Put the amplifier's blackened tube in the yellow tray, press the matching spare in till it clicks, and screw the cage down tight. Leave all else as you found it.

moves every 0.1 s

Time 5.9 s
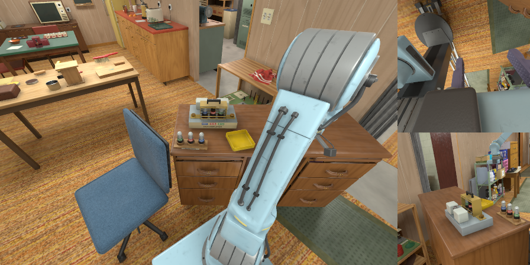C544 R593626351500600500585500552072e543529306

hold
B505500500
B518500500
B533501500
B543501500
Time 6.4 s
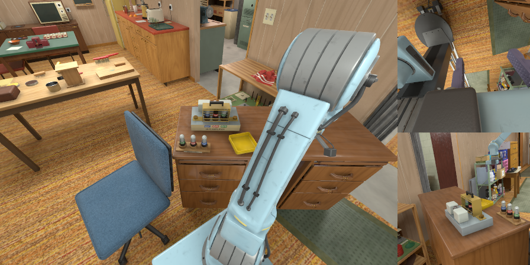C544 R593626351500600500585499552072e544529304

B545501500
B537501500
B522500500
hold
hold
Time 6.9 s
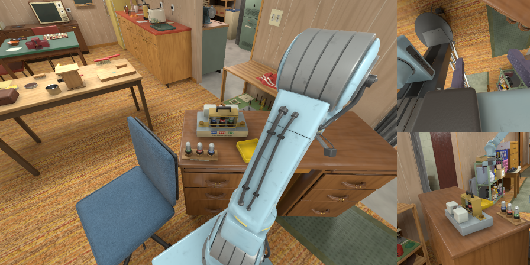C544 R593626351500600500585499552072e543529306

hold
hold
hold
hold
R496503511501499502464
R491507524502497503500
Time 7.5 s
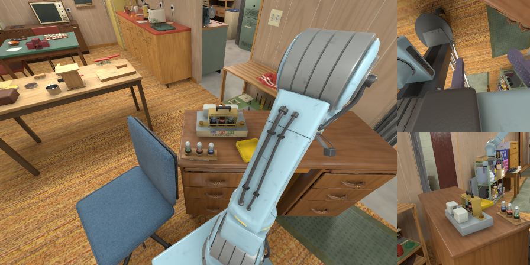C544 R592627353499600501585500553071e544530307

R487512540503496505500
R483514548504495507500
R481516555505494509500
R480516556505494509500
R480516557504494508500
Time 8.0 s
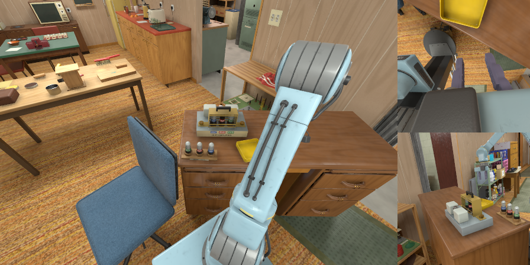C544 R584634379486599507579507561036e550538322

R480516557504493509500
R480516558505493509500
R481516556505493509500
R479516556504493509500
R480516557504493509500
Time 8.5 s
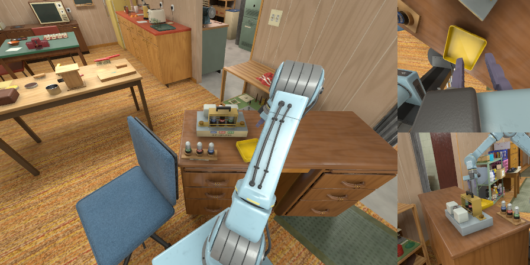C544 R573643409469594511568514572036e557554341

R481515555504493509500
R482514550503494508500
R486511539502495506500
R490508528502497505500
R496503514
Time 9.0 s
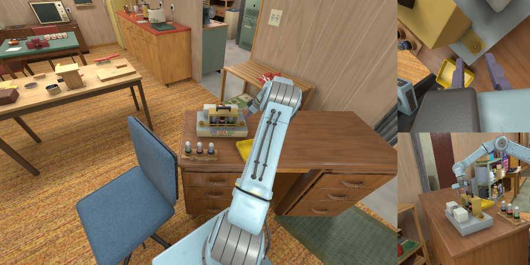C544 R564649433456589511558519579036e560574356

R499501504
hold
hold
R499509507
R497517513
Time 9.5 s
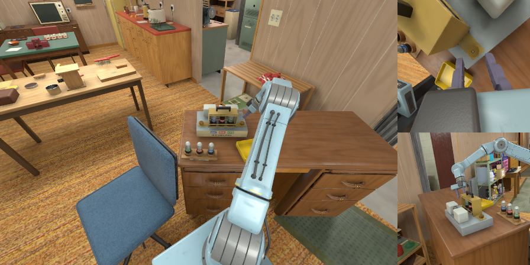C544 R564650435455589512558519579036e560577358

R496522515
R496520513
R498517509
R499513503
R500510500
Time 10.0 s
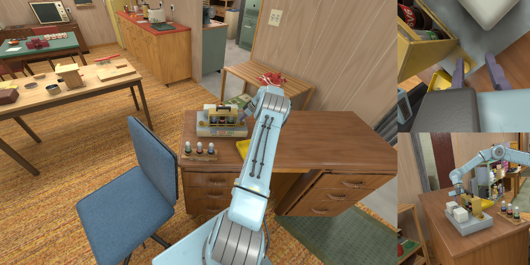C544 R562660441455589512558519579036e560586363

R500510500
hold
R500509500
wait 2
R496509497
R492509493
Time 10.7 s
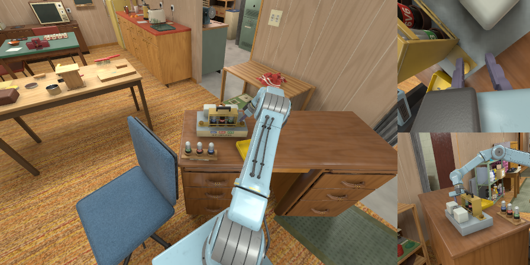C544 R562661441455588513558518579036e560586363

R493509488
R498510485
R506510488498499500500
R512509493
R514509500
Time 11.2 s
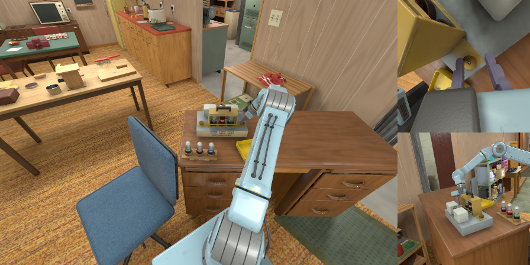C544 R563660436455588512557519580036e562582361

R513509507
R506510512
R500510513
R493510510
R488510506
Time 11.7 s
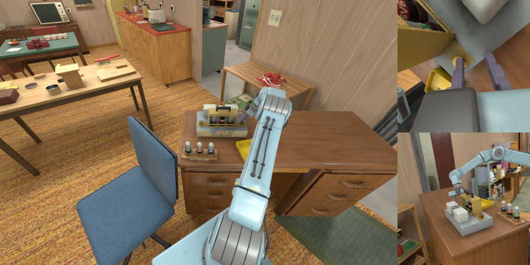C544 R565660441455588511557519580036e561588364

R486509499
R487509492
R492509487
R500510485
R507510488
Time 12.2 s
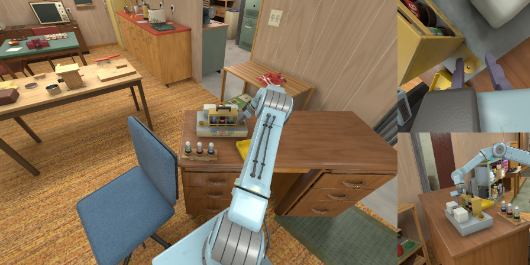C544 R561660438455588512558518580036e560582361

R513509493
R515509500
R513510507
R506510512
R500510514
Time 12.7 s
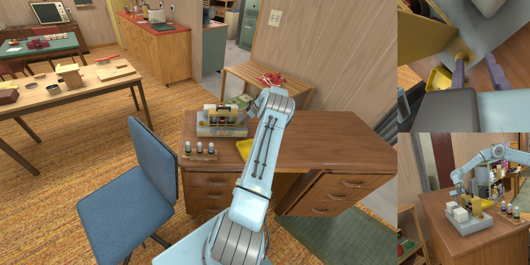C544 R566660439454588511557519580036e563586362

R493510511
R488510506
R486509498
R486509492
R493509487
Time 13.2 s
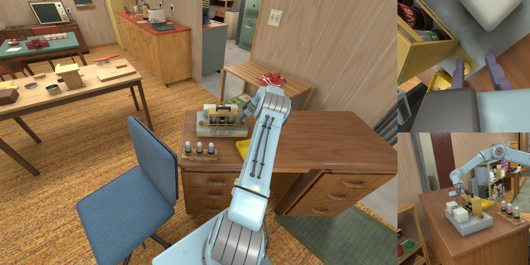C544 R561660440455589512558518580036e560585363

R500510485
R507510488
R513510493
R515509500
R513510507
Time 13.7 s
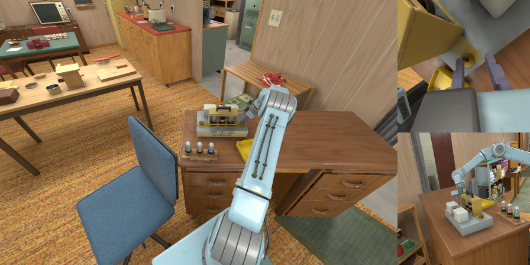C544 R564660437454588512557519580036e563583361

R506510512
R500510514
R493510511
R488510506
R486509498
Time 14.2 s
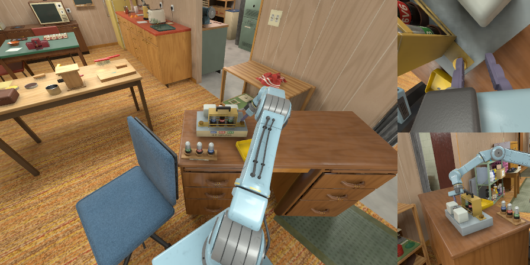C544 R564660441455589512558519580036e561588364

R486509492e492488498
R492509487
R500510485
R508510488
R513510493
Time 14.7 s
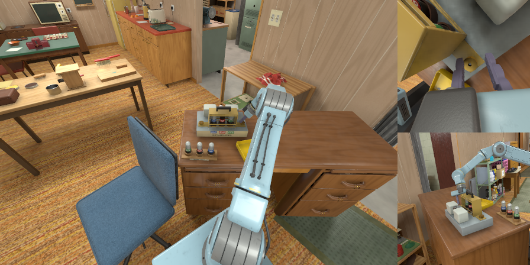C544 R562660437455588512557518580036e560582361

R514510500
R514509507
R507510513
R500510513
R493510509
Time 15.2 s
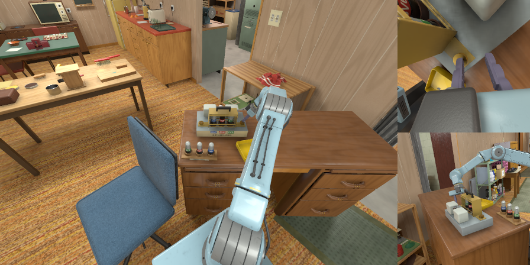C544 R566660440454588511557519580036e562587363

R489510504
R490510501
hold
hold
hold
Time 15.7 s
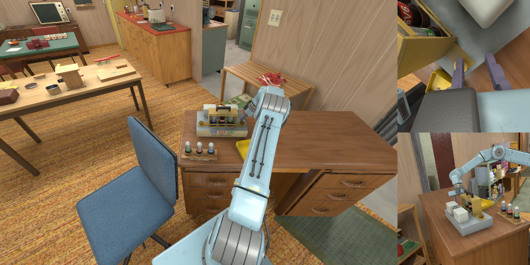C544 R563660441455589512558518580036e560587363

hold
hold
R491509496
R487509492
R490509488
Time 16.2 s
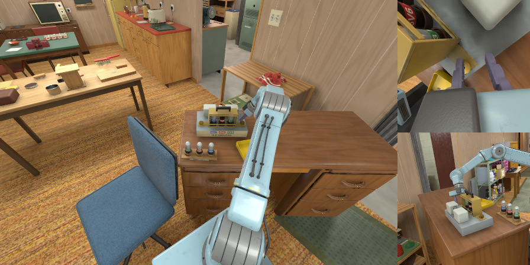C544 R561660440456589512558518580036e559584363

R499510486
R507510489
R512510493
R514509500
R514509507
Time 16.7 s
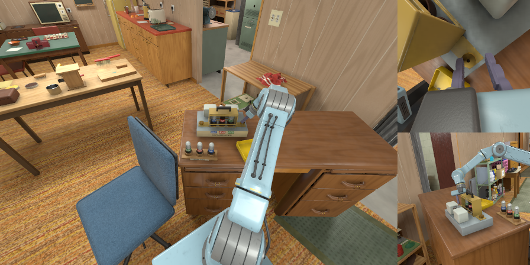C544 R564660437454588512557519580036e562583361

R508510513
R500510513
R492510510
R488510506
R486510499
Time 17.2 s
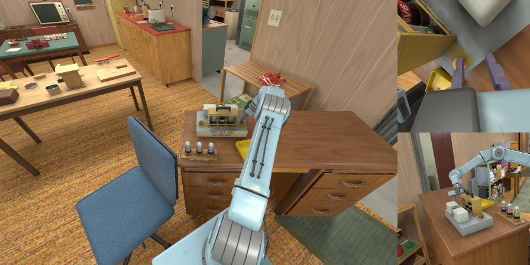C544 R564660441455589512558519580036e560588364

R485509492
R490509487
R499510485
R507509490
R511508495
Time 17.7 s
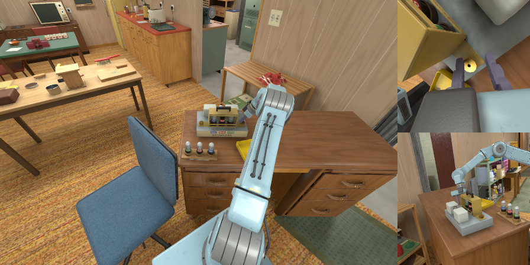C544 R561660437455588512557519580036e561582361

R510501499
R507495499500501498500
R499493499504503496500
R495494497508504493500
R494498496509505492500
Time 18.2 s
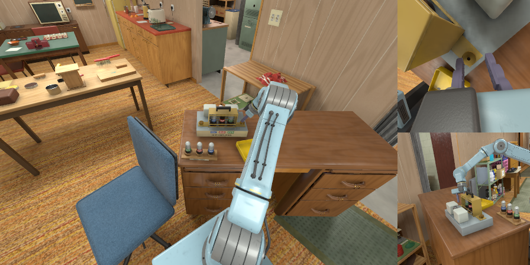C544 R563658436460590518561511578036e560576358

R494501496509506492500
R496506497
R499511499502501498500
R502512501
R502508502
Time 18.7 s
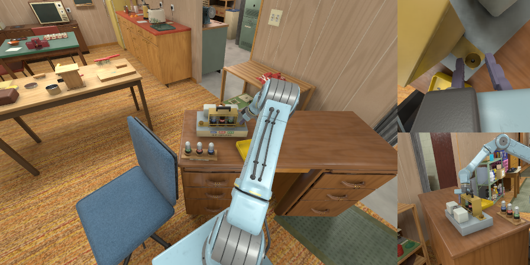C544 R561661435468591528566500576036e558571355

R502505502
hold
hold
R500500500500500500481
hold
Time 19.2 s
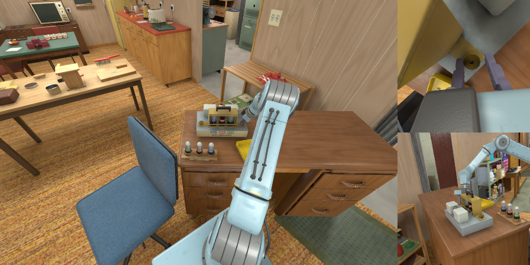C544 R562662435468591528565500576034e558572356

hold
hold
hold
hold
hold
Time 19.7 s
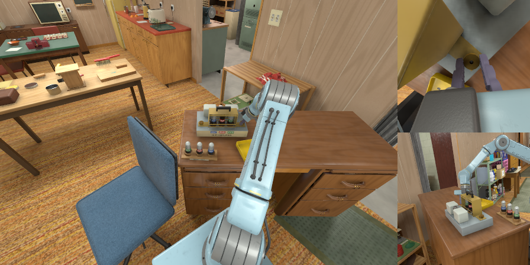C544 R562662435468591528565500576027e558572356

R500498500
R501496500
hold
hold
hold
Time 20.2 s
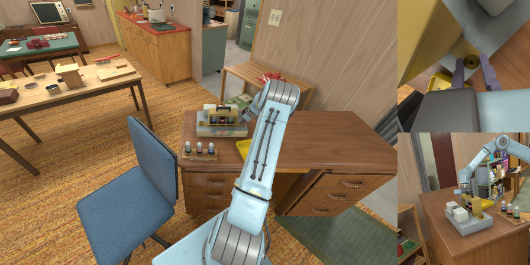C544 R562661435468591528565500576027e558571356

R500493500
R500486501500501500500
R501485506500503500500
R502491512500504500500
R502498517500505500500
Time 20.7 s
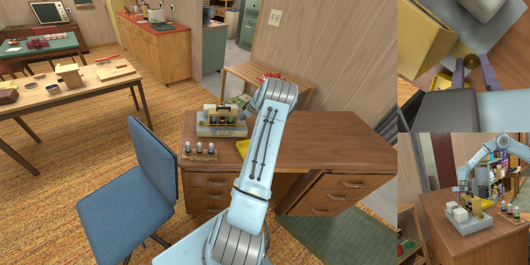C544 R563656438469591529569500572027e556570356

R502504519500507500500
R503509522500508500500
R504512522500508500500
R502514516500506500500
R502514508
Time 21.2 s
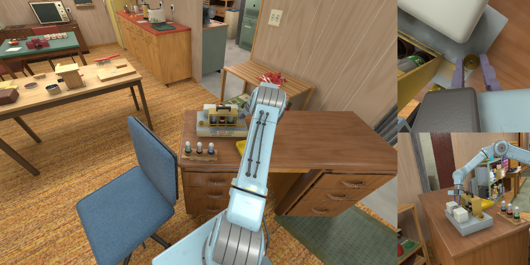C544 R564662448473591532577500563027e554580362

R501511503501502500500
R500508501
R499504500
R500503500
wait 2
R500501500
R500500500499500500510
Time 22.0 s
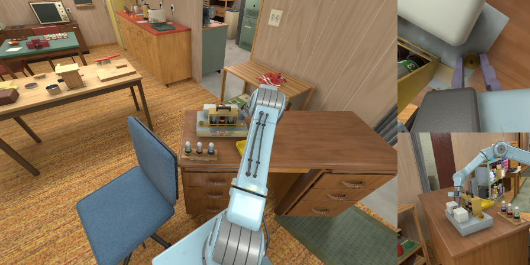C544 R564664449473590534578500562027e555582363

R500500500499500500509
hold
hold
hold
hold
R499491499
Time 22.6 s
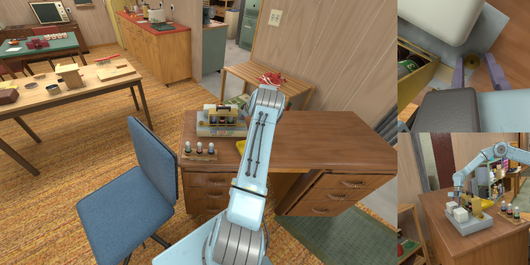C544 R564664449473591533578500562036e554582363

R497480498
R498463499
R499449500
R499442500
R497445500501502500500e488477490
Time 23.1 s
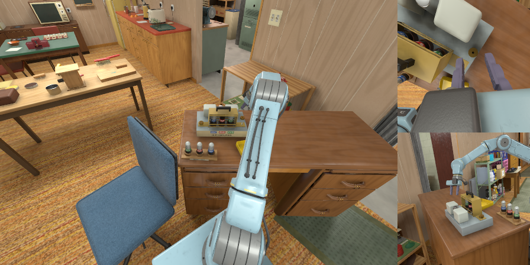C544 R563643448474591533578500562036e551572359

R491459501501506500500
R481473500502511499500
R468488500503518498500
R457495499504525498500
R454500499504526498500
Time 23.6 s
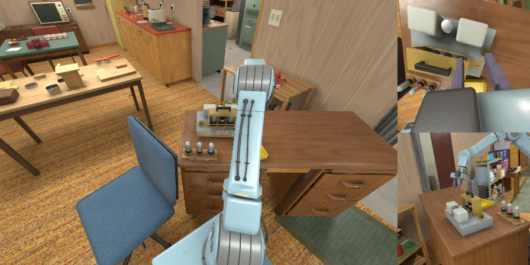C544 R547630448488589544594496534036e536558353

R456500499504526497500
R459500499504525497500
R459500498503524497500
R461500498503524497500
R462500498503524497500
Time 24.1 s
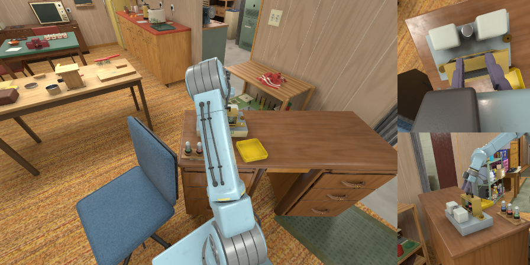C544 R528630447511586550599491493036e504555349

R461500498502524496500
R459499498502525495500
R456500497502526495500
R456501497502526496500
R460504497502524496500
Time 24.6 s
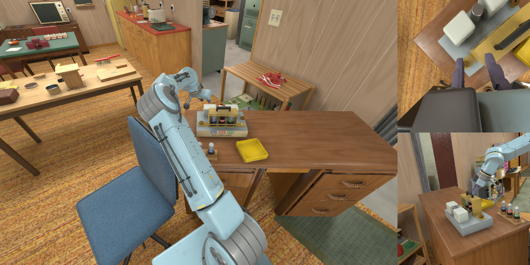C544 R503630446542582540582485445036e471571346

R469514497501519496500
R481526498500512498500
R493541499500506499500
R498553499
R499549500e491527506
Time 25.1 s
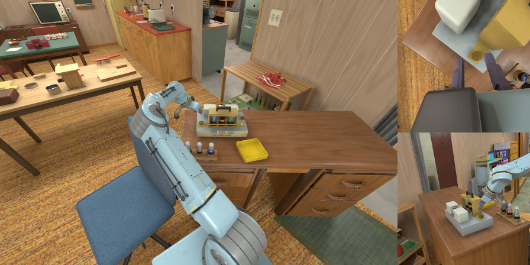C544 R496650445550580533572483432036e460589349

R500535500e494520504
R500518500e498510502
Re500503501
hold
hold
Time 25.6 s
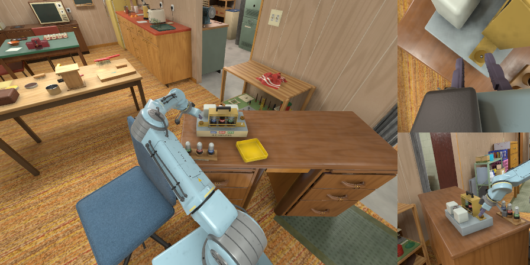C544 R496656445550580533572483433036e459594350

R499508499
R499515498
R499516499
R499511500
R500510500
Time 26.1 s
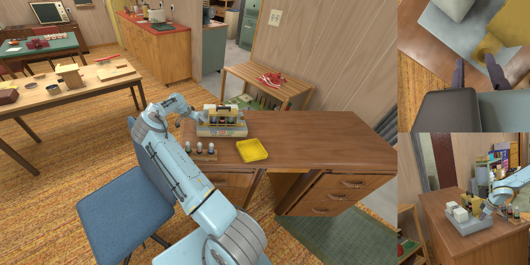C544 R495662445550580533572483433036e458597350

R500509500
R500509500
hold
hold
R504509495
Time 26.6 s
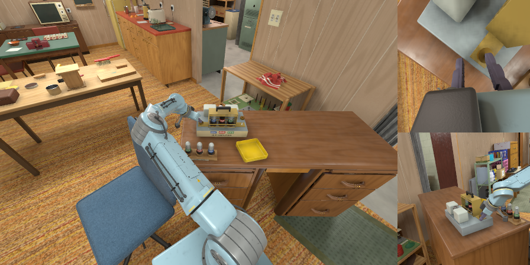C544 R495662445551579533572481433036e458598351

R508509492
R512510495
R515510501
R513510508
R508510513
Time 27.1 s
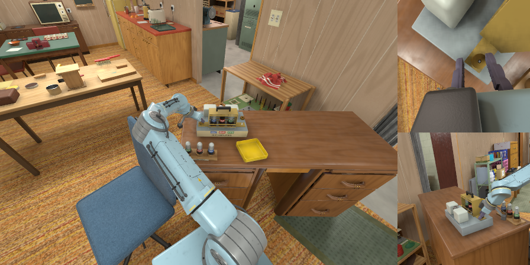C544 R499662445552579533571481433037e459597352

R501510514
R494510513
R488509507501499503500
R485509500
R487509492
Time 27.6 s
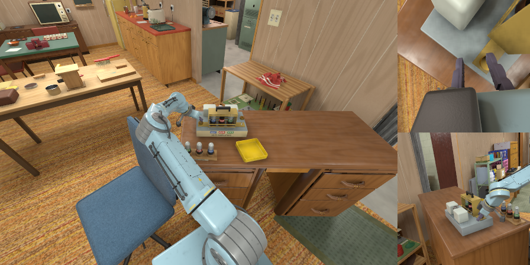C544 R496662448552579533572481433038e460600353

R492509487
R499509486
R506509488
R511509494
R513509501
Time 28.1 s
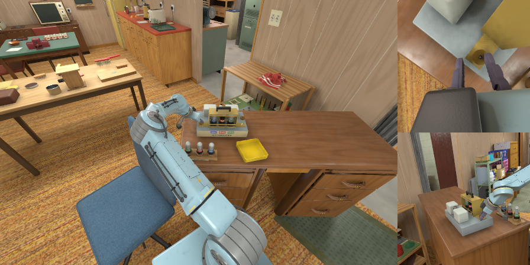C544 R498662443551579534573482434035e458596350

R511509508
R507509513
R500509513
R493509511
R488508506
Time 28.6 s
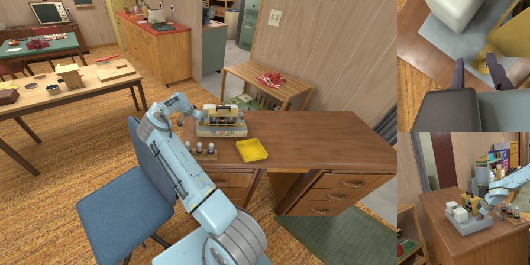C544 R498662448552579532571481433038e461599354

R485508499
R488508491
R493509486
R501509486
R508509488
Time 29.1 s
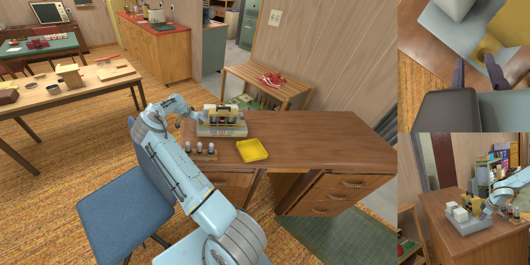C544 R496662444551579534573481434035e458597350

R513509495
R514509502
R512509509
R507509513
R499509514
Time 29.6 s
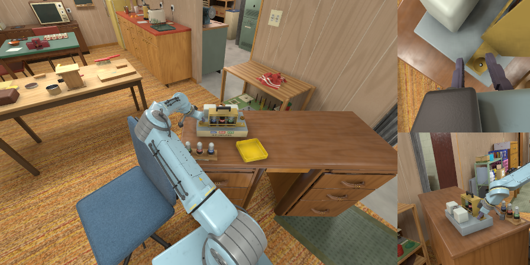C544 R500662447551579532572481433037e460597353

R492509511
R488509505
R486508498e493504496
R488508491e489501491
R493509486e490495490
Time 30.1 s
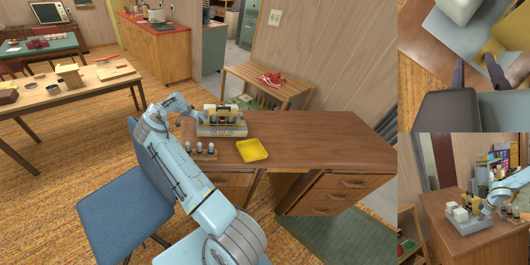C544 R495662446551579534572481434036e459599352

R501509486
R508509489
R512509495
R514509501
R512509508
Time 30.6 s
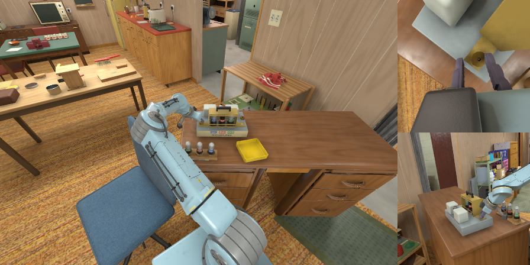C544 R499662444551579533572482433036e458596350

R507509513
R499509514
R492509512
R488509505
R486509498
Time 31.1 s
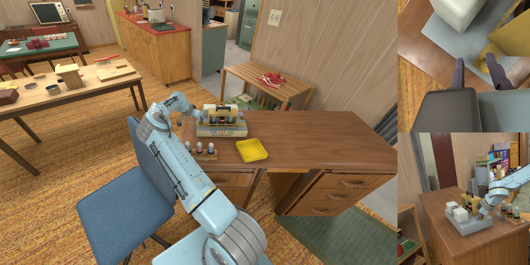C544 R497662448552579533572481433037e460600354

R489509492
R495509488
R498509490
R500509494
hold
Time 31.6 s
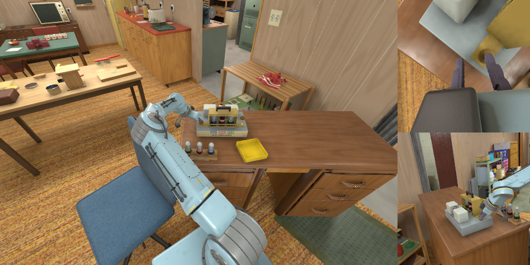C544 R495662445551579534572481434036e458598351

hold
R503509494
R507509491
R512509494
R514510501
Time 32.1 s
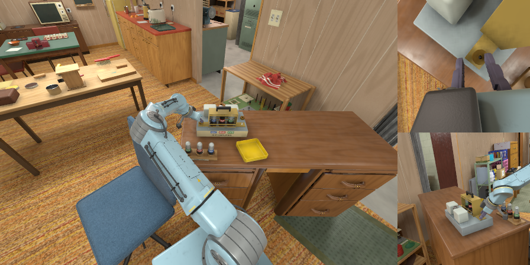C544 R498661443551579534572482434035e458596350

R512510508
R506509513
R500509514
R493509511
R488509505
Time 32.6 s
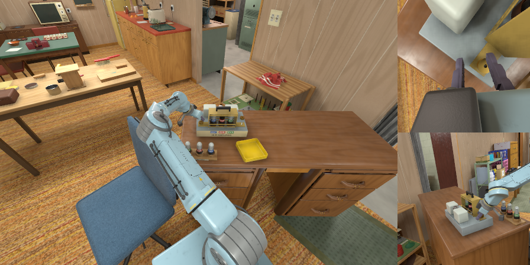C544 R498662448552579532571481433038e461599354

R485509499
R488509491
R493509486
R501509486
R508509488
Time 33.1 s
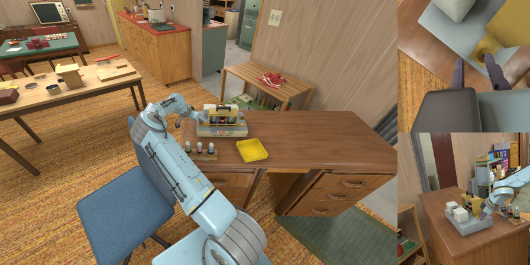C544 R496661444551579534573481434035e458597350

R512509495
R514509501
R512509509
R507509513
R499509514
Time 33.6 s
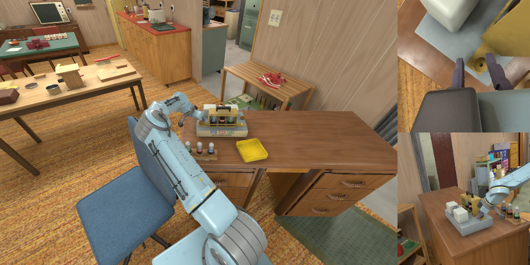C544 R500661446551580532572481433037e460597353

R492509511
R488509505
R485509498
R488509491
R493509486
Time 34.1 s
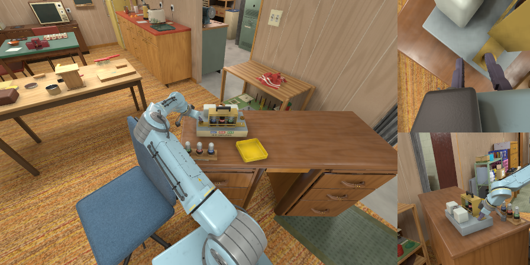C544 R495661446551579534572481434036e459599352

R501509486
R508509488
R513508496
R514508502
R511508509
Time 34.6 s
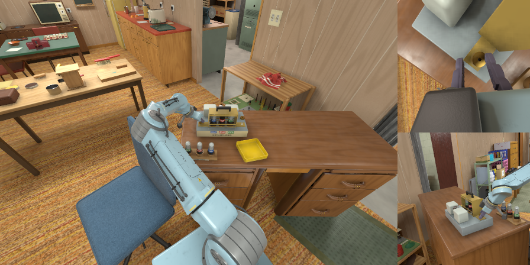C544 R499661444551580533572482433036e459595351

R506508513
R499508514
R491508511
R487508506
R485507498e492505495
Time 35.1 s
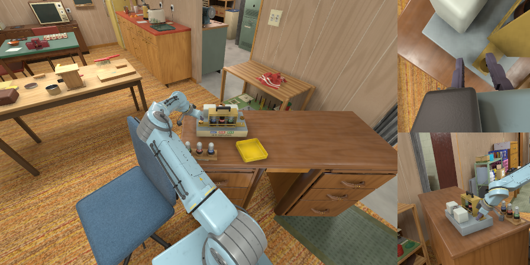C544 R497661448551579533572481433037e461599354

R488507490
R493508486
R503508488
R509507492
R508501496
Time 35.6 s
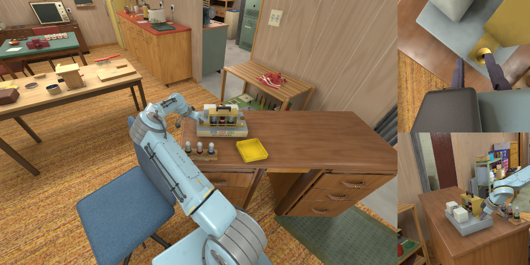C544 R496661443551580533572482433036e457597350

R506495499
R504492499500500505500
R503493498499499509500
R505496497499499512500
R506497497499500514500
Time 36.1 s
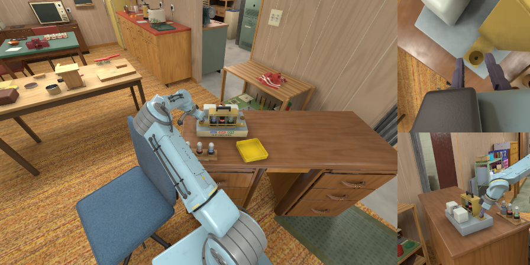C544 R499659442539586532574492434036e463588350

R505499497499500513500
R504501498499499510500
R501506499
R500510499500500502500
R501511499
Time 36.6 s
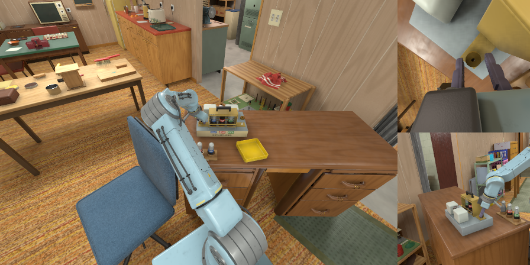C544 R500661441527591532575500434036e470581352

R503507498
R502504498
hold
hold
R501501500500500499482
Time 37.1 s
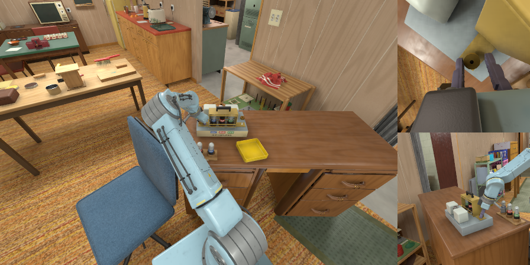C544 R501662441527591532575500434036e470582352

hold
hold
hold
hold
hold
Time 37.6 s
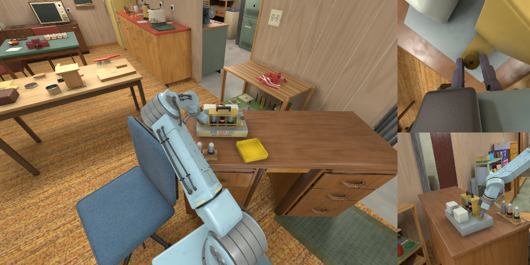C544 R501663441528591532575500434027e470582352

hold
R500499500
R500497500
hold
hold
hold
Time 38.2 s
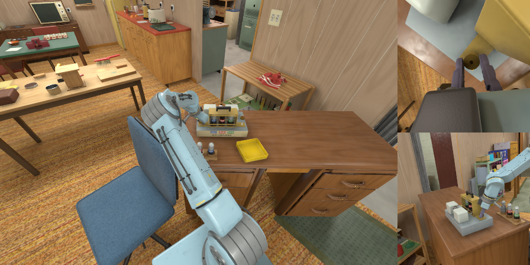C544 R501662441528591532575500434027e470582352

R500492500
R499485500
R492487499
R484495498
R478503497
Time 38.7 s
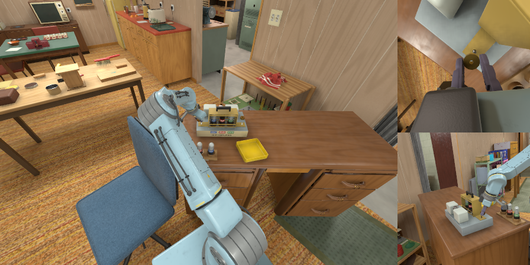C544 R497657440528591532575500434027e468580350

R475508497
R474514498
R475519498
R477530497
R482537498
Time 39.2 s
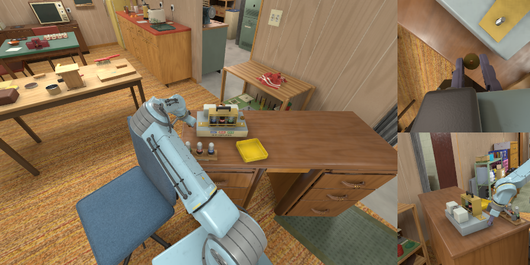C544 R483669439528591532575500434027e461588349

R489533499
R496523499
R500515499
R501510500
R500505500
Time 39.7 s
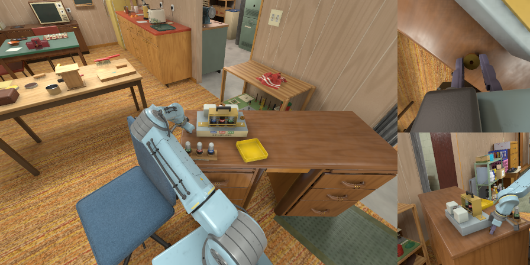C544 R481678439528590532575500434027e459595350

hold
hold
R500501500
R500500499500500501510
R500500499500500501509
hold
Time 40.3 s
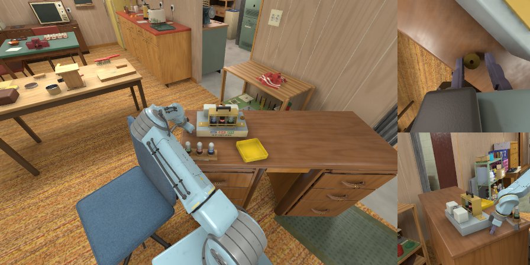C544 R481678438527591532575500434036e459595350

hold
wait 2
R499492502
R497483503
R498468502
R499455501
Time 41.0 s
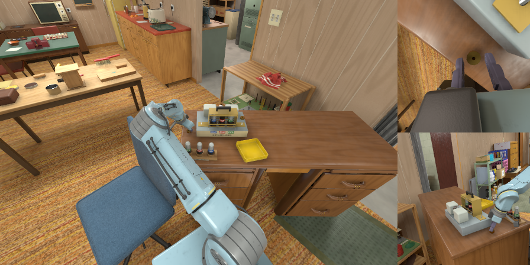C544 R481671439527591532575500434036e460591349

R501445500e504472489
R503440501499501500494e506473490
R509445500498504501500
R518452501497509503500
R529463501495514505500
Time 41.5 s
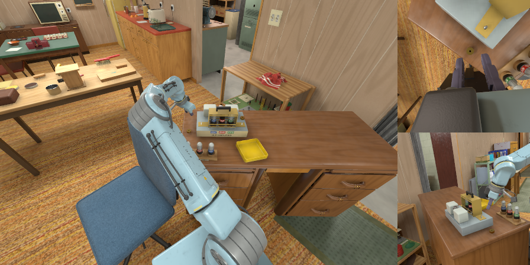C544 R484644439528592529572500431030e465577346

R539474502494518507500
R549484502493523509500
R557489502493526511500
R558491502494527513500
R558491503495528513500
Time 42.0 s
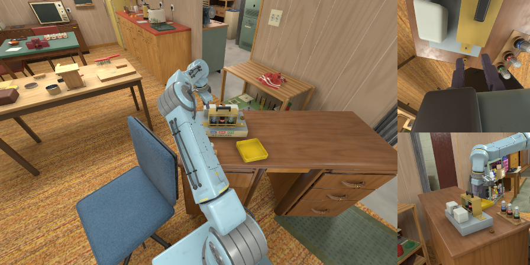C544 R508633440519598508540500408030e485575357

R553492503497525512500
R545494503498521511500
R533495502499516509500
R521497502500510505500
R510499501500505502500
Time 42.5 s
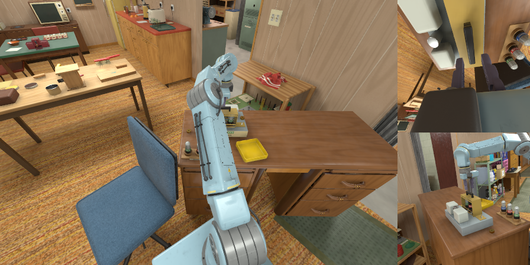C544 R533629441501600500500500400030e505577364

R504500500500502501500
hold
hold
R499510500
R500520500500500499500
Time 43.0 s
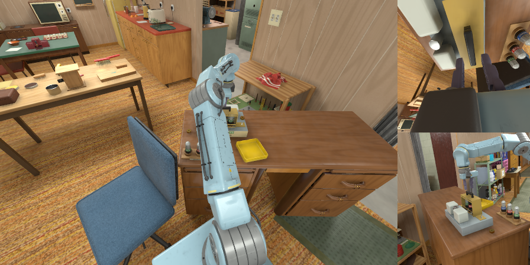C544 R534630441500600500498500400030e505577365

R499523500
R500519498e492507502
R500512495
R500506494
R500502495
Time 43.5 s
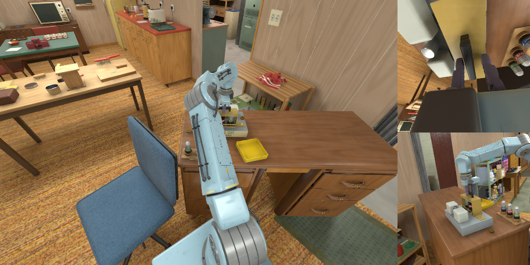C544 R534639440500600500498500400030e502579365

hold
hold
R500500500500500500478
hold
hold
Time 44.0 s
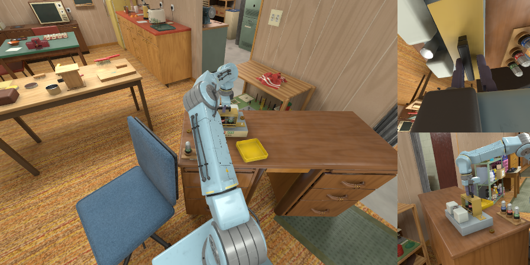C544 R534639439500600500498500400017e501579365

hold
hold
hold
hold
hold
R500493500
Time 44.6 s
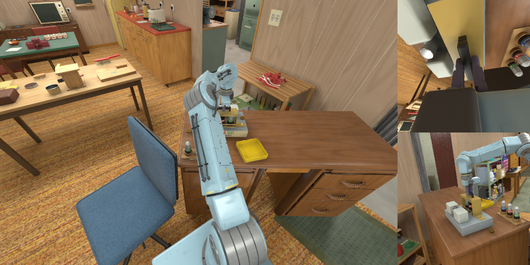C544 R534639439500600500498500400014e501579365

R500485500
R500473500
R500464500
R500457500
R500457501
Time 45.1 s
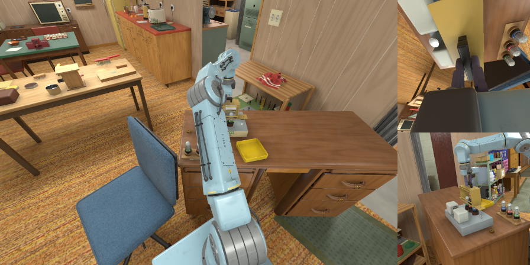C544 R534624439500600500498500400014e504574363

R501466500
R506476499500502500500
R518485496500506500500
R533491493500510500500
R548496489500514501500
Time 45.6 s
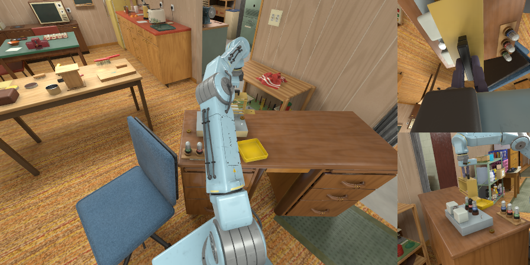C544 R544612437500600500487500401014e511571362

R558499487500517500500
R564501486500518500500
R564501485500518500500
R566501485500519500500e535510503
R565501485500519499500e538512504
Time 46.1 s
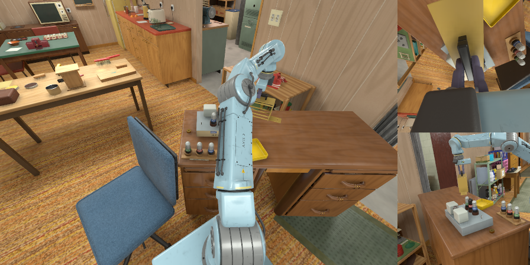C544 R578613429500600500454500411014e529572363

R563503486500519499500
R562505486500518500500
R555515487500516500500
R543527490500512500500
R526541494500508500500
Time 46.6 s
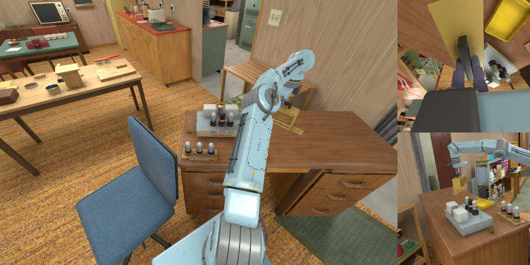C544 R607622423500600500431500428014e550581364

R517553496500505500500
R507558498
R501556499500501500500
R499544499e491520510
R498529499e493515507
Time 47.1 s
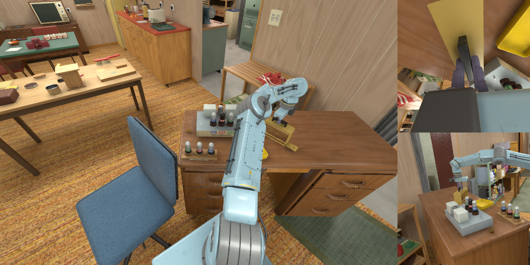C544 R610650422500600500428500431014e548591369

R499516500e497508503
R499510500
hold
hold
R500501500
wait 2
R500500501
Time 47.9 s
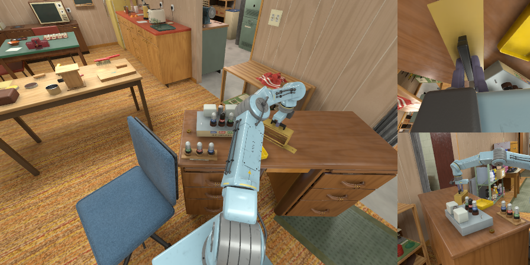C544 R610653422500600500428500431014e547594370

R500500501500500500517
hold
hold
hold
hold
hold
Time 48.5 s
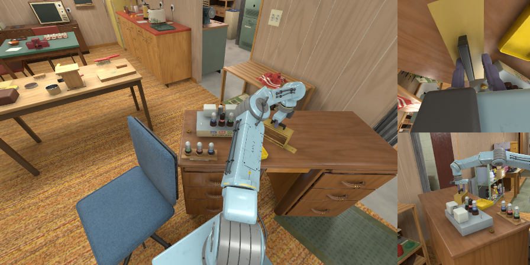C544 R610653422500600500428500431031e547594370

R503496503
R505491505
R505485504
R500479502500499500508
R493477502500496500500
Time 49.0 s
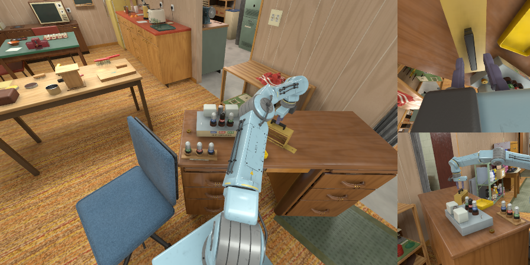C544 R611645424500600500429500430038e550593369

R484478503500491500500
R470483506500483500500
R456489509500476500500
R447495512500471500500
R442498513500468500500
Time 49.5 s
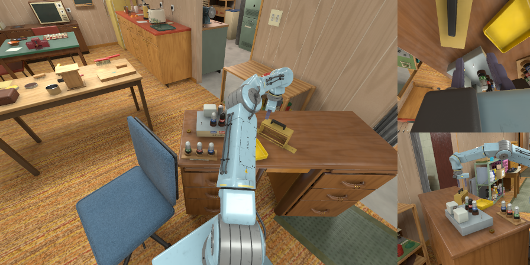C544 R590639428500600500463500407039e537583368

R439500513500467500500
R438500513500466500500
R438500513499465500500
R439500513499466500500e468494496
R439501513500466500500e469496496
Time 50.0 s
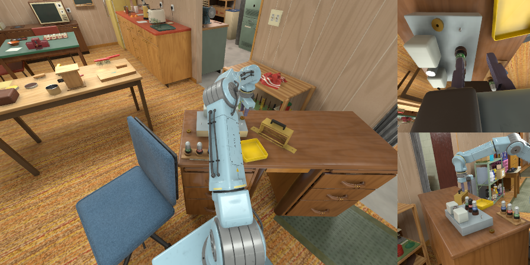C544 R556639435500600500527500404039e517576366

R440501512500467500500
R446501511500471500500
R454502510500475500500
R468504507500482500500
R479506505500488501500
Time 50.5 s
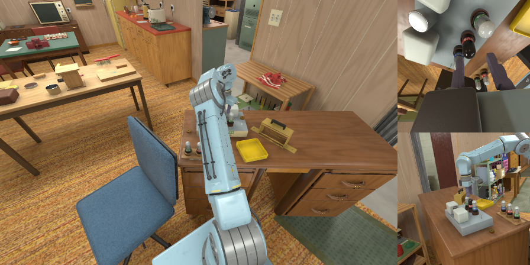C544 R532640441501600500567500426039e506576364

R491505502500495501500
hold
R500500500500500500500
R500500500
R500501500
R500508500
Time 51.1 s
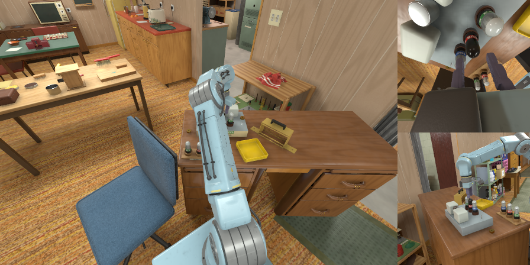C544 R530642441500600500569500428039e506576365

R501516500
R501519500
R500519500
R500518500
R500518499
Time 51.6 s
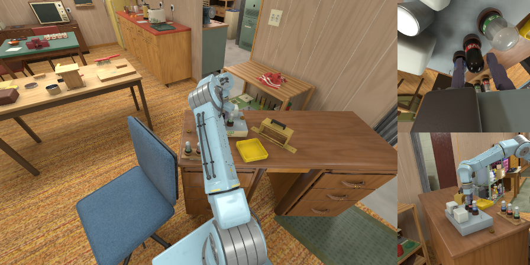C544 R531652441500600500569500428039e505580366

R502513498
R503509497
hold
R501501499
R501500499500500500480
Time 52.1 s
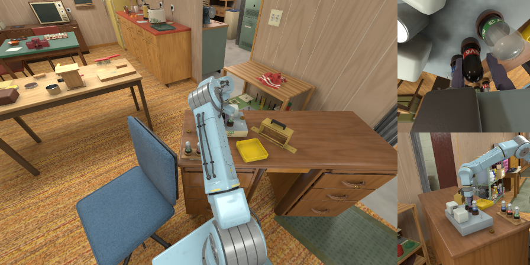C544 R531655440500600500569500428039e505581367

hold
hold
hold
hold
hold
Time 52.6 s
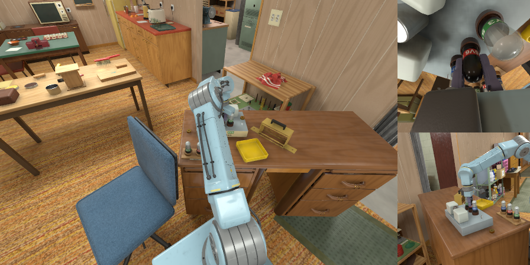C544 R531655440500600500569500428027e505581366

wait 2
R500496500
R500492500
R500487500
R500489500
R500490500
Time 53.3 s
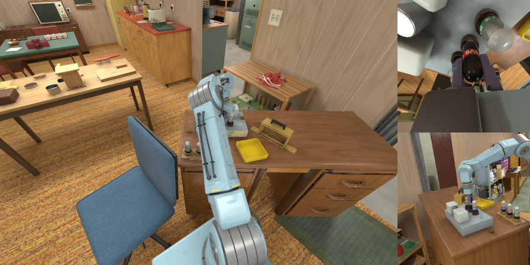C544 R531651440500600500569500428027e505579366

R500490500
R500494500
hold
hold
R500487500
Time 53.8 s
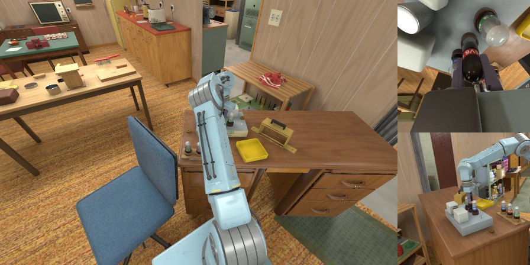C544 R531648440500600500569500428027e505578365

R500472500
R501458499
R503455496
R510463488
R518476479e500478485
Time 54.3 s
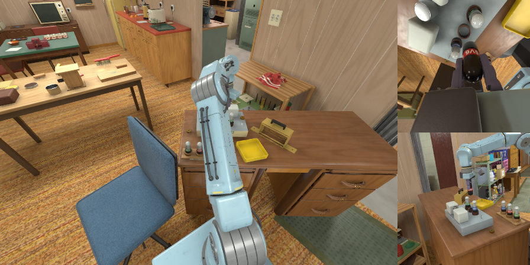C544 R534628436500600500569500428027e508569361

R527489467e500473481
R534496458
R540498451
R541499450
R541500450
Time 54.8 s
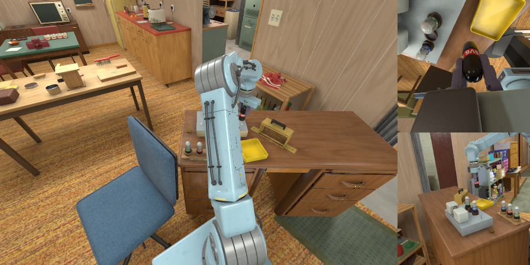C544 R554626412500600501569501428027e511553348

R540501451
R535503457
R529508465
R519522478
R510535488e503509512
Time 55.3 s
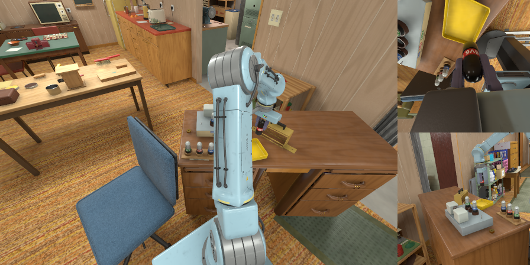C544 R569633394500600500569501428027e519545341

R504548495
R501554498
R501547499
R500532500
R500516500
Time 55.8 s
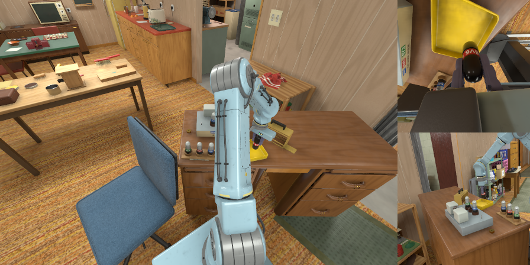C544 R570656393500600500569500428027e521555351

hold
hold
hold
R500511500
R500521500
R500524500
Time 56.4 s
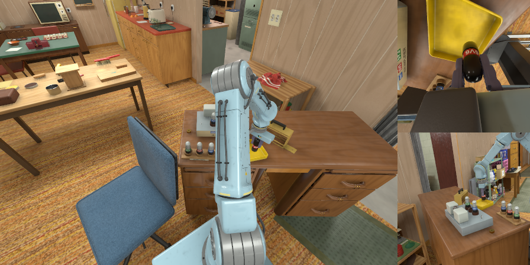C544 R570661393500600500569500428027e522558353

R499520500
R500515499
R500511499
R500505500
hold
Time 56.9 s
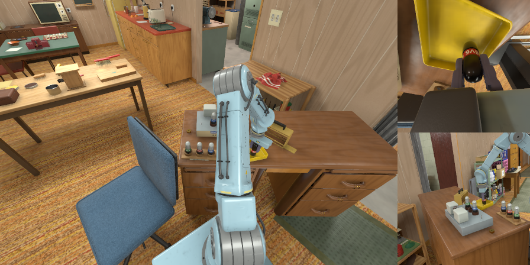C544 R570669393500600500569500428027e523561356

R500501500
hold
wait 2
R500500500500500499511
hold
hold
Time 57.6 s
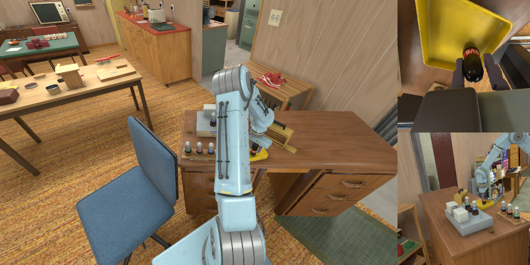C544 R570669393501600500569500428039e523561356

hold
hold
hold
R499493502
R497485504
R497475503
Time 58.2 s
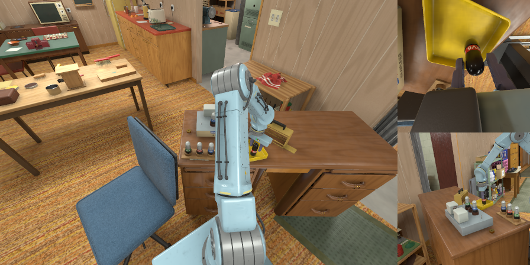C544 R569664394501600500569500428039e522560355

R498469501
R497470500
R490476501
R474481501e479490488
R458485500e470489486
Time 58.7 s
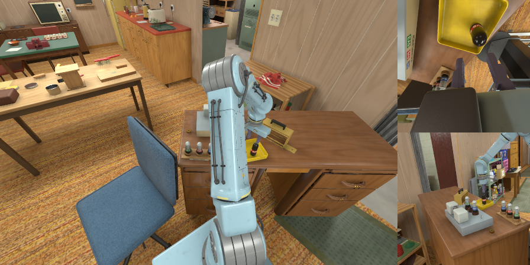C544 R561651394501600500569500428039e516552348

R445491500500499500500e466490484
R439497501e464493484
R436499501500499500500e463496485
R436500500e464498485
R437500500500499500500e466500485
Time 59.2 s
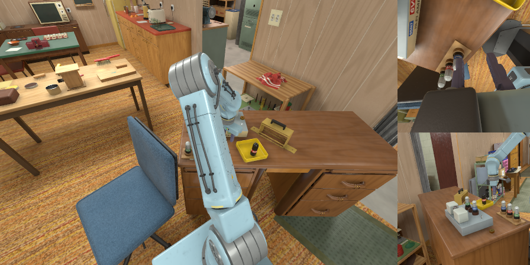C544 R528649394501600500570500429039e496549339

R435501501e466502485
R437502501500499501500e467504486
R443504500500498501500
R457506500
R473507500
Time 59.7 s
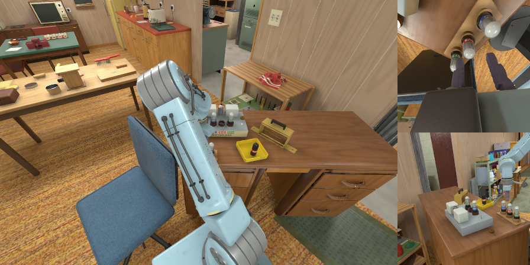C544 R499651395500600500572500430039e480551332

R487505501
R496502500
hold
hold
R501510499
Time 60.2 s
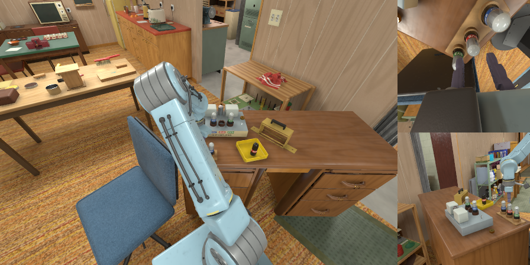C544 R497652395500600500572500430039e478552332

R501520498
R501523499
R500521500
R500520499
R501519499
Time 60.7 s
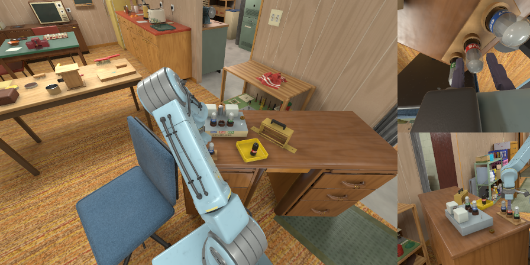C544 R497664394500600500572500430039e477557337

R502514498
R503509497
R502504498
R501502499
hold
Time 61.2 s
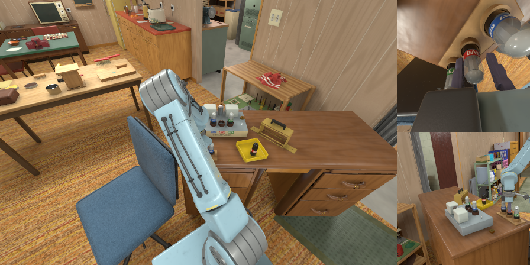C544 R498667393500600500572500430039e477558340

R500500500500500500480
hold
hold
hold
hold
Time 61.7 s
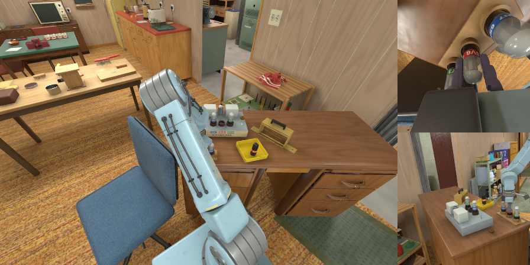C544 R498667393500600500572500430028e477559340

hold
hold
hold
R500493500
R500485500
R500474500
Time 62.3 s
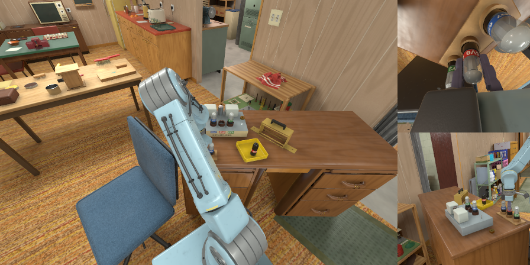C544 R498664393500600500572500430027e478557338

R500464500
R499450500
R500441501
R501442503
R503450506e508485484
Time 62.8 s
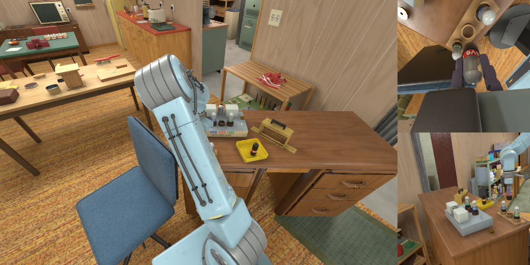C544 R498638394500600500572500430027e482545326

R510466515
R517479525500501500500
R527492538
R534498548500501500500
R537502552500501500500
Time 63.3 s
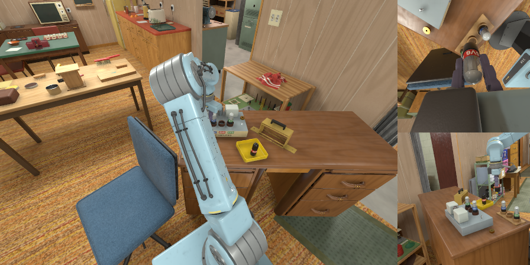C544 R509627409500600500571500429027e488549336

R537501553500501500500
R537501552500501500500
R536503550
R529509540501501501500
R520517528
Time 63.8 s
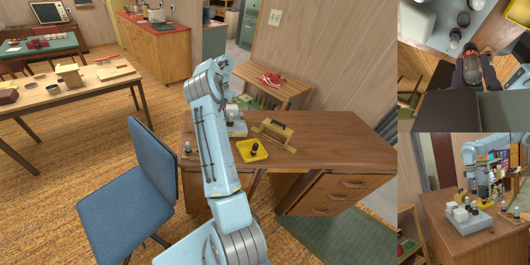C544 R528629435500600499570499428027e504568359

R511531516501501500500
R504543508e497522513
R501541502
R501530500
R500515499
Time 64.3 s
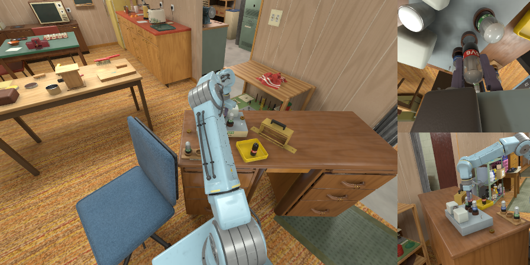C544 R532647440500600500569500428027e505578365

R499505500
hold
hold
R500503500
R500507500
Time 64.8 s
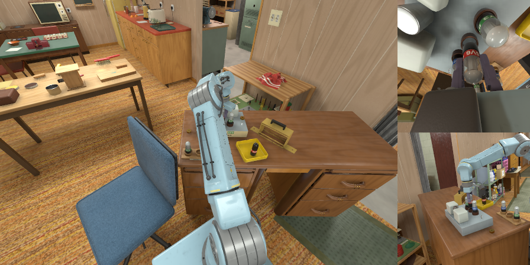C544 R531649440500600500569500428027e505579366

R500510501
R500510500
R500511500
R500510500
R500506500
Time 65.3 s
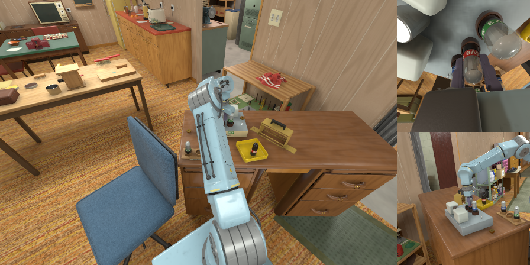C544 R531655440500600500569500428027e504581367

hold
R500500500
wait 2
R500503500
R500506500
R500507500
R500510500
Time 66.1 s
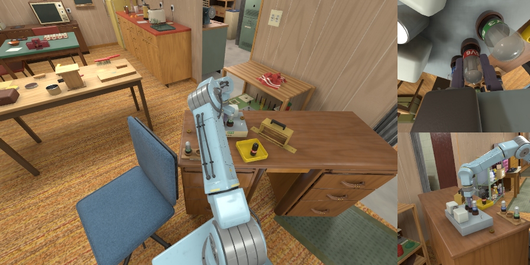C544 R531656441500600500569500428027e504582367

R500513500
R500514500
R500515500
R500514500
R500508500
R500503500
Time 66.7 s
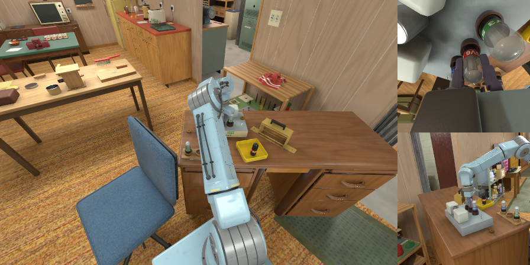C544 R531656441500600500569500428027e504582367

R500501500
hold
hold
R500499500
R500498501
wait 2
R500499500
R500500500499500500512
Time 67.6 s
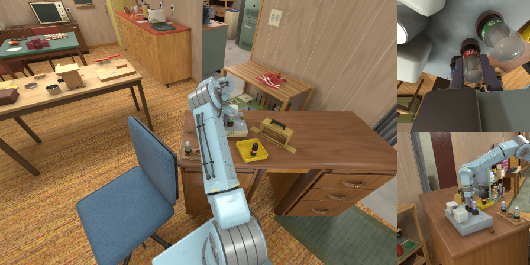C544 R531656440500600500569500428027e504581367

hold
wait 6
R501500499
hold
hold
R499493501
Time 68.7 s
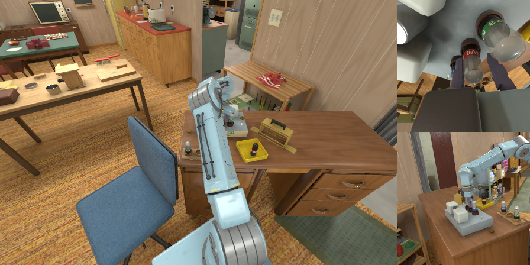C544 R531656440500600500569500428040e505582367

R498484502
R498472502
R499466501500500500491
R503470500500502500500
R508480499500505500500
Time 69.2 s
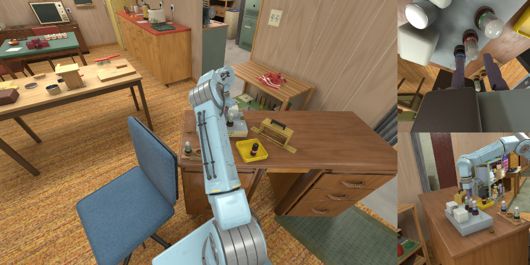C544 R531642441500600500568500427030e506577365

R520490496500511500500
R533496493500518500500
R549500489500527500500e516501503
R559503487500532500500e520504504
R563503486500535500500e525506505
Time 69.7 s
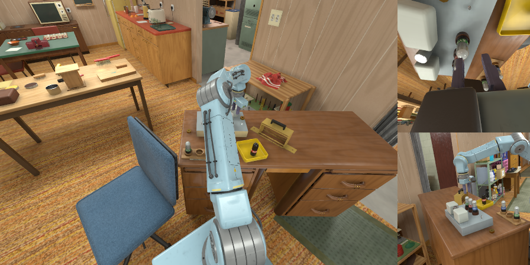C544 R552640436500600500535500406031e513576365

R563503486500536500500e529509506
R565503486500536500500
R565503486500536500500
R564503486500535499500
R562504487500535499500
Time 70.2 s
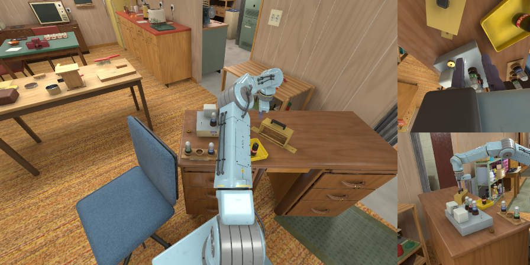C544 R587641429500600500468500405031e532582368

R557503488500532500500
R551502489501528500500
R538502491501521500500
R525502494500514500500
R512501498
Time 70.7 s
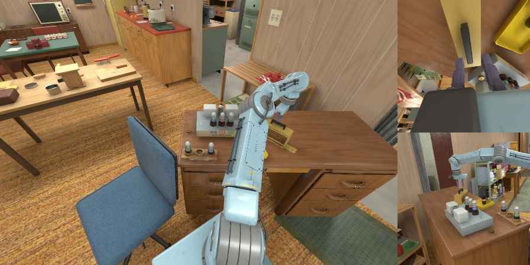C544 R610642423500600500429500430030e550590368

R504500500500502500500
hold
R500500500
R500502499
R500511500
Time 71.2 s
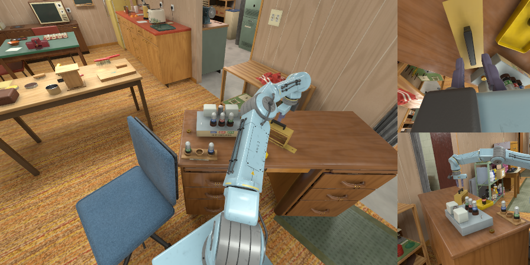C544 R611643423500600500427500431031e551591368

R500521500500499499500
R499523500
R498519499
R497512497
R495507495
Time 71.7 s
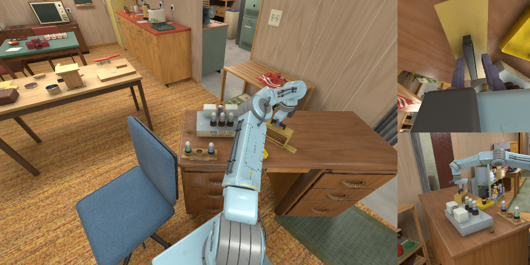C544 R611653422501600500428500431031e549594370

hold
R499501499
hold
R500500500500500500478
R500500500
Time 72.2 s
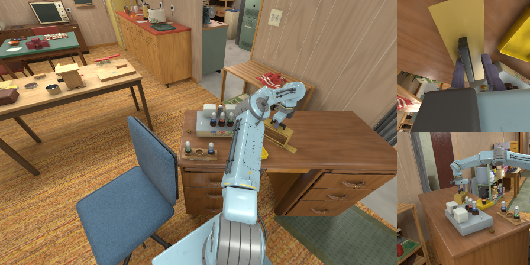C544 R610653422501600500428500431029e547593370

hold
hold
hold
hold
hold
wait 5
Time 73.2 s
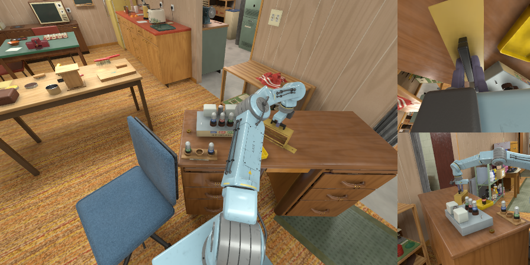C544 R610653422501600500428500431014e547593370

R499489501
R499475501
R500458500e504485494
R500446500e507481491
R498440501500499500500e510480489
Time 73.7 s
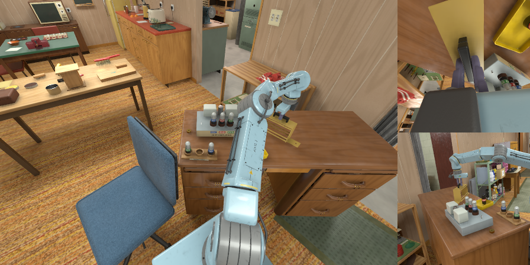C544 R610637422501600500428500431014e549587367

R494439502500498500500
R485448504500496501500
R474458506500492501500
R459472509501488500500
R448484512501485500500
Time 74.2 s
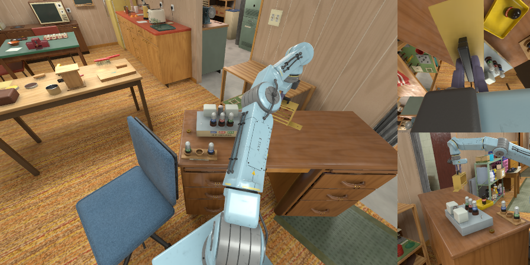C544 R598613424500600500437500423014e546577363

R441493513500483500500
R441498514499482500500
R438499514500481500500
R438500514500482500500
R439499513500482500500
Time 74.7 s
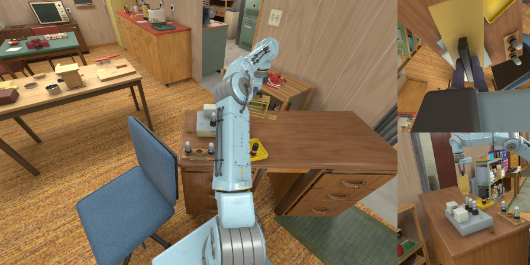C544 R566611432500600500466500406014e524570363

R440500514500482500500e467501500
R442500513500483500500
R447502512499485500500
R461504508500488501500
R477506505500492501500
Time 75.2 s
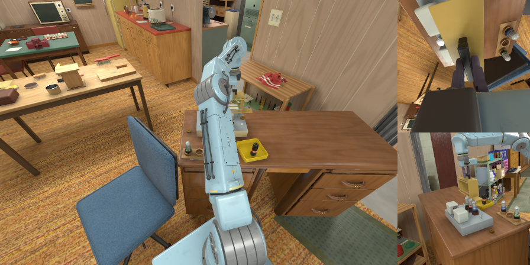C544 R537612438500600500495500400014e510572362

R489504502
hold
hold
hold
hold
hold
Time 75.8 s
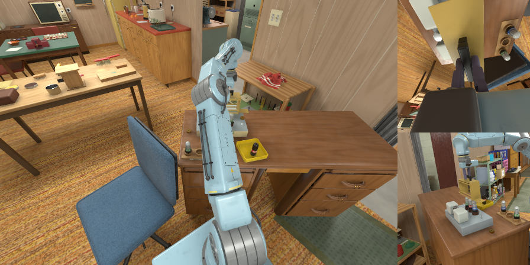C544 R534614439500600500498500400014e508572362

R500510500
R500523499
R500531499500501499500
R500532499
R500530500500500500500
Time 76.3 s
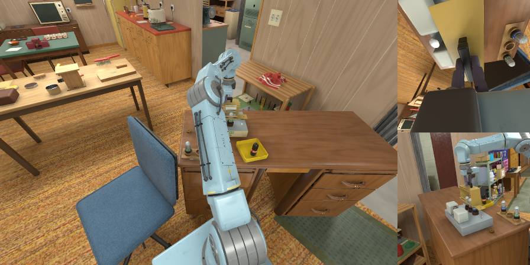C544 R534626439501600500497500400014e504575363

R500525500
R500514499
hold
hold
hold
R500500500
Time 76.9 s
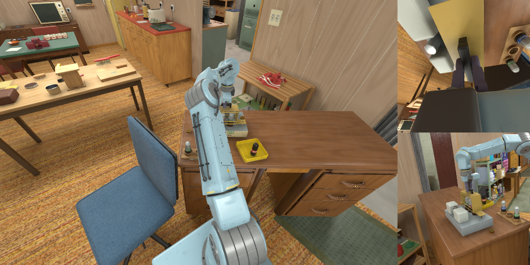C544 R534633439500600500498500400014e503577364

R500502500
R500506500
R500510500
R500512500
R499511500
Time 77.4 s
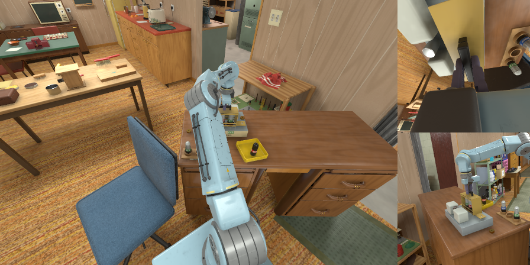C544 R534638439500600500498500400014e502578365

R499506500
hold
hold
hold
R500500500500500500517
hold
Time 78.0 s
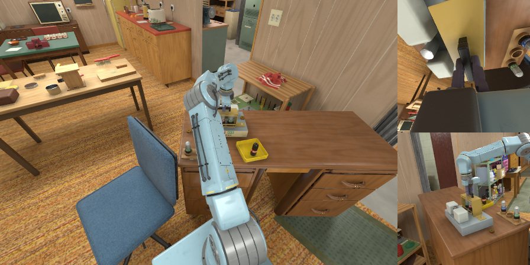C544 R534639439500600500498500400018e501579365

hold
hold
hold
hold
R500496504
R500491507
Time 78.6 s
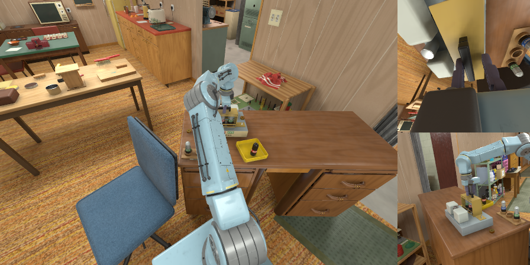C544 R534638440500600500498500400031e502579365

R500482506
R498476502500500500505
R492479500500499498500
R483488500500499496500
R466498499500498492500
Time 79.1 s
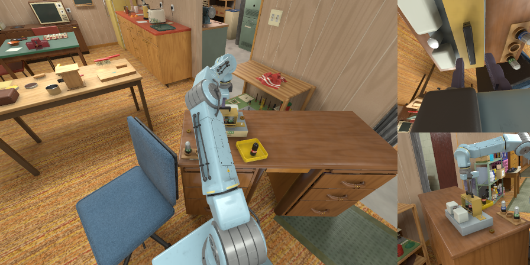C544 R530629441503600500499500400036e502577364

R452505498500498488500e455508491
R441509499500497485500e448516490
R439510499500497484500
R441509499500497485500
R442511499501497486500
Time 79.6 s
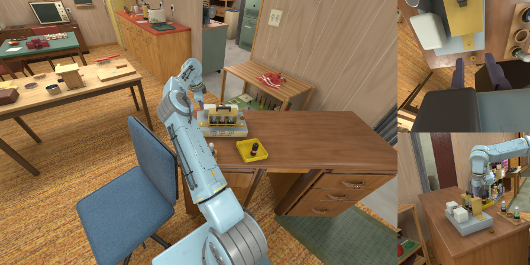C544 R501633441529596501504500400036e478585359

R451516499501497488500
R466521499500498491500
R481534500500499495500
R491548500500500498500
R498558499500500499500
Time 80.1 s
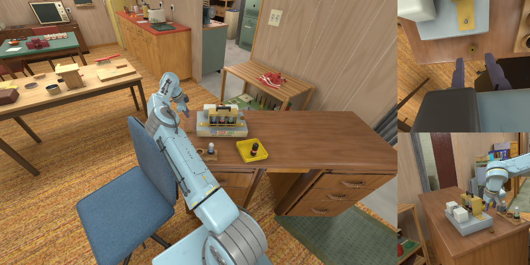C544 R484649440542591502506500400036e467599358

R500558500
R500548500e494527501
R501534500e496521501
R500516499
R500505500
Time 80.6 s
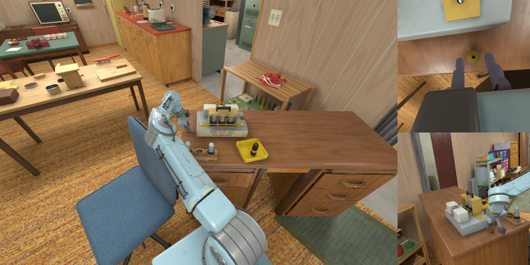C544 R484671440543590503507500400036e464611358

hold
hold
R501510499
R501519498
R501519497
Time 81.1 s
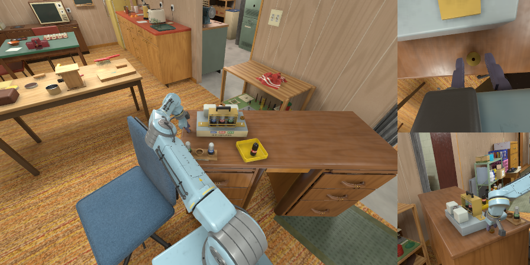C544 R484675440543590502507500400036e464613359

R500512496
hold
R500502499
hold
R500500500500500500482
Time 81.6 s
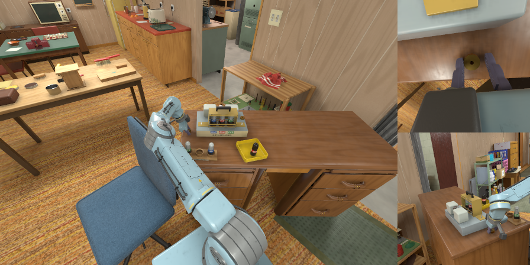C544 R485678439543590503507500400036e462614358

hold
hold
hold
hold
hold
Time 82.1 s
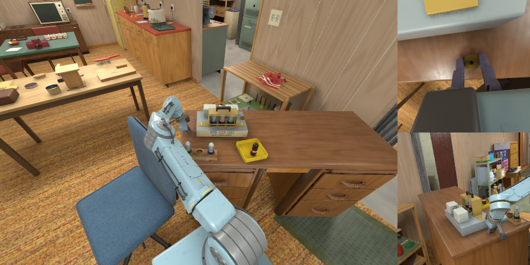C544 R484678439543590503507500400026e462614358

hold
hold
R500485500
R501469500
R506455501500499500500
R512450502500497500500
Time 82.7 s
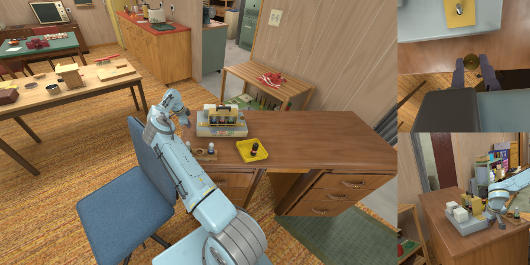C544 R486664439542590503508500400026e463607357

R519460503500495500500
R524476503500493500500
R527492504500493500500
R526499504500493500500
R524507503500494500500
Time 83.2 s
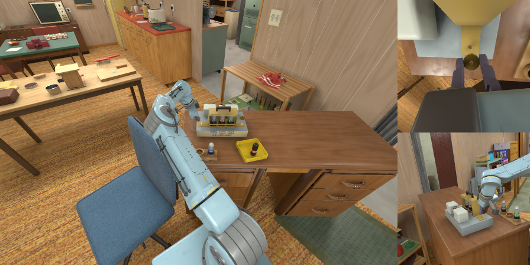C544 R499656441541591509520500402026e467595357

R518512502500495500500
R510508501
hold
hold
hold
R499502501
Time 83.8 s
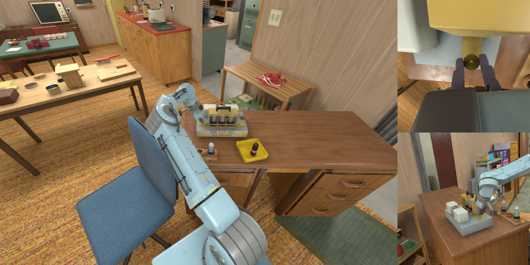C544 R503658441541591510524500403026e468595358

R499504501
R500504500
R500503500
R500504500
R500505500
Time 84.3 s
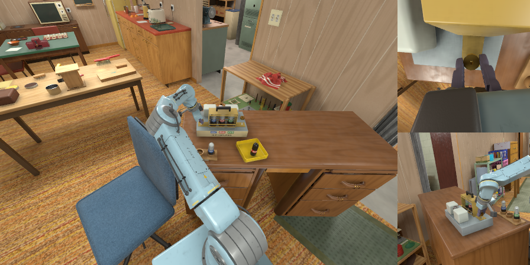C544 R503660442541591510524500403026e468597358

R500504500
R500502500
hold
hold
R500503500e497505499
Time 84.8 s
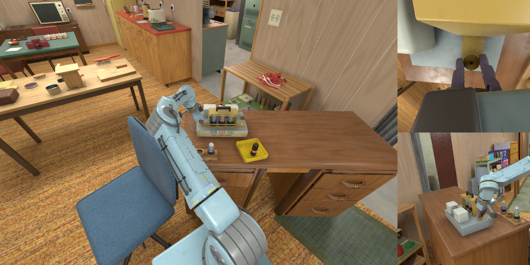C544 R503661442541591510524500403026e468597358

R500506500500501500500
R501506500500507500500
R502502501500514500500
R502502501501518500500
R502502500501519500500
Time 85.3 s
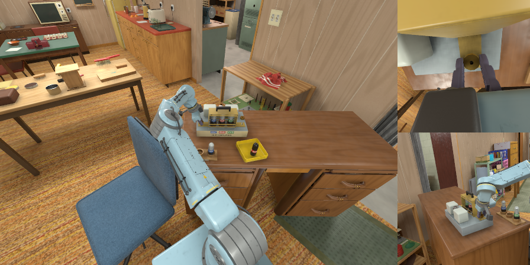C544 R504663441542591501503500400026e470602361

R502502500500519500500
R502502500500519500500
R502502500501518500500
R502502500501519500500
R502502500500519500500
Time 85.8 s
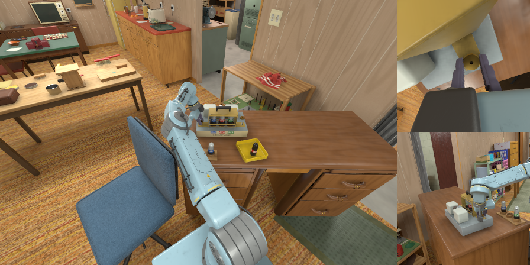C544 R505663441540591486468500405026e477609366

R502502500501517500500
R501501500501511500500
R500500501500505500510
R500500501
hold
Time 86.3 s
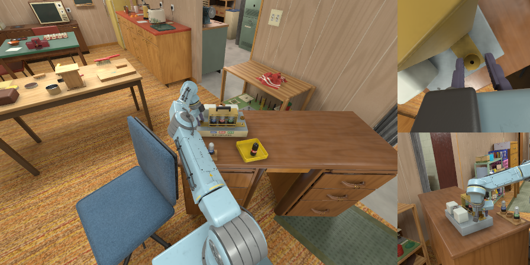C544 R505663441538591481456500410036e483611369

hold
hold
hold
R501494502
R502489503
R502488502501498500500
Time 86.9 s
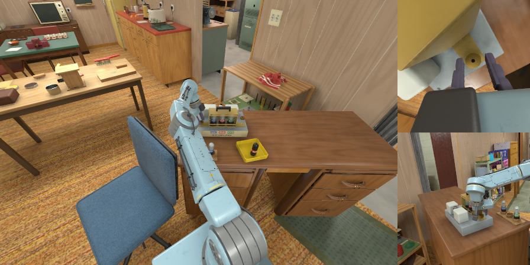C544 R506660442538591481456500410036e484611370

R500490500501496500500
R499493499502491499500
R500497498504486498500
R499499497505483498500
R499499497505482498500
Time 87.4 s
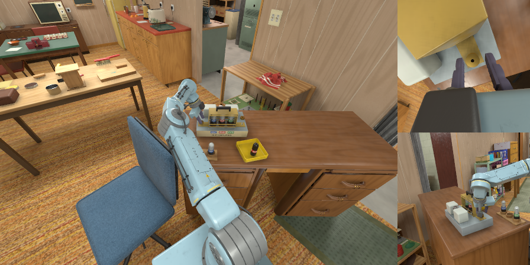C544 R506658441542591492471505405036e474603363

R499500498505483499500
R498501498504486499500e481491485
R499504499502492499500
R500509500501497500500
R501511500
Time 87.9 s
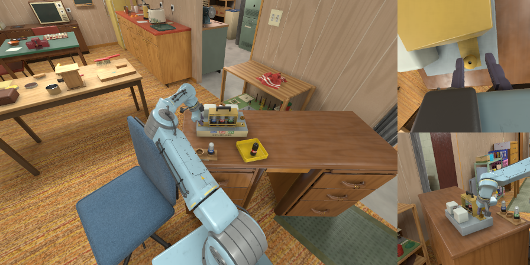C544 R505659440543590508494511401036e466600357

R500509500
R500509500
hold
hold
R505509498
R509510495
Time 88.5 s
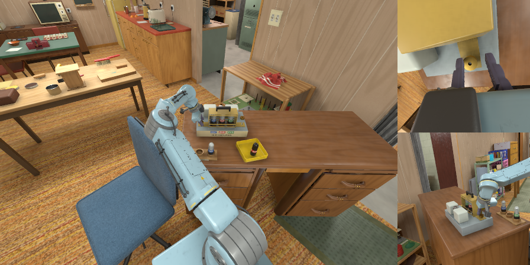C544 R505660441543590509495513401036e466600358

R509510490
R503510486
R495510487
R489510491
R486510498
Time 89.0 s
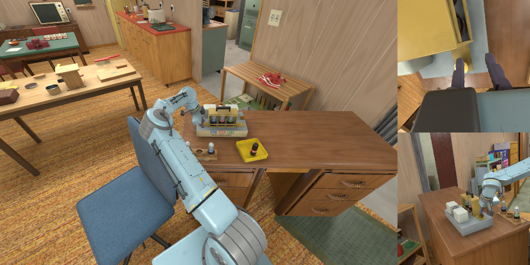C544 R506660436543590509494513401036e462597354

R485510505
R490510511
R497511515
R506510512
R511510508
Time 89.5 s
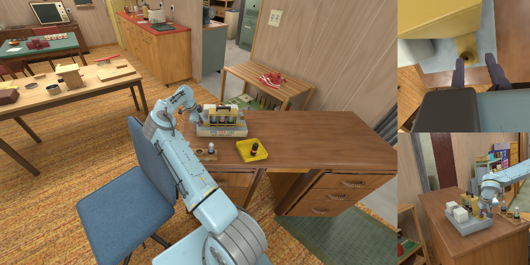C544 R503660440543590509494512401036e465600357

R514510501
R514510495
R510510489
R503510485
R495510487
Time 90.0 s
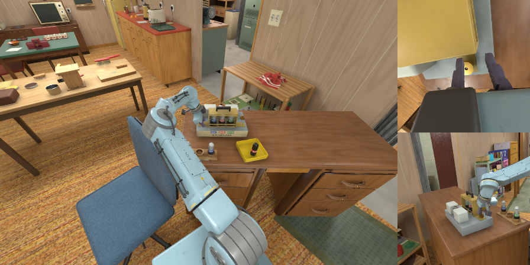C544 R507660438543590509495513401036e464597356

R489510491
R486510498
R486510505
R490510512
R497510515
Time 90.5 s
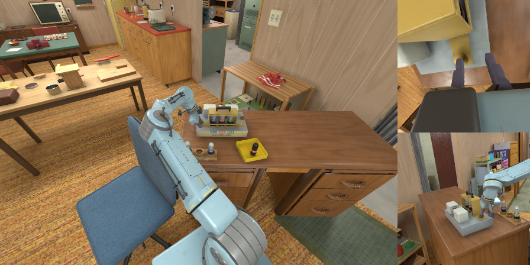C544 R502660438544590509494512401036e463599355

R506510512
R511510508
R514510502
R514510495
R510510489
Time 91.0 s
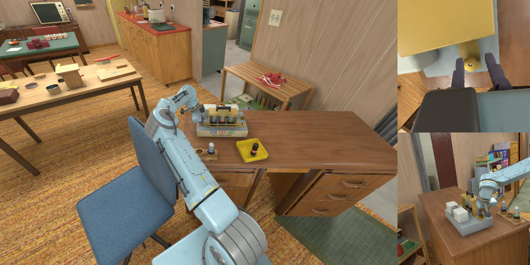C544 R507660440543590509495513401036e466599358

R503510485
R495510487
R489510491e489506494
R486510498
R485510505
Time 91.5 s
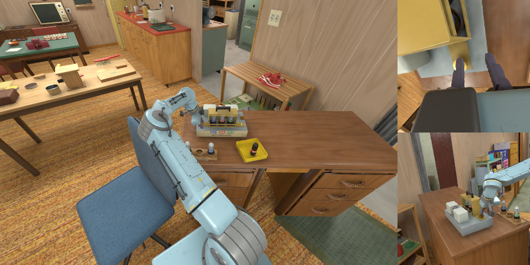C544 R504661436544590509494513401036e462598354

R491510512
R498510515
R506510512
R511510508
R513510501
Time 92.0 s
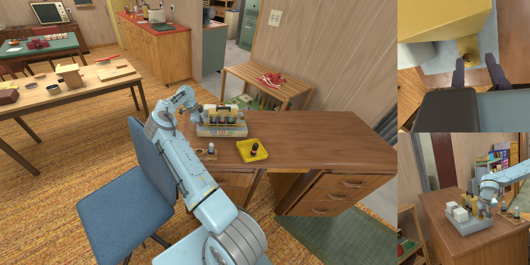C544 R504661441543590509494512401036e466601358

R514510495
R510510489
R503510485
R495510487
R489510491
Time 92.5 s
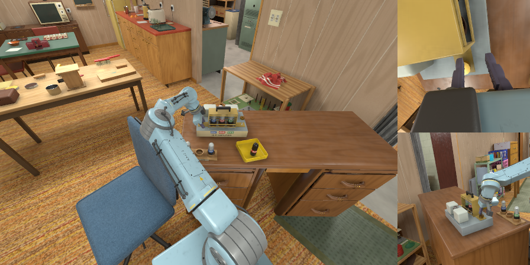C544 R507661437543590509495513401036e463598355

R486510498
R485510505
R491510512
R498510514
R505510511
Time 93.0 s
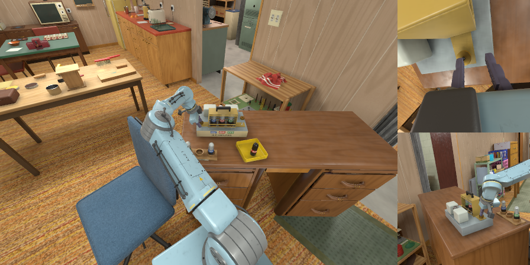C544 R502661439544590508494512401036e464600357

R510510506
R509510502
R506510501
hold
hold
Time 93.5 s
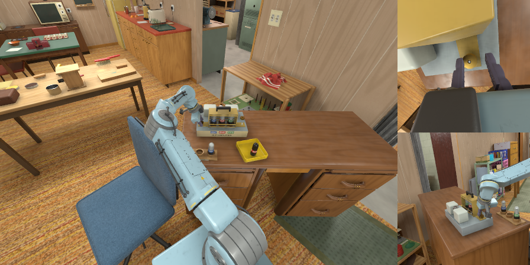C544 R504661441543590509495512401036e466600358

R508510498
R513510495
R511510490
R504510487
R496510487
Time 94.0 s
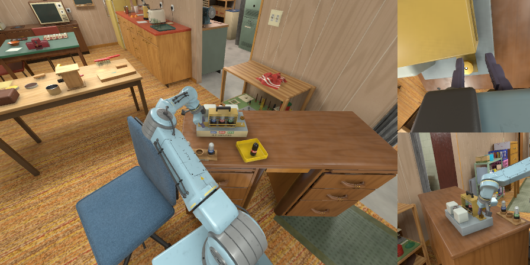C544 R507661438543590509495513401036e464598356

R490510490
R487510497
R485510503
R489511509
R495510512
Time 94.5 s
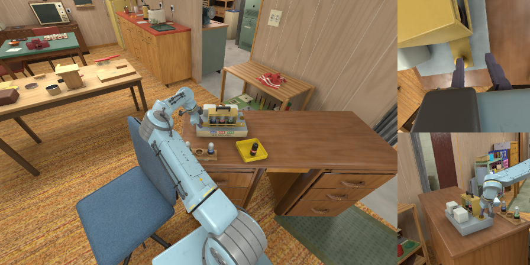C544 R503661438544589509494512401036e463599356

R499504509
R500498506
R500495504498497501500
R500493504497494500500
R500496505495491500500
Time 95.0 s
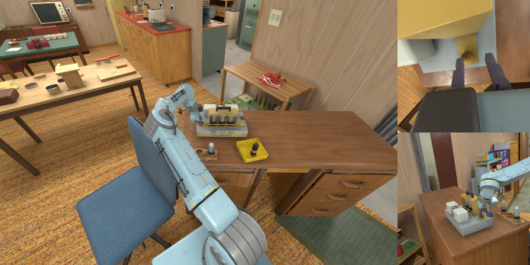C544 R503659440543590508498509400036e466598357

R500500506494489500500
R501502506494490500500
R500503504495491500500
R501507502
R500510500
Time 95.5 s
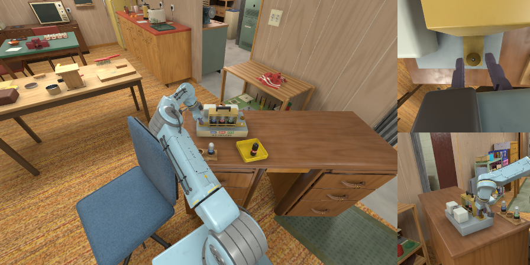C544 R503660442542591506515500401036e470599360

R500511498
R500509497
hold
R500502499
hold
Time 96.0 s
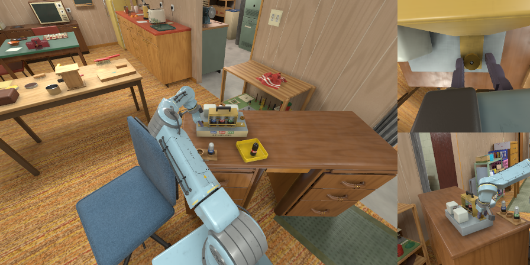C544 R503664442542591506515500401036e469600360

R500500500500500500481
hold
hold
hold
hold
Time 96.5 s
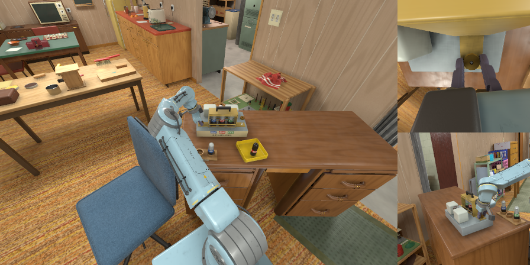C544 R503664442542591506515500401027e469600360

R500500500
R500500500500503500500
R501500500500510500500
R502500500500515500500
R502500500500517500500
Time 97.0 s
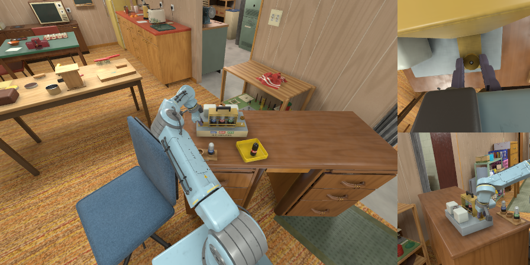C544 R504664441542591500500500400026e471602361

R502500500500517500500
R502500500500517500500
R502500500500517500500
R502500499501518500500
R502500499501518500500
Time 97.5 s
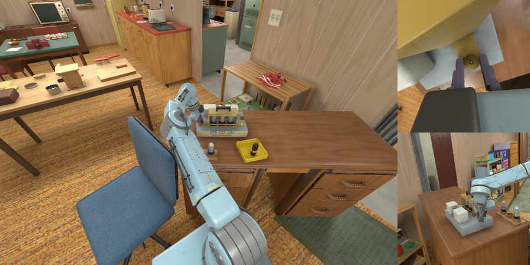C544 R505664441540591488470500405026e477608366

R502500499500518500500
R502500499500515500500
hold
hold
hold
R500500500500501500510
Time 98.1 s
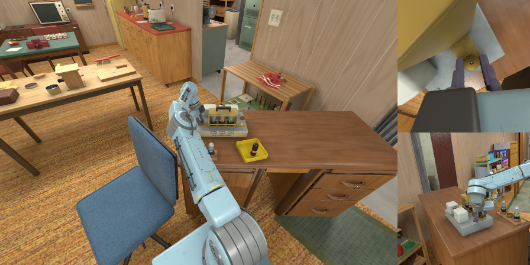C544 R505664441538591482456500410027e482611369

R500500500500501500509
hold
hold
hold
hold
R501492501
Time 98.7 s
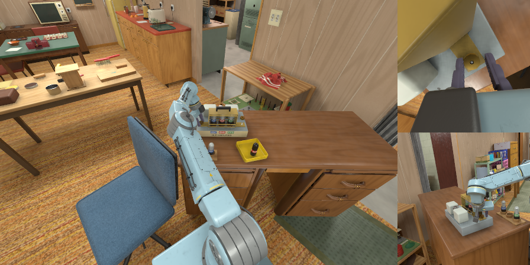C544 R505664441538591481455500411036e483611369

R501481503
R501464503
R501451501500499500500
R503442500500496500500
R506443501500493500500
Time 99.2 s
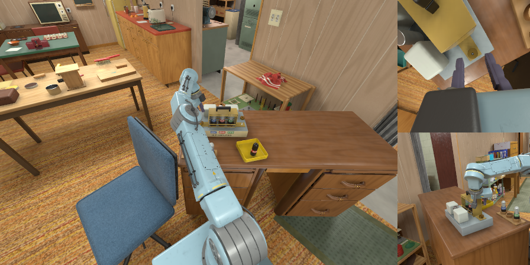C544 R506643442538591482458500409036e487601369

R513454502500486500500
R519468503500479500500e491476489
R523481504500472500500e482477485
R527492505500467499500
R529497505500465499500
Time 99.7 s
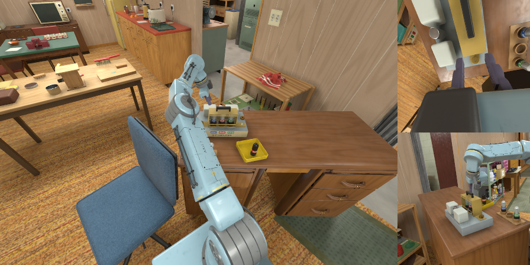C544 R517627443542591500499500400036e484588363

R528500504500465500500
R529501505500464500500
R528500504501464500500
R528500504500464500500
R527500504500465500500
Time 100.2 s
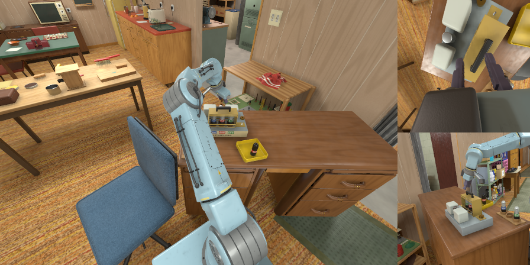C544 R532627446533591526562500421036e489571356

R527501504500466500500
R527500504500465500500
R527500503500464500500
R527500503501464500500
R526500502500464501500
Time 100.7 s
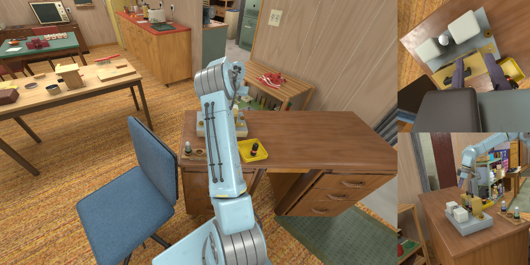C544 R547627448511590541597500476036e513559354

R526501502500465501500e550500501
R526504502500465500500e548506503
R524510501500467500500e547512505
R521520500500473501500e540517507
R516534500500479501500
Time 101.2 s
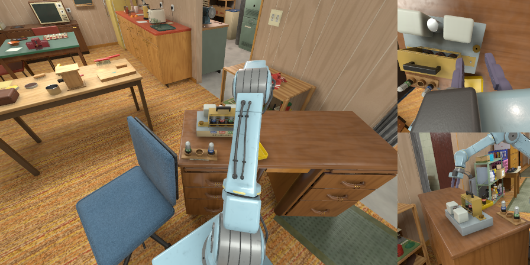C544 R559630448487591540595500532036e538563356

R509547501500487500500
R505554500500493500500
R502548499
R500534499
R500516500
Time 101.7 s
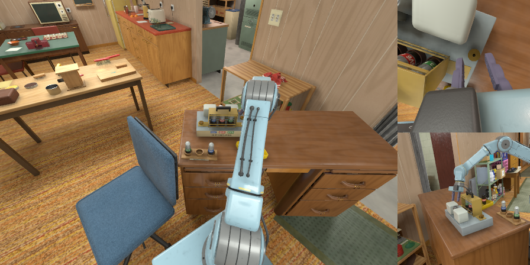C544 R563655448480591537588500548036e546574361

R500506500
hold
hold
R501509501
R502519503
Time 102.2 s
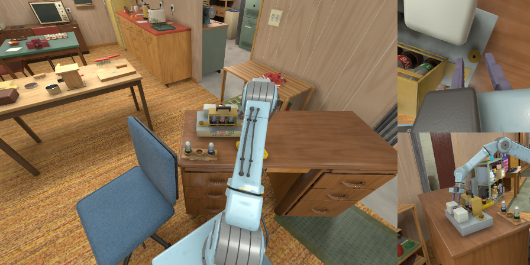C544 R563658449480591537588500548036e547575362

R503519503
R503512502
R502505501
hold
hold
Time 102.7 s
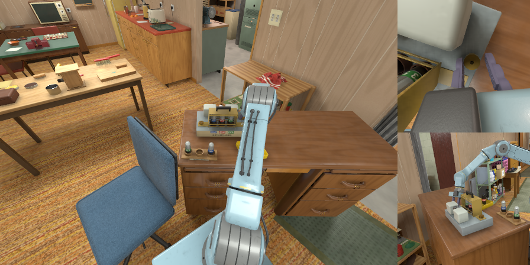C544 R564664450480591537588500548036e548580364

R500500500501500500481
hold
R500500500500500500500
hold
hold
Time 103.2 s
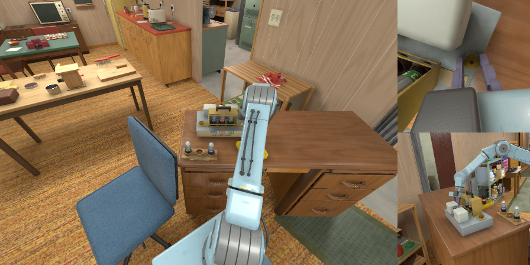C544 R564664450480590538588500548027e548579364

hold
hold
hold
R500491499500498500500
R500483497500496500500
R499480492500488500500
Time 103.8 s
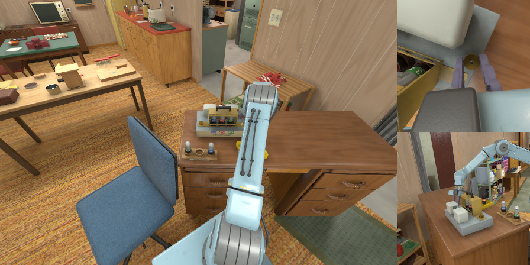C544 R564660449479590537587500550027e548578363

R498483486500479500500
R499489482500472500500
R498495479500468500500
R498500478500467500500
R498502479500469501500e511504498
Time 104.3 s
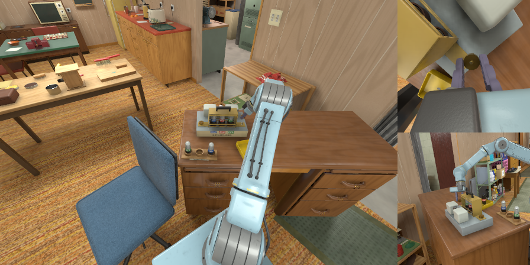C544 R563656439464591522551499586027e557575359

R499505484500477501500e507506501
R500508490500485500500e506506501
R500506495500493500500
hold
hold
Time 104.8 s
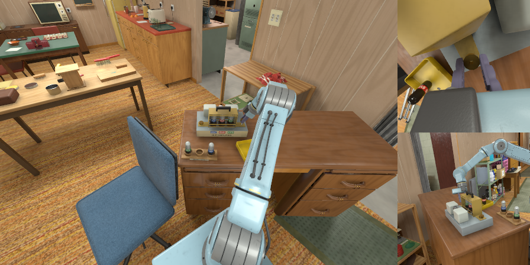C544 R562658434459591512528500596027e559577359

hold
R500501500
R501503500
R501504499499500499500
R500503500
R499504500500500500500
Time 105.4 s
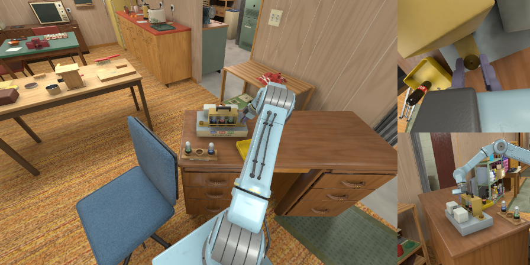C544 R563660434460591512528500596027e559578359

R500505500
R500504500
hold
hold
R500503500
R500506500500501500500
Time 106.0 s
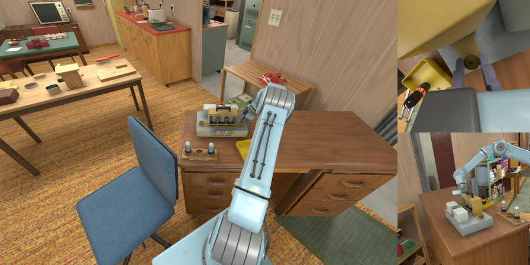C544 R563661434460591512528500596027e559579360

R499506501500507500500
R498502501500515500500
R498502502500518500500
R498502502500518500500
R498502502500518500500
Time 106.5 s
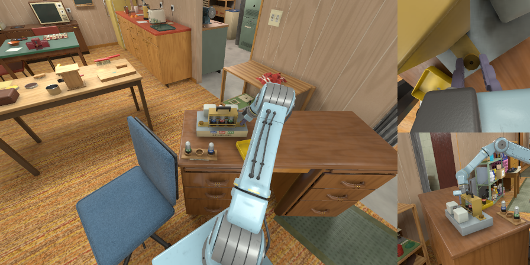C544 R562662435464591522551500586027e557575358

R498502502500519500500
R499502502500519500500
R499502502500518499500
R499502502500518499500
R499502502500518500500
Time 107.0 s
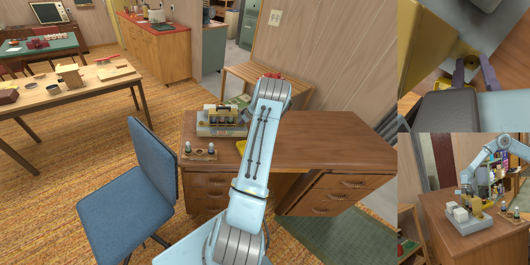C544 R561662436474591533577499563027e552569357

R500501502499511500500
R500500501499504500510
hold
hold
hold
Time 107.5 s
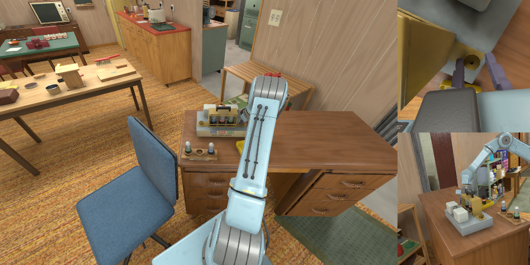C544 R561662436477591535583500555037e550568357

hold
hold
R499494499
R497489499500499500500
R498487500500498501500
R500489502499496502500
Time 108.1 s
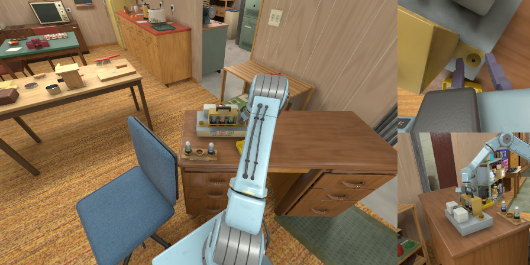C544 R560658436475591534582501557037e549567356

R503494503496492505500
R503499504494489507500
R503506503496492506500
R501509501
R500510500500499501500
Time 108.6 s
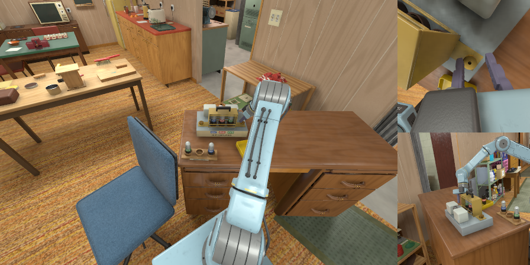C544 R561660437464590525574511566037e554573359

R500510500
R500509500
R500509500
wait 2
R498509505
R496510510
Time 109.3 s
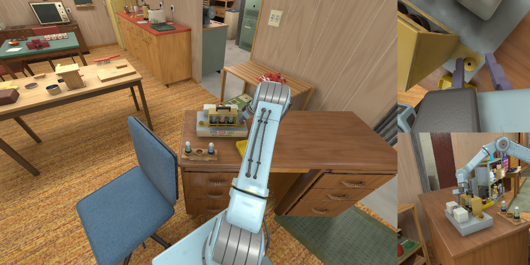C544 R561660439464590525574511566037e554574360

R501510513
R507510511
R511510505
R513510499
R511510492
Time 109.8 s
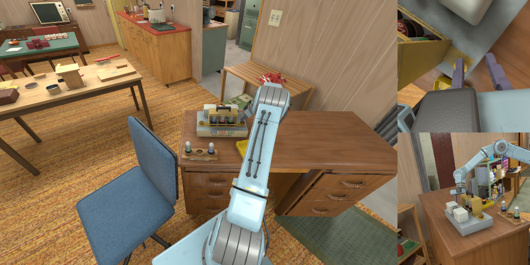C544 R565660441463589526574511567037e556578361

R507510487
R498510485
R491510487
R487510494
R485510501
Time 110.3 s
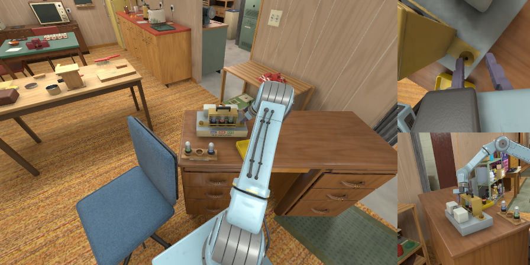C544 R563660436464590526574510566037e556573358

R487510509
R491510514
R501510514
R507510511
R512510505
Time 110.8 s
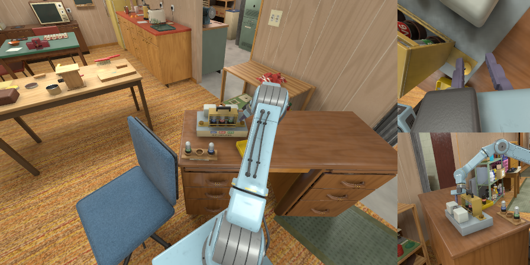C544 R563660441464590525574511566037e555578361

R513510499
R511510492
R507510487e500494496
R498510486
R491510488
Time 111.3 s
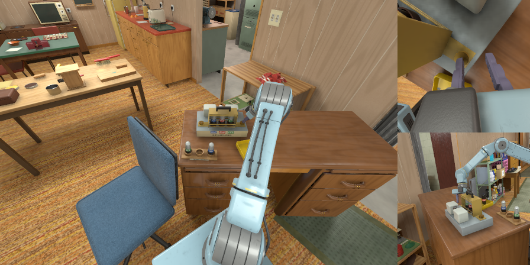C544 R565660437464589526574510566037e556575359

R486510494
R484510501
R488510509
R493510513
R501510513
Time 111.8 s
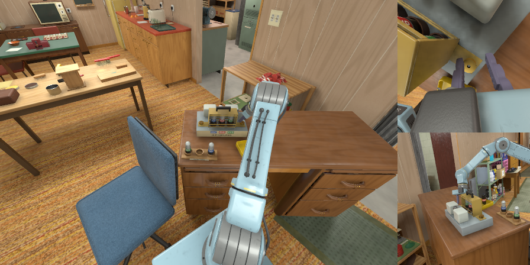C544 R561660440464590525574511566037e553575360

R507510512
R512510506
R513510499
R510510492
R506510487
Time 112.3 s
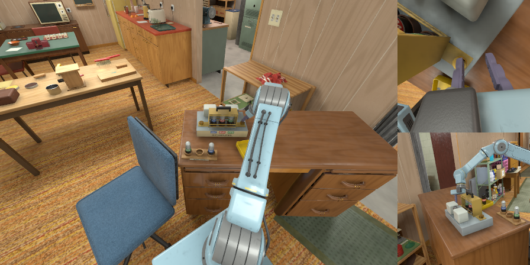C544 R566660440464589526574511567037e556578361

R499510485
R492510487
R487510494
R484510501
R487510509
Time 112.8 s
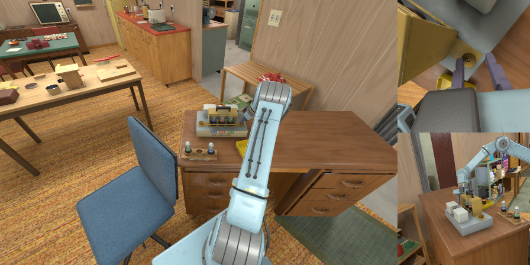C544 R562660437464590526574511566037e555574359

R492510514
R501510514
R507510511
R511510505
R513510499
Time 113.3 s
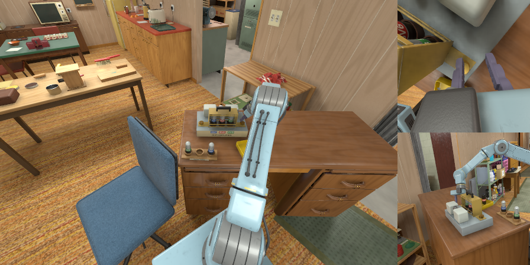C544 R564660441463590525574511566037e555578362

R511510492
R507510487
R499510485
R492510488
R488510495
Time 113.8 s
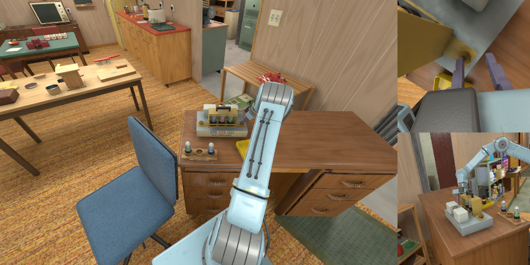C544 R564660437464590526574510566037e556575359

R487510502
R489510504
hold
hold
hold
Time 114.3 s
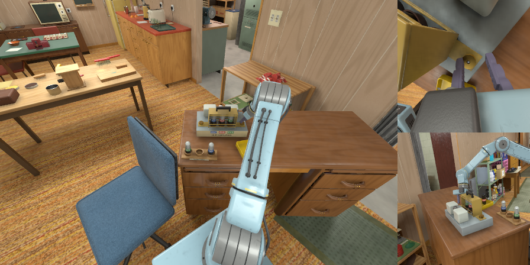C544 R562661437464590526574511566037e554574359

R495509506
R493510511
R498510513
R505510511
R511510506
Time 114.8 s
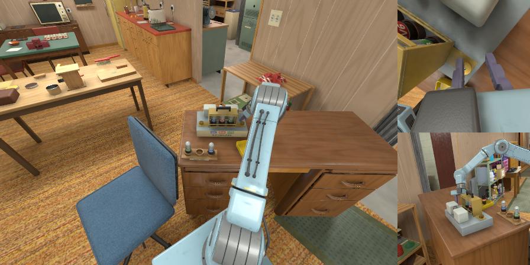C544 R563660441464590525574511566037e555578362

R513510499
R511510492
R508510487
R503510484
R496509487
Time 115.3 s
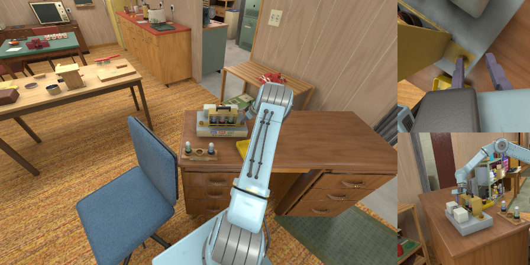C544 R565660438463589527574510566037e557576359

R495504491
R496498495498499499500
R497495498499496499500
R498494498500492498500
R499497497501489498500
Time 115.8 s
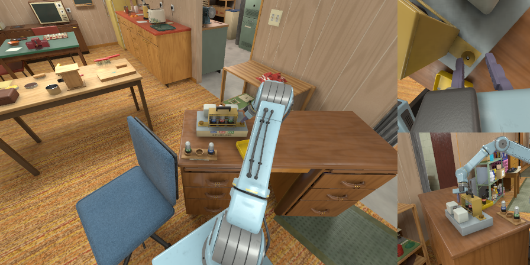C544 R563659436464590523569509572037e556574358

R499499497503486498500
R499500497503485498500
R498500497503485498500
R498500497503486498500
R499501497503487498500
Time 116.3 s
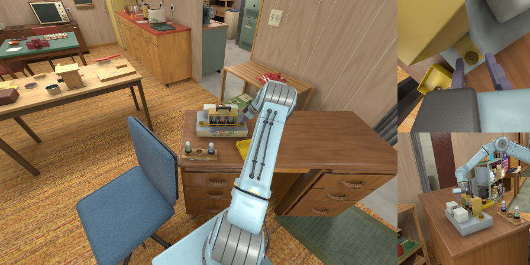C544 R562658434462591518547502588037e558574357

R499502498502488499500
R499503498502490499500
R499507499
R500510500
R501511502
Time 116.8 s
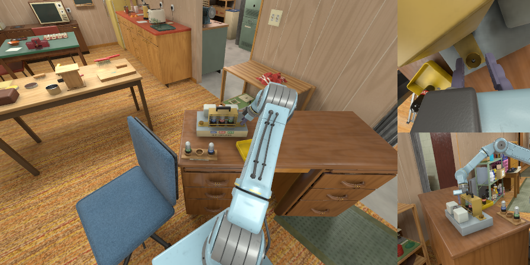C544 R562662434461591515536500593037e559576358

R502508503e498507505
R501504502
hold
hold
R500501501500500500481
hold
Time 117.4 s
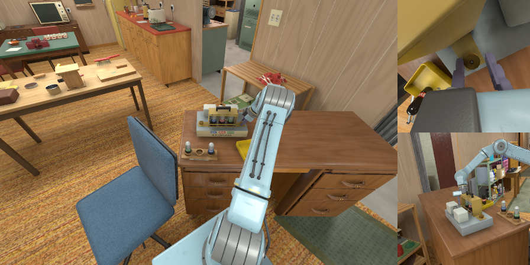C544 R563663434461591515537500593034e559578359

hold
hold
hold
hold
R499501501500503500500
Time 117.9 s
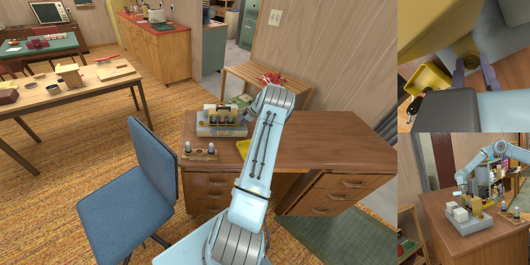C544 R563663434461591515536500593027e559578359

R499501501500510500500
R499501501500515500500
R499501501500516500500
R499500501500517500500
R499500502500517500500
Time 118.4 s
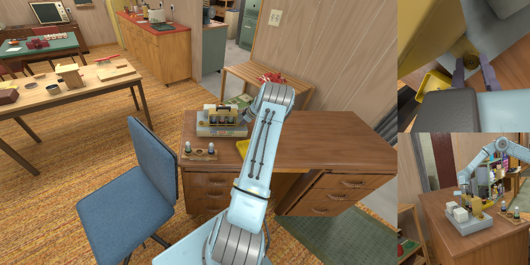C544 R562663435466591525558500582026e556574358

R499500502500517500500
R499500502499517500500
R499500502499517500500
R500500502500517500500
R500500501500514500500
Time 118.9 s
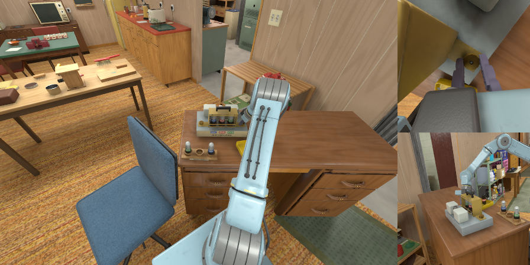C544 R561663436474591533579500561026e551570357

R500500500500508499500
hold
hold
R500500500500501500510
hold
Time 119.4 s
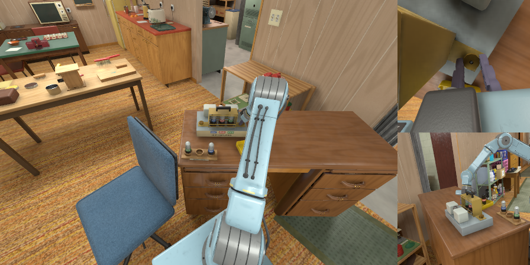C544 R561663436477591535583500556027e550569357

hold
hold
hold
hold
R499494499
R498486498
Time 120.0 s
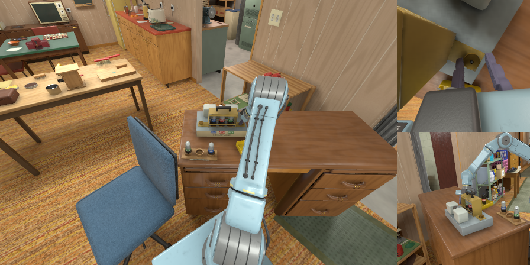C544 R561663436477591535583500556037e549568356

R497474498
R499465498500500500536
R500458492
R501455484
R500455476
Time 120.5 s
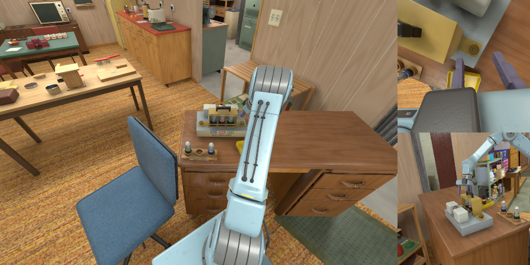C544 R560643432477591535583499556055e546556348

R501459474
R501467478
R501477484
R500489492
hold
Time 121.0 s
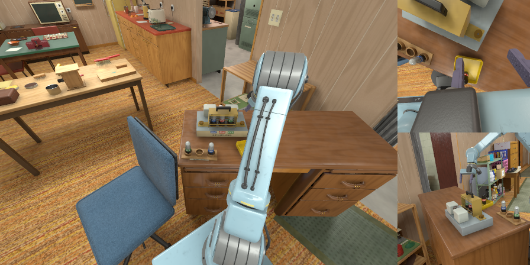C544 R561628421477591536583499556072e543545337

hold
hold
hold
hold
hold
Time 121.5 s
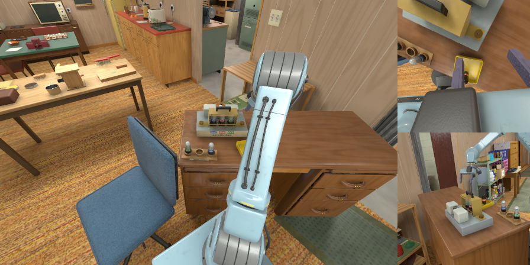C544 R561628421477591535583499556072e543545337

hold
hold
hold
hold
hold
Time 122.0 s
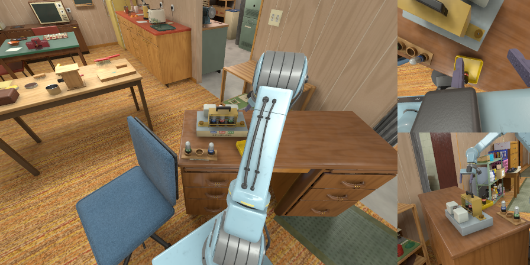C544 R561628421477591535583499556072e543545337

done
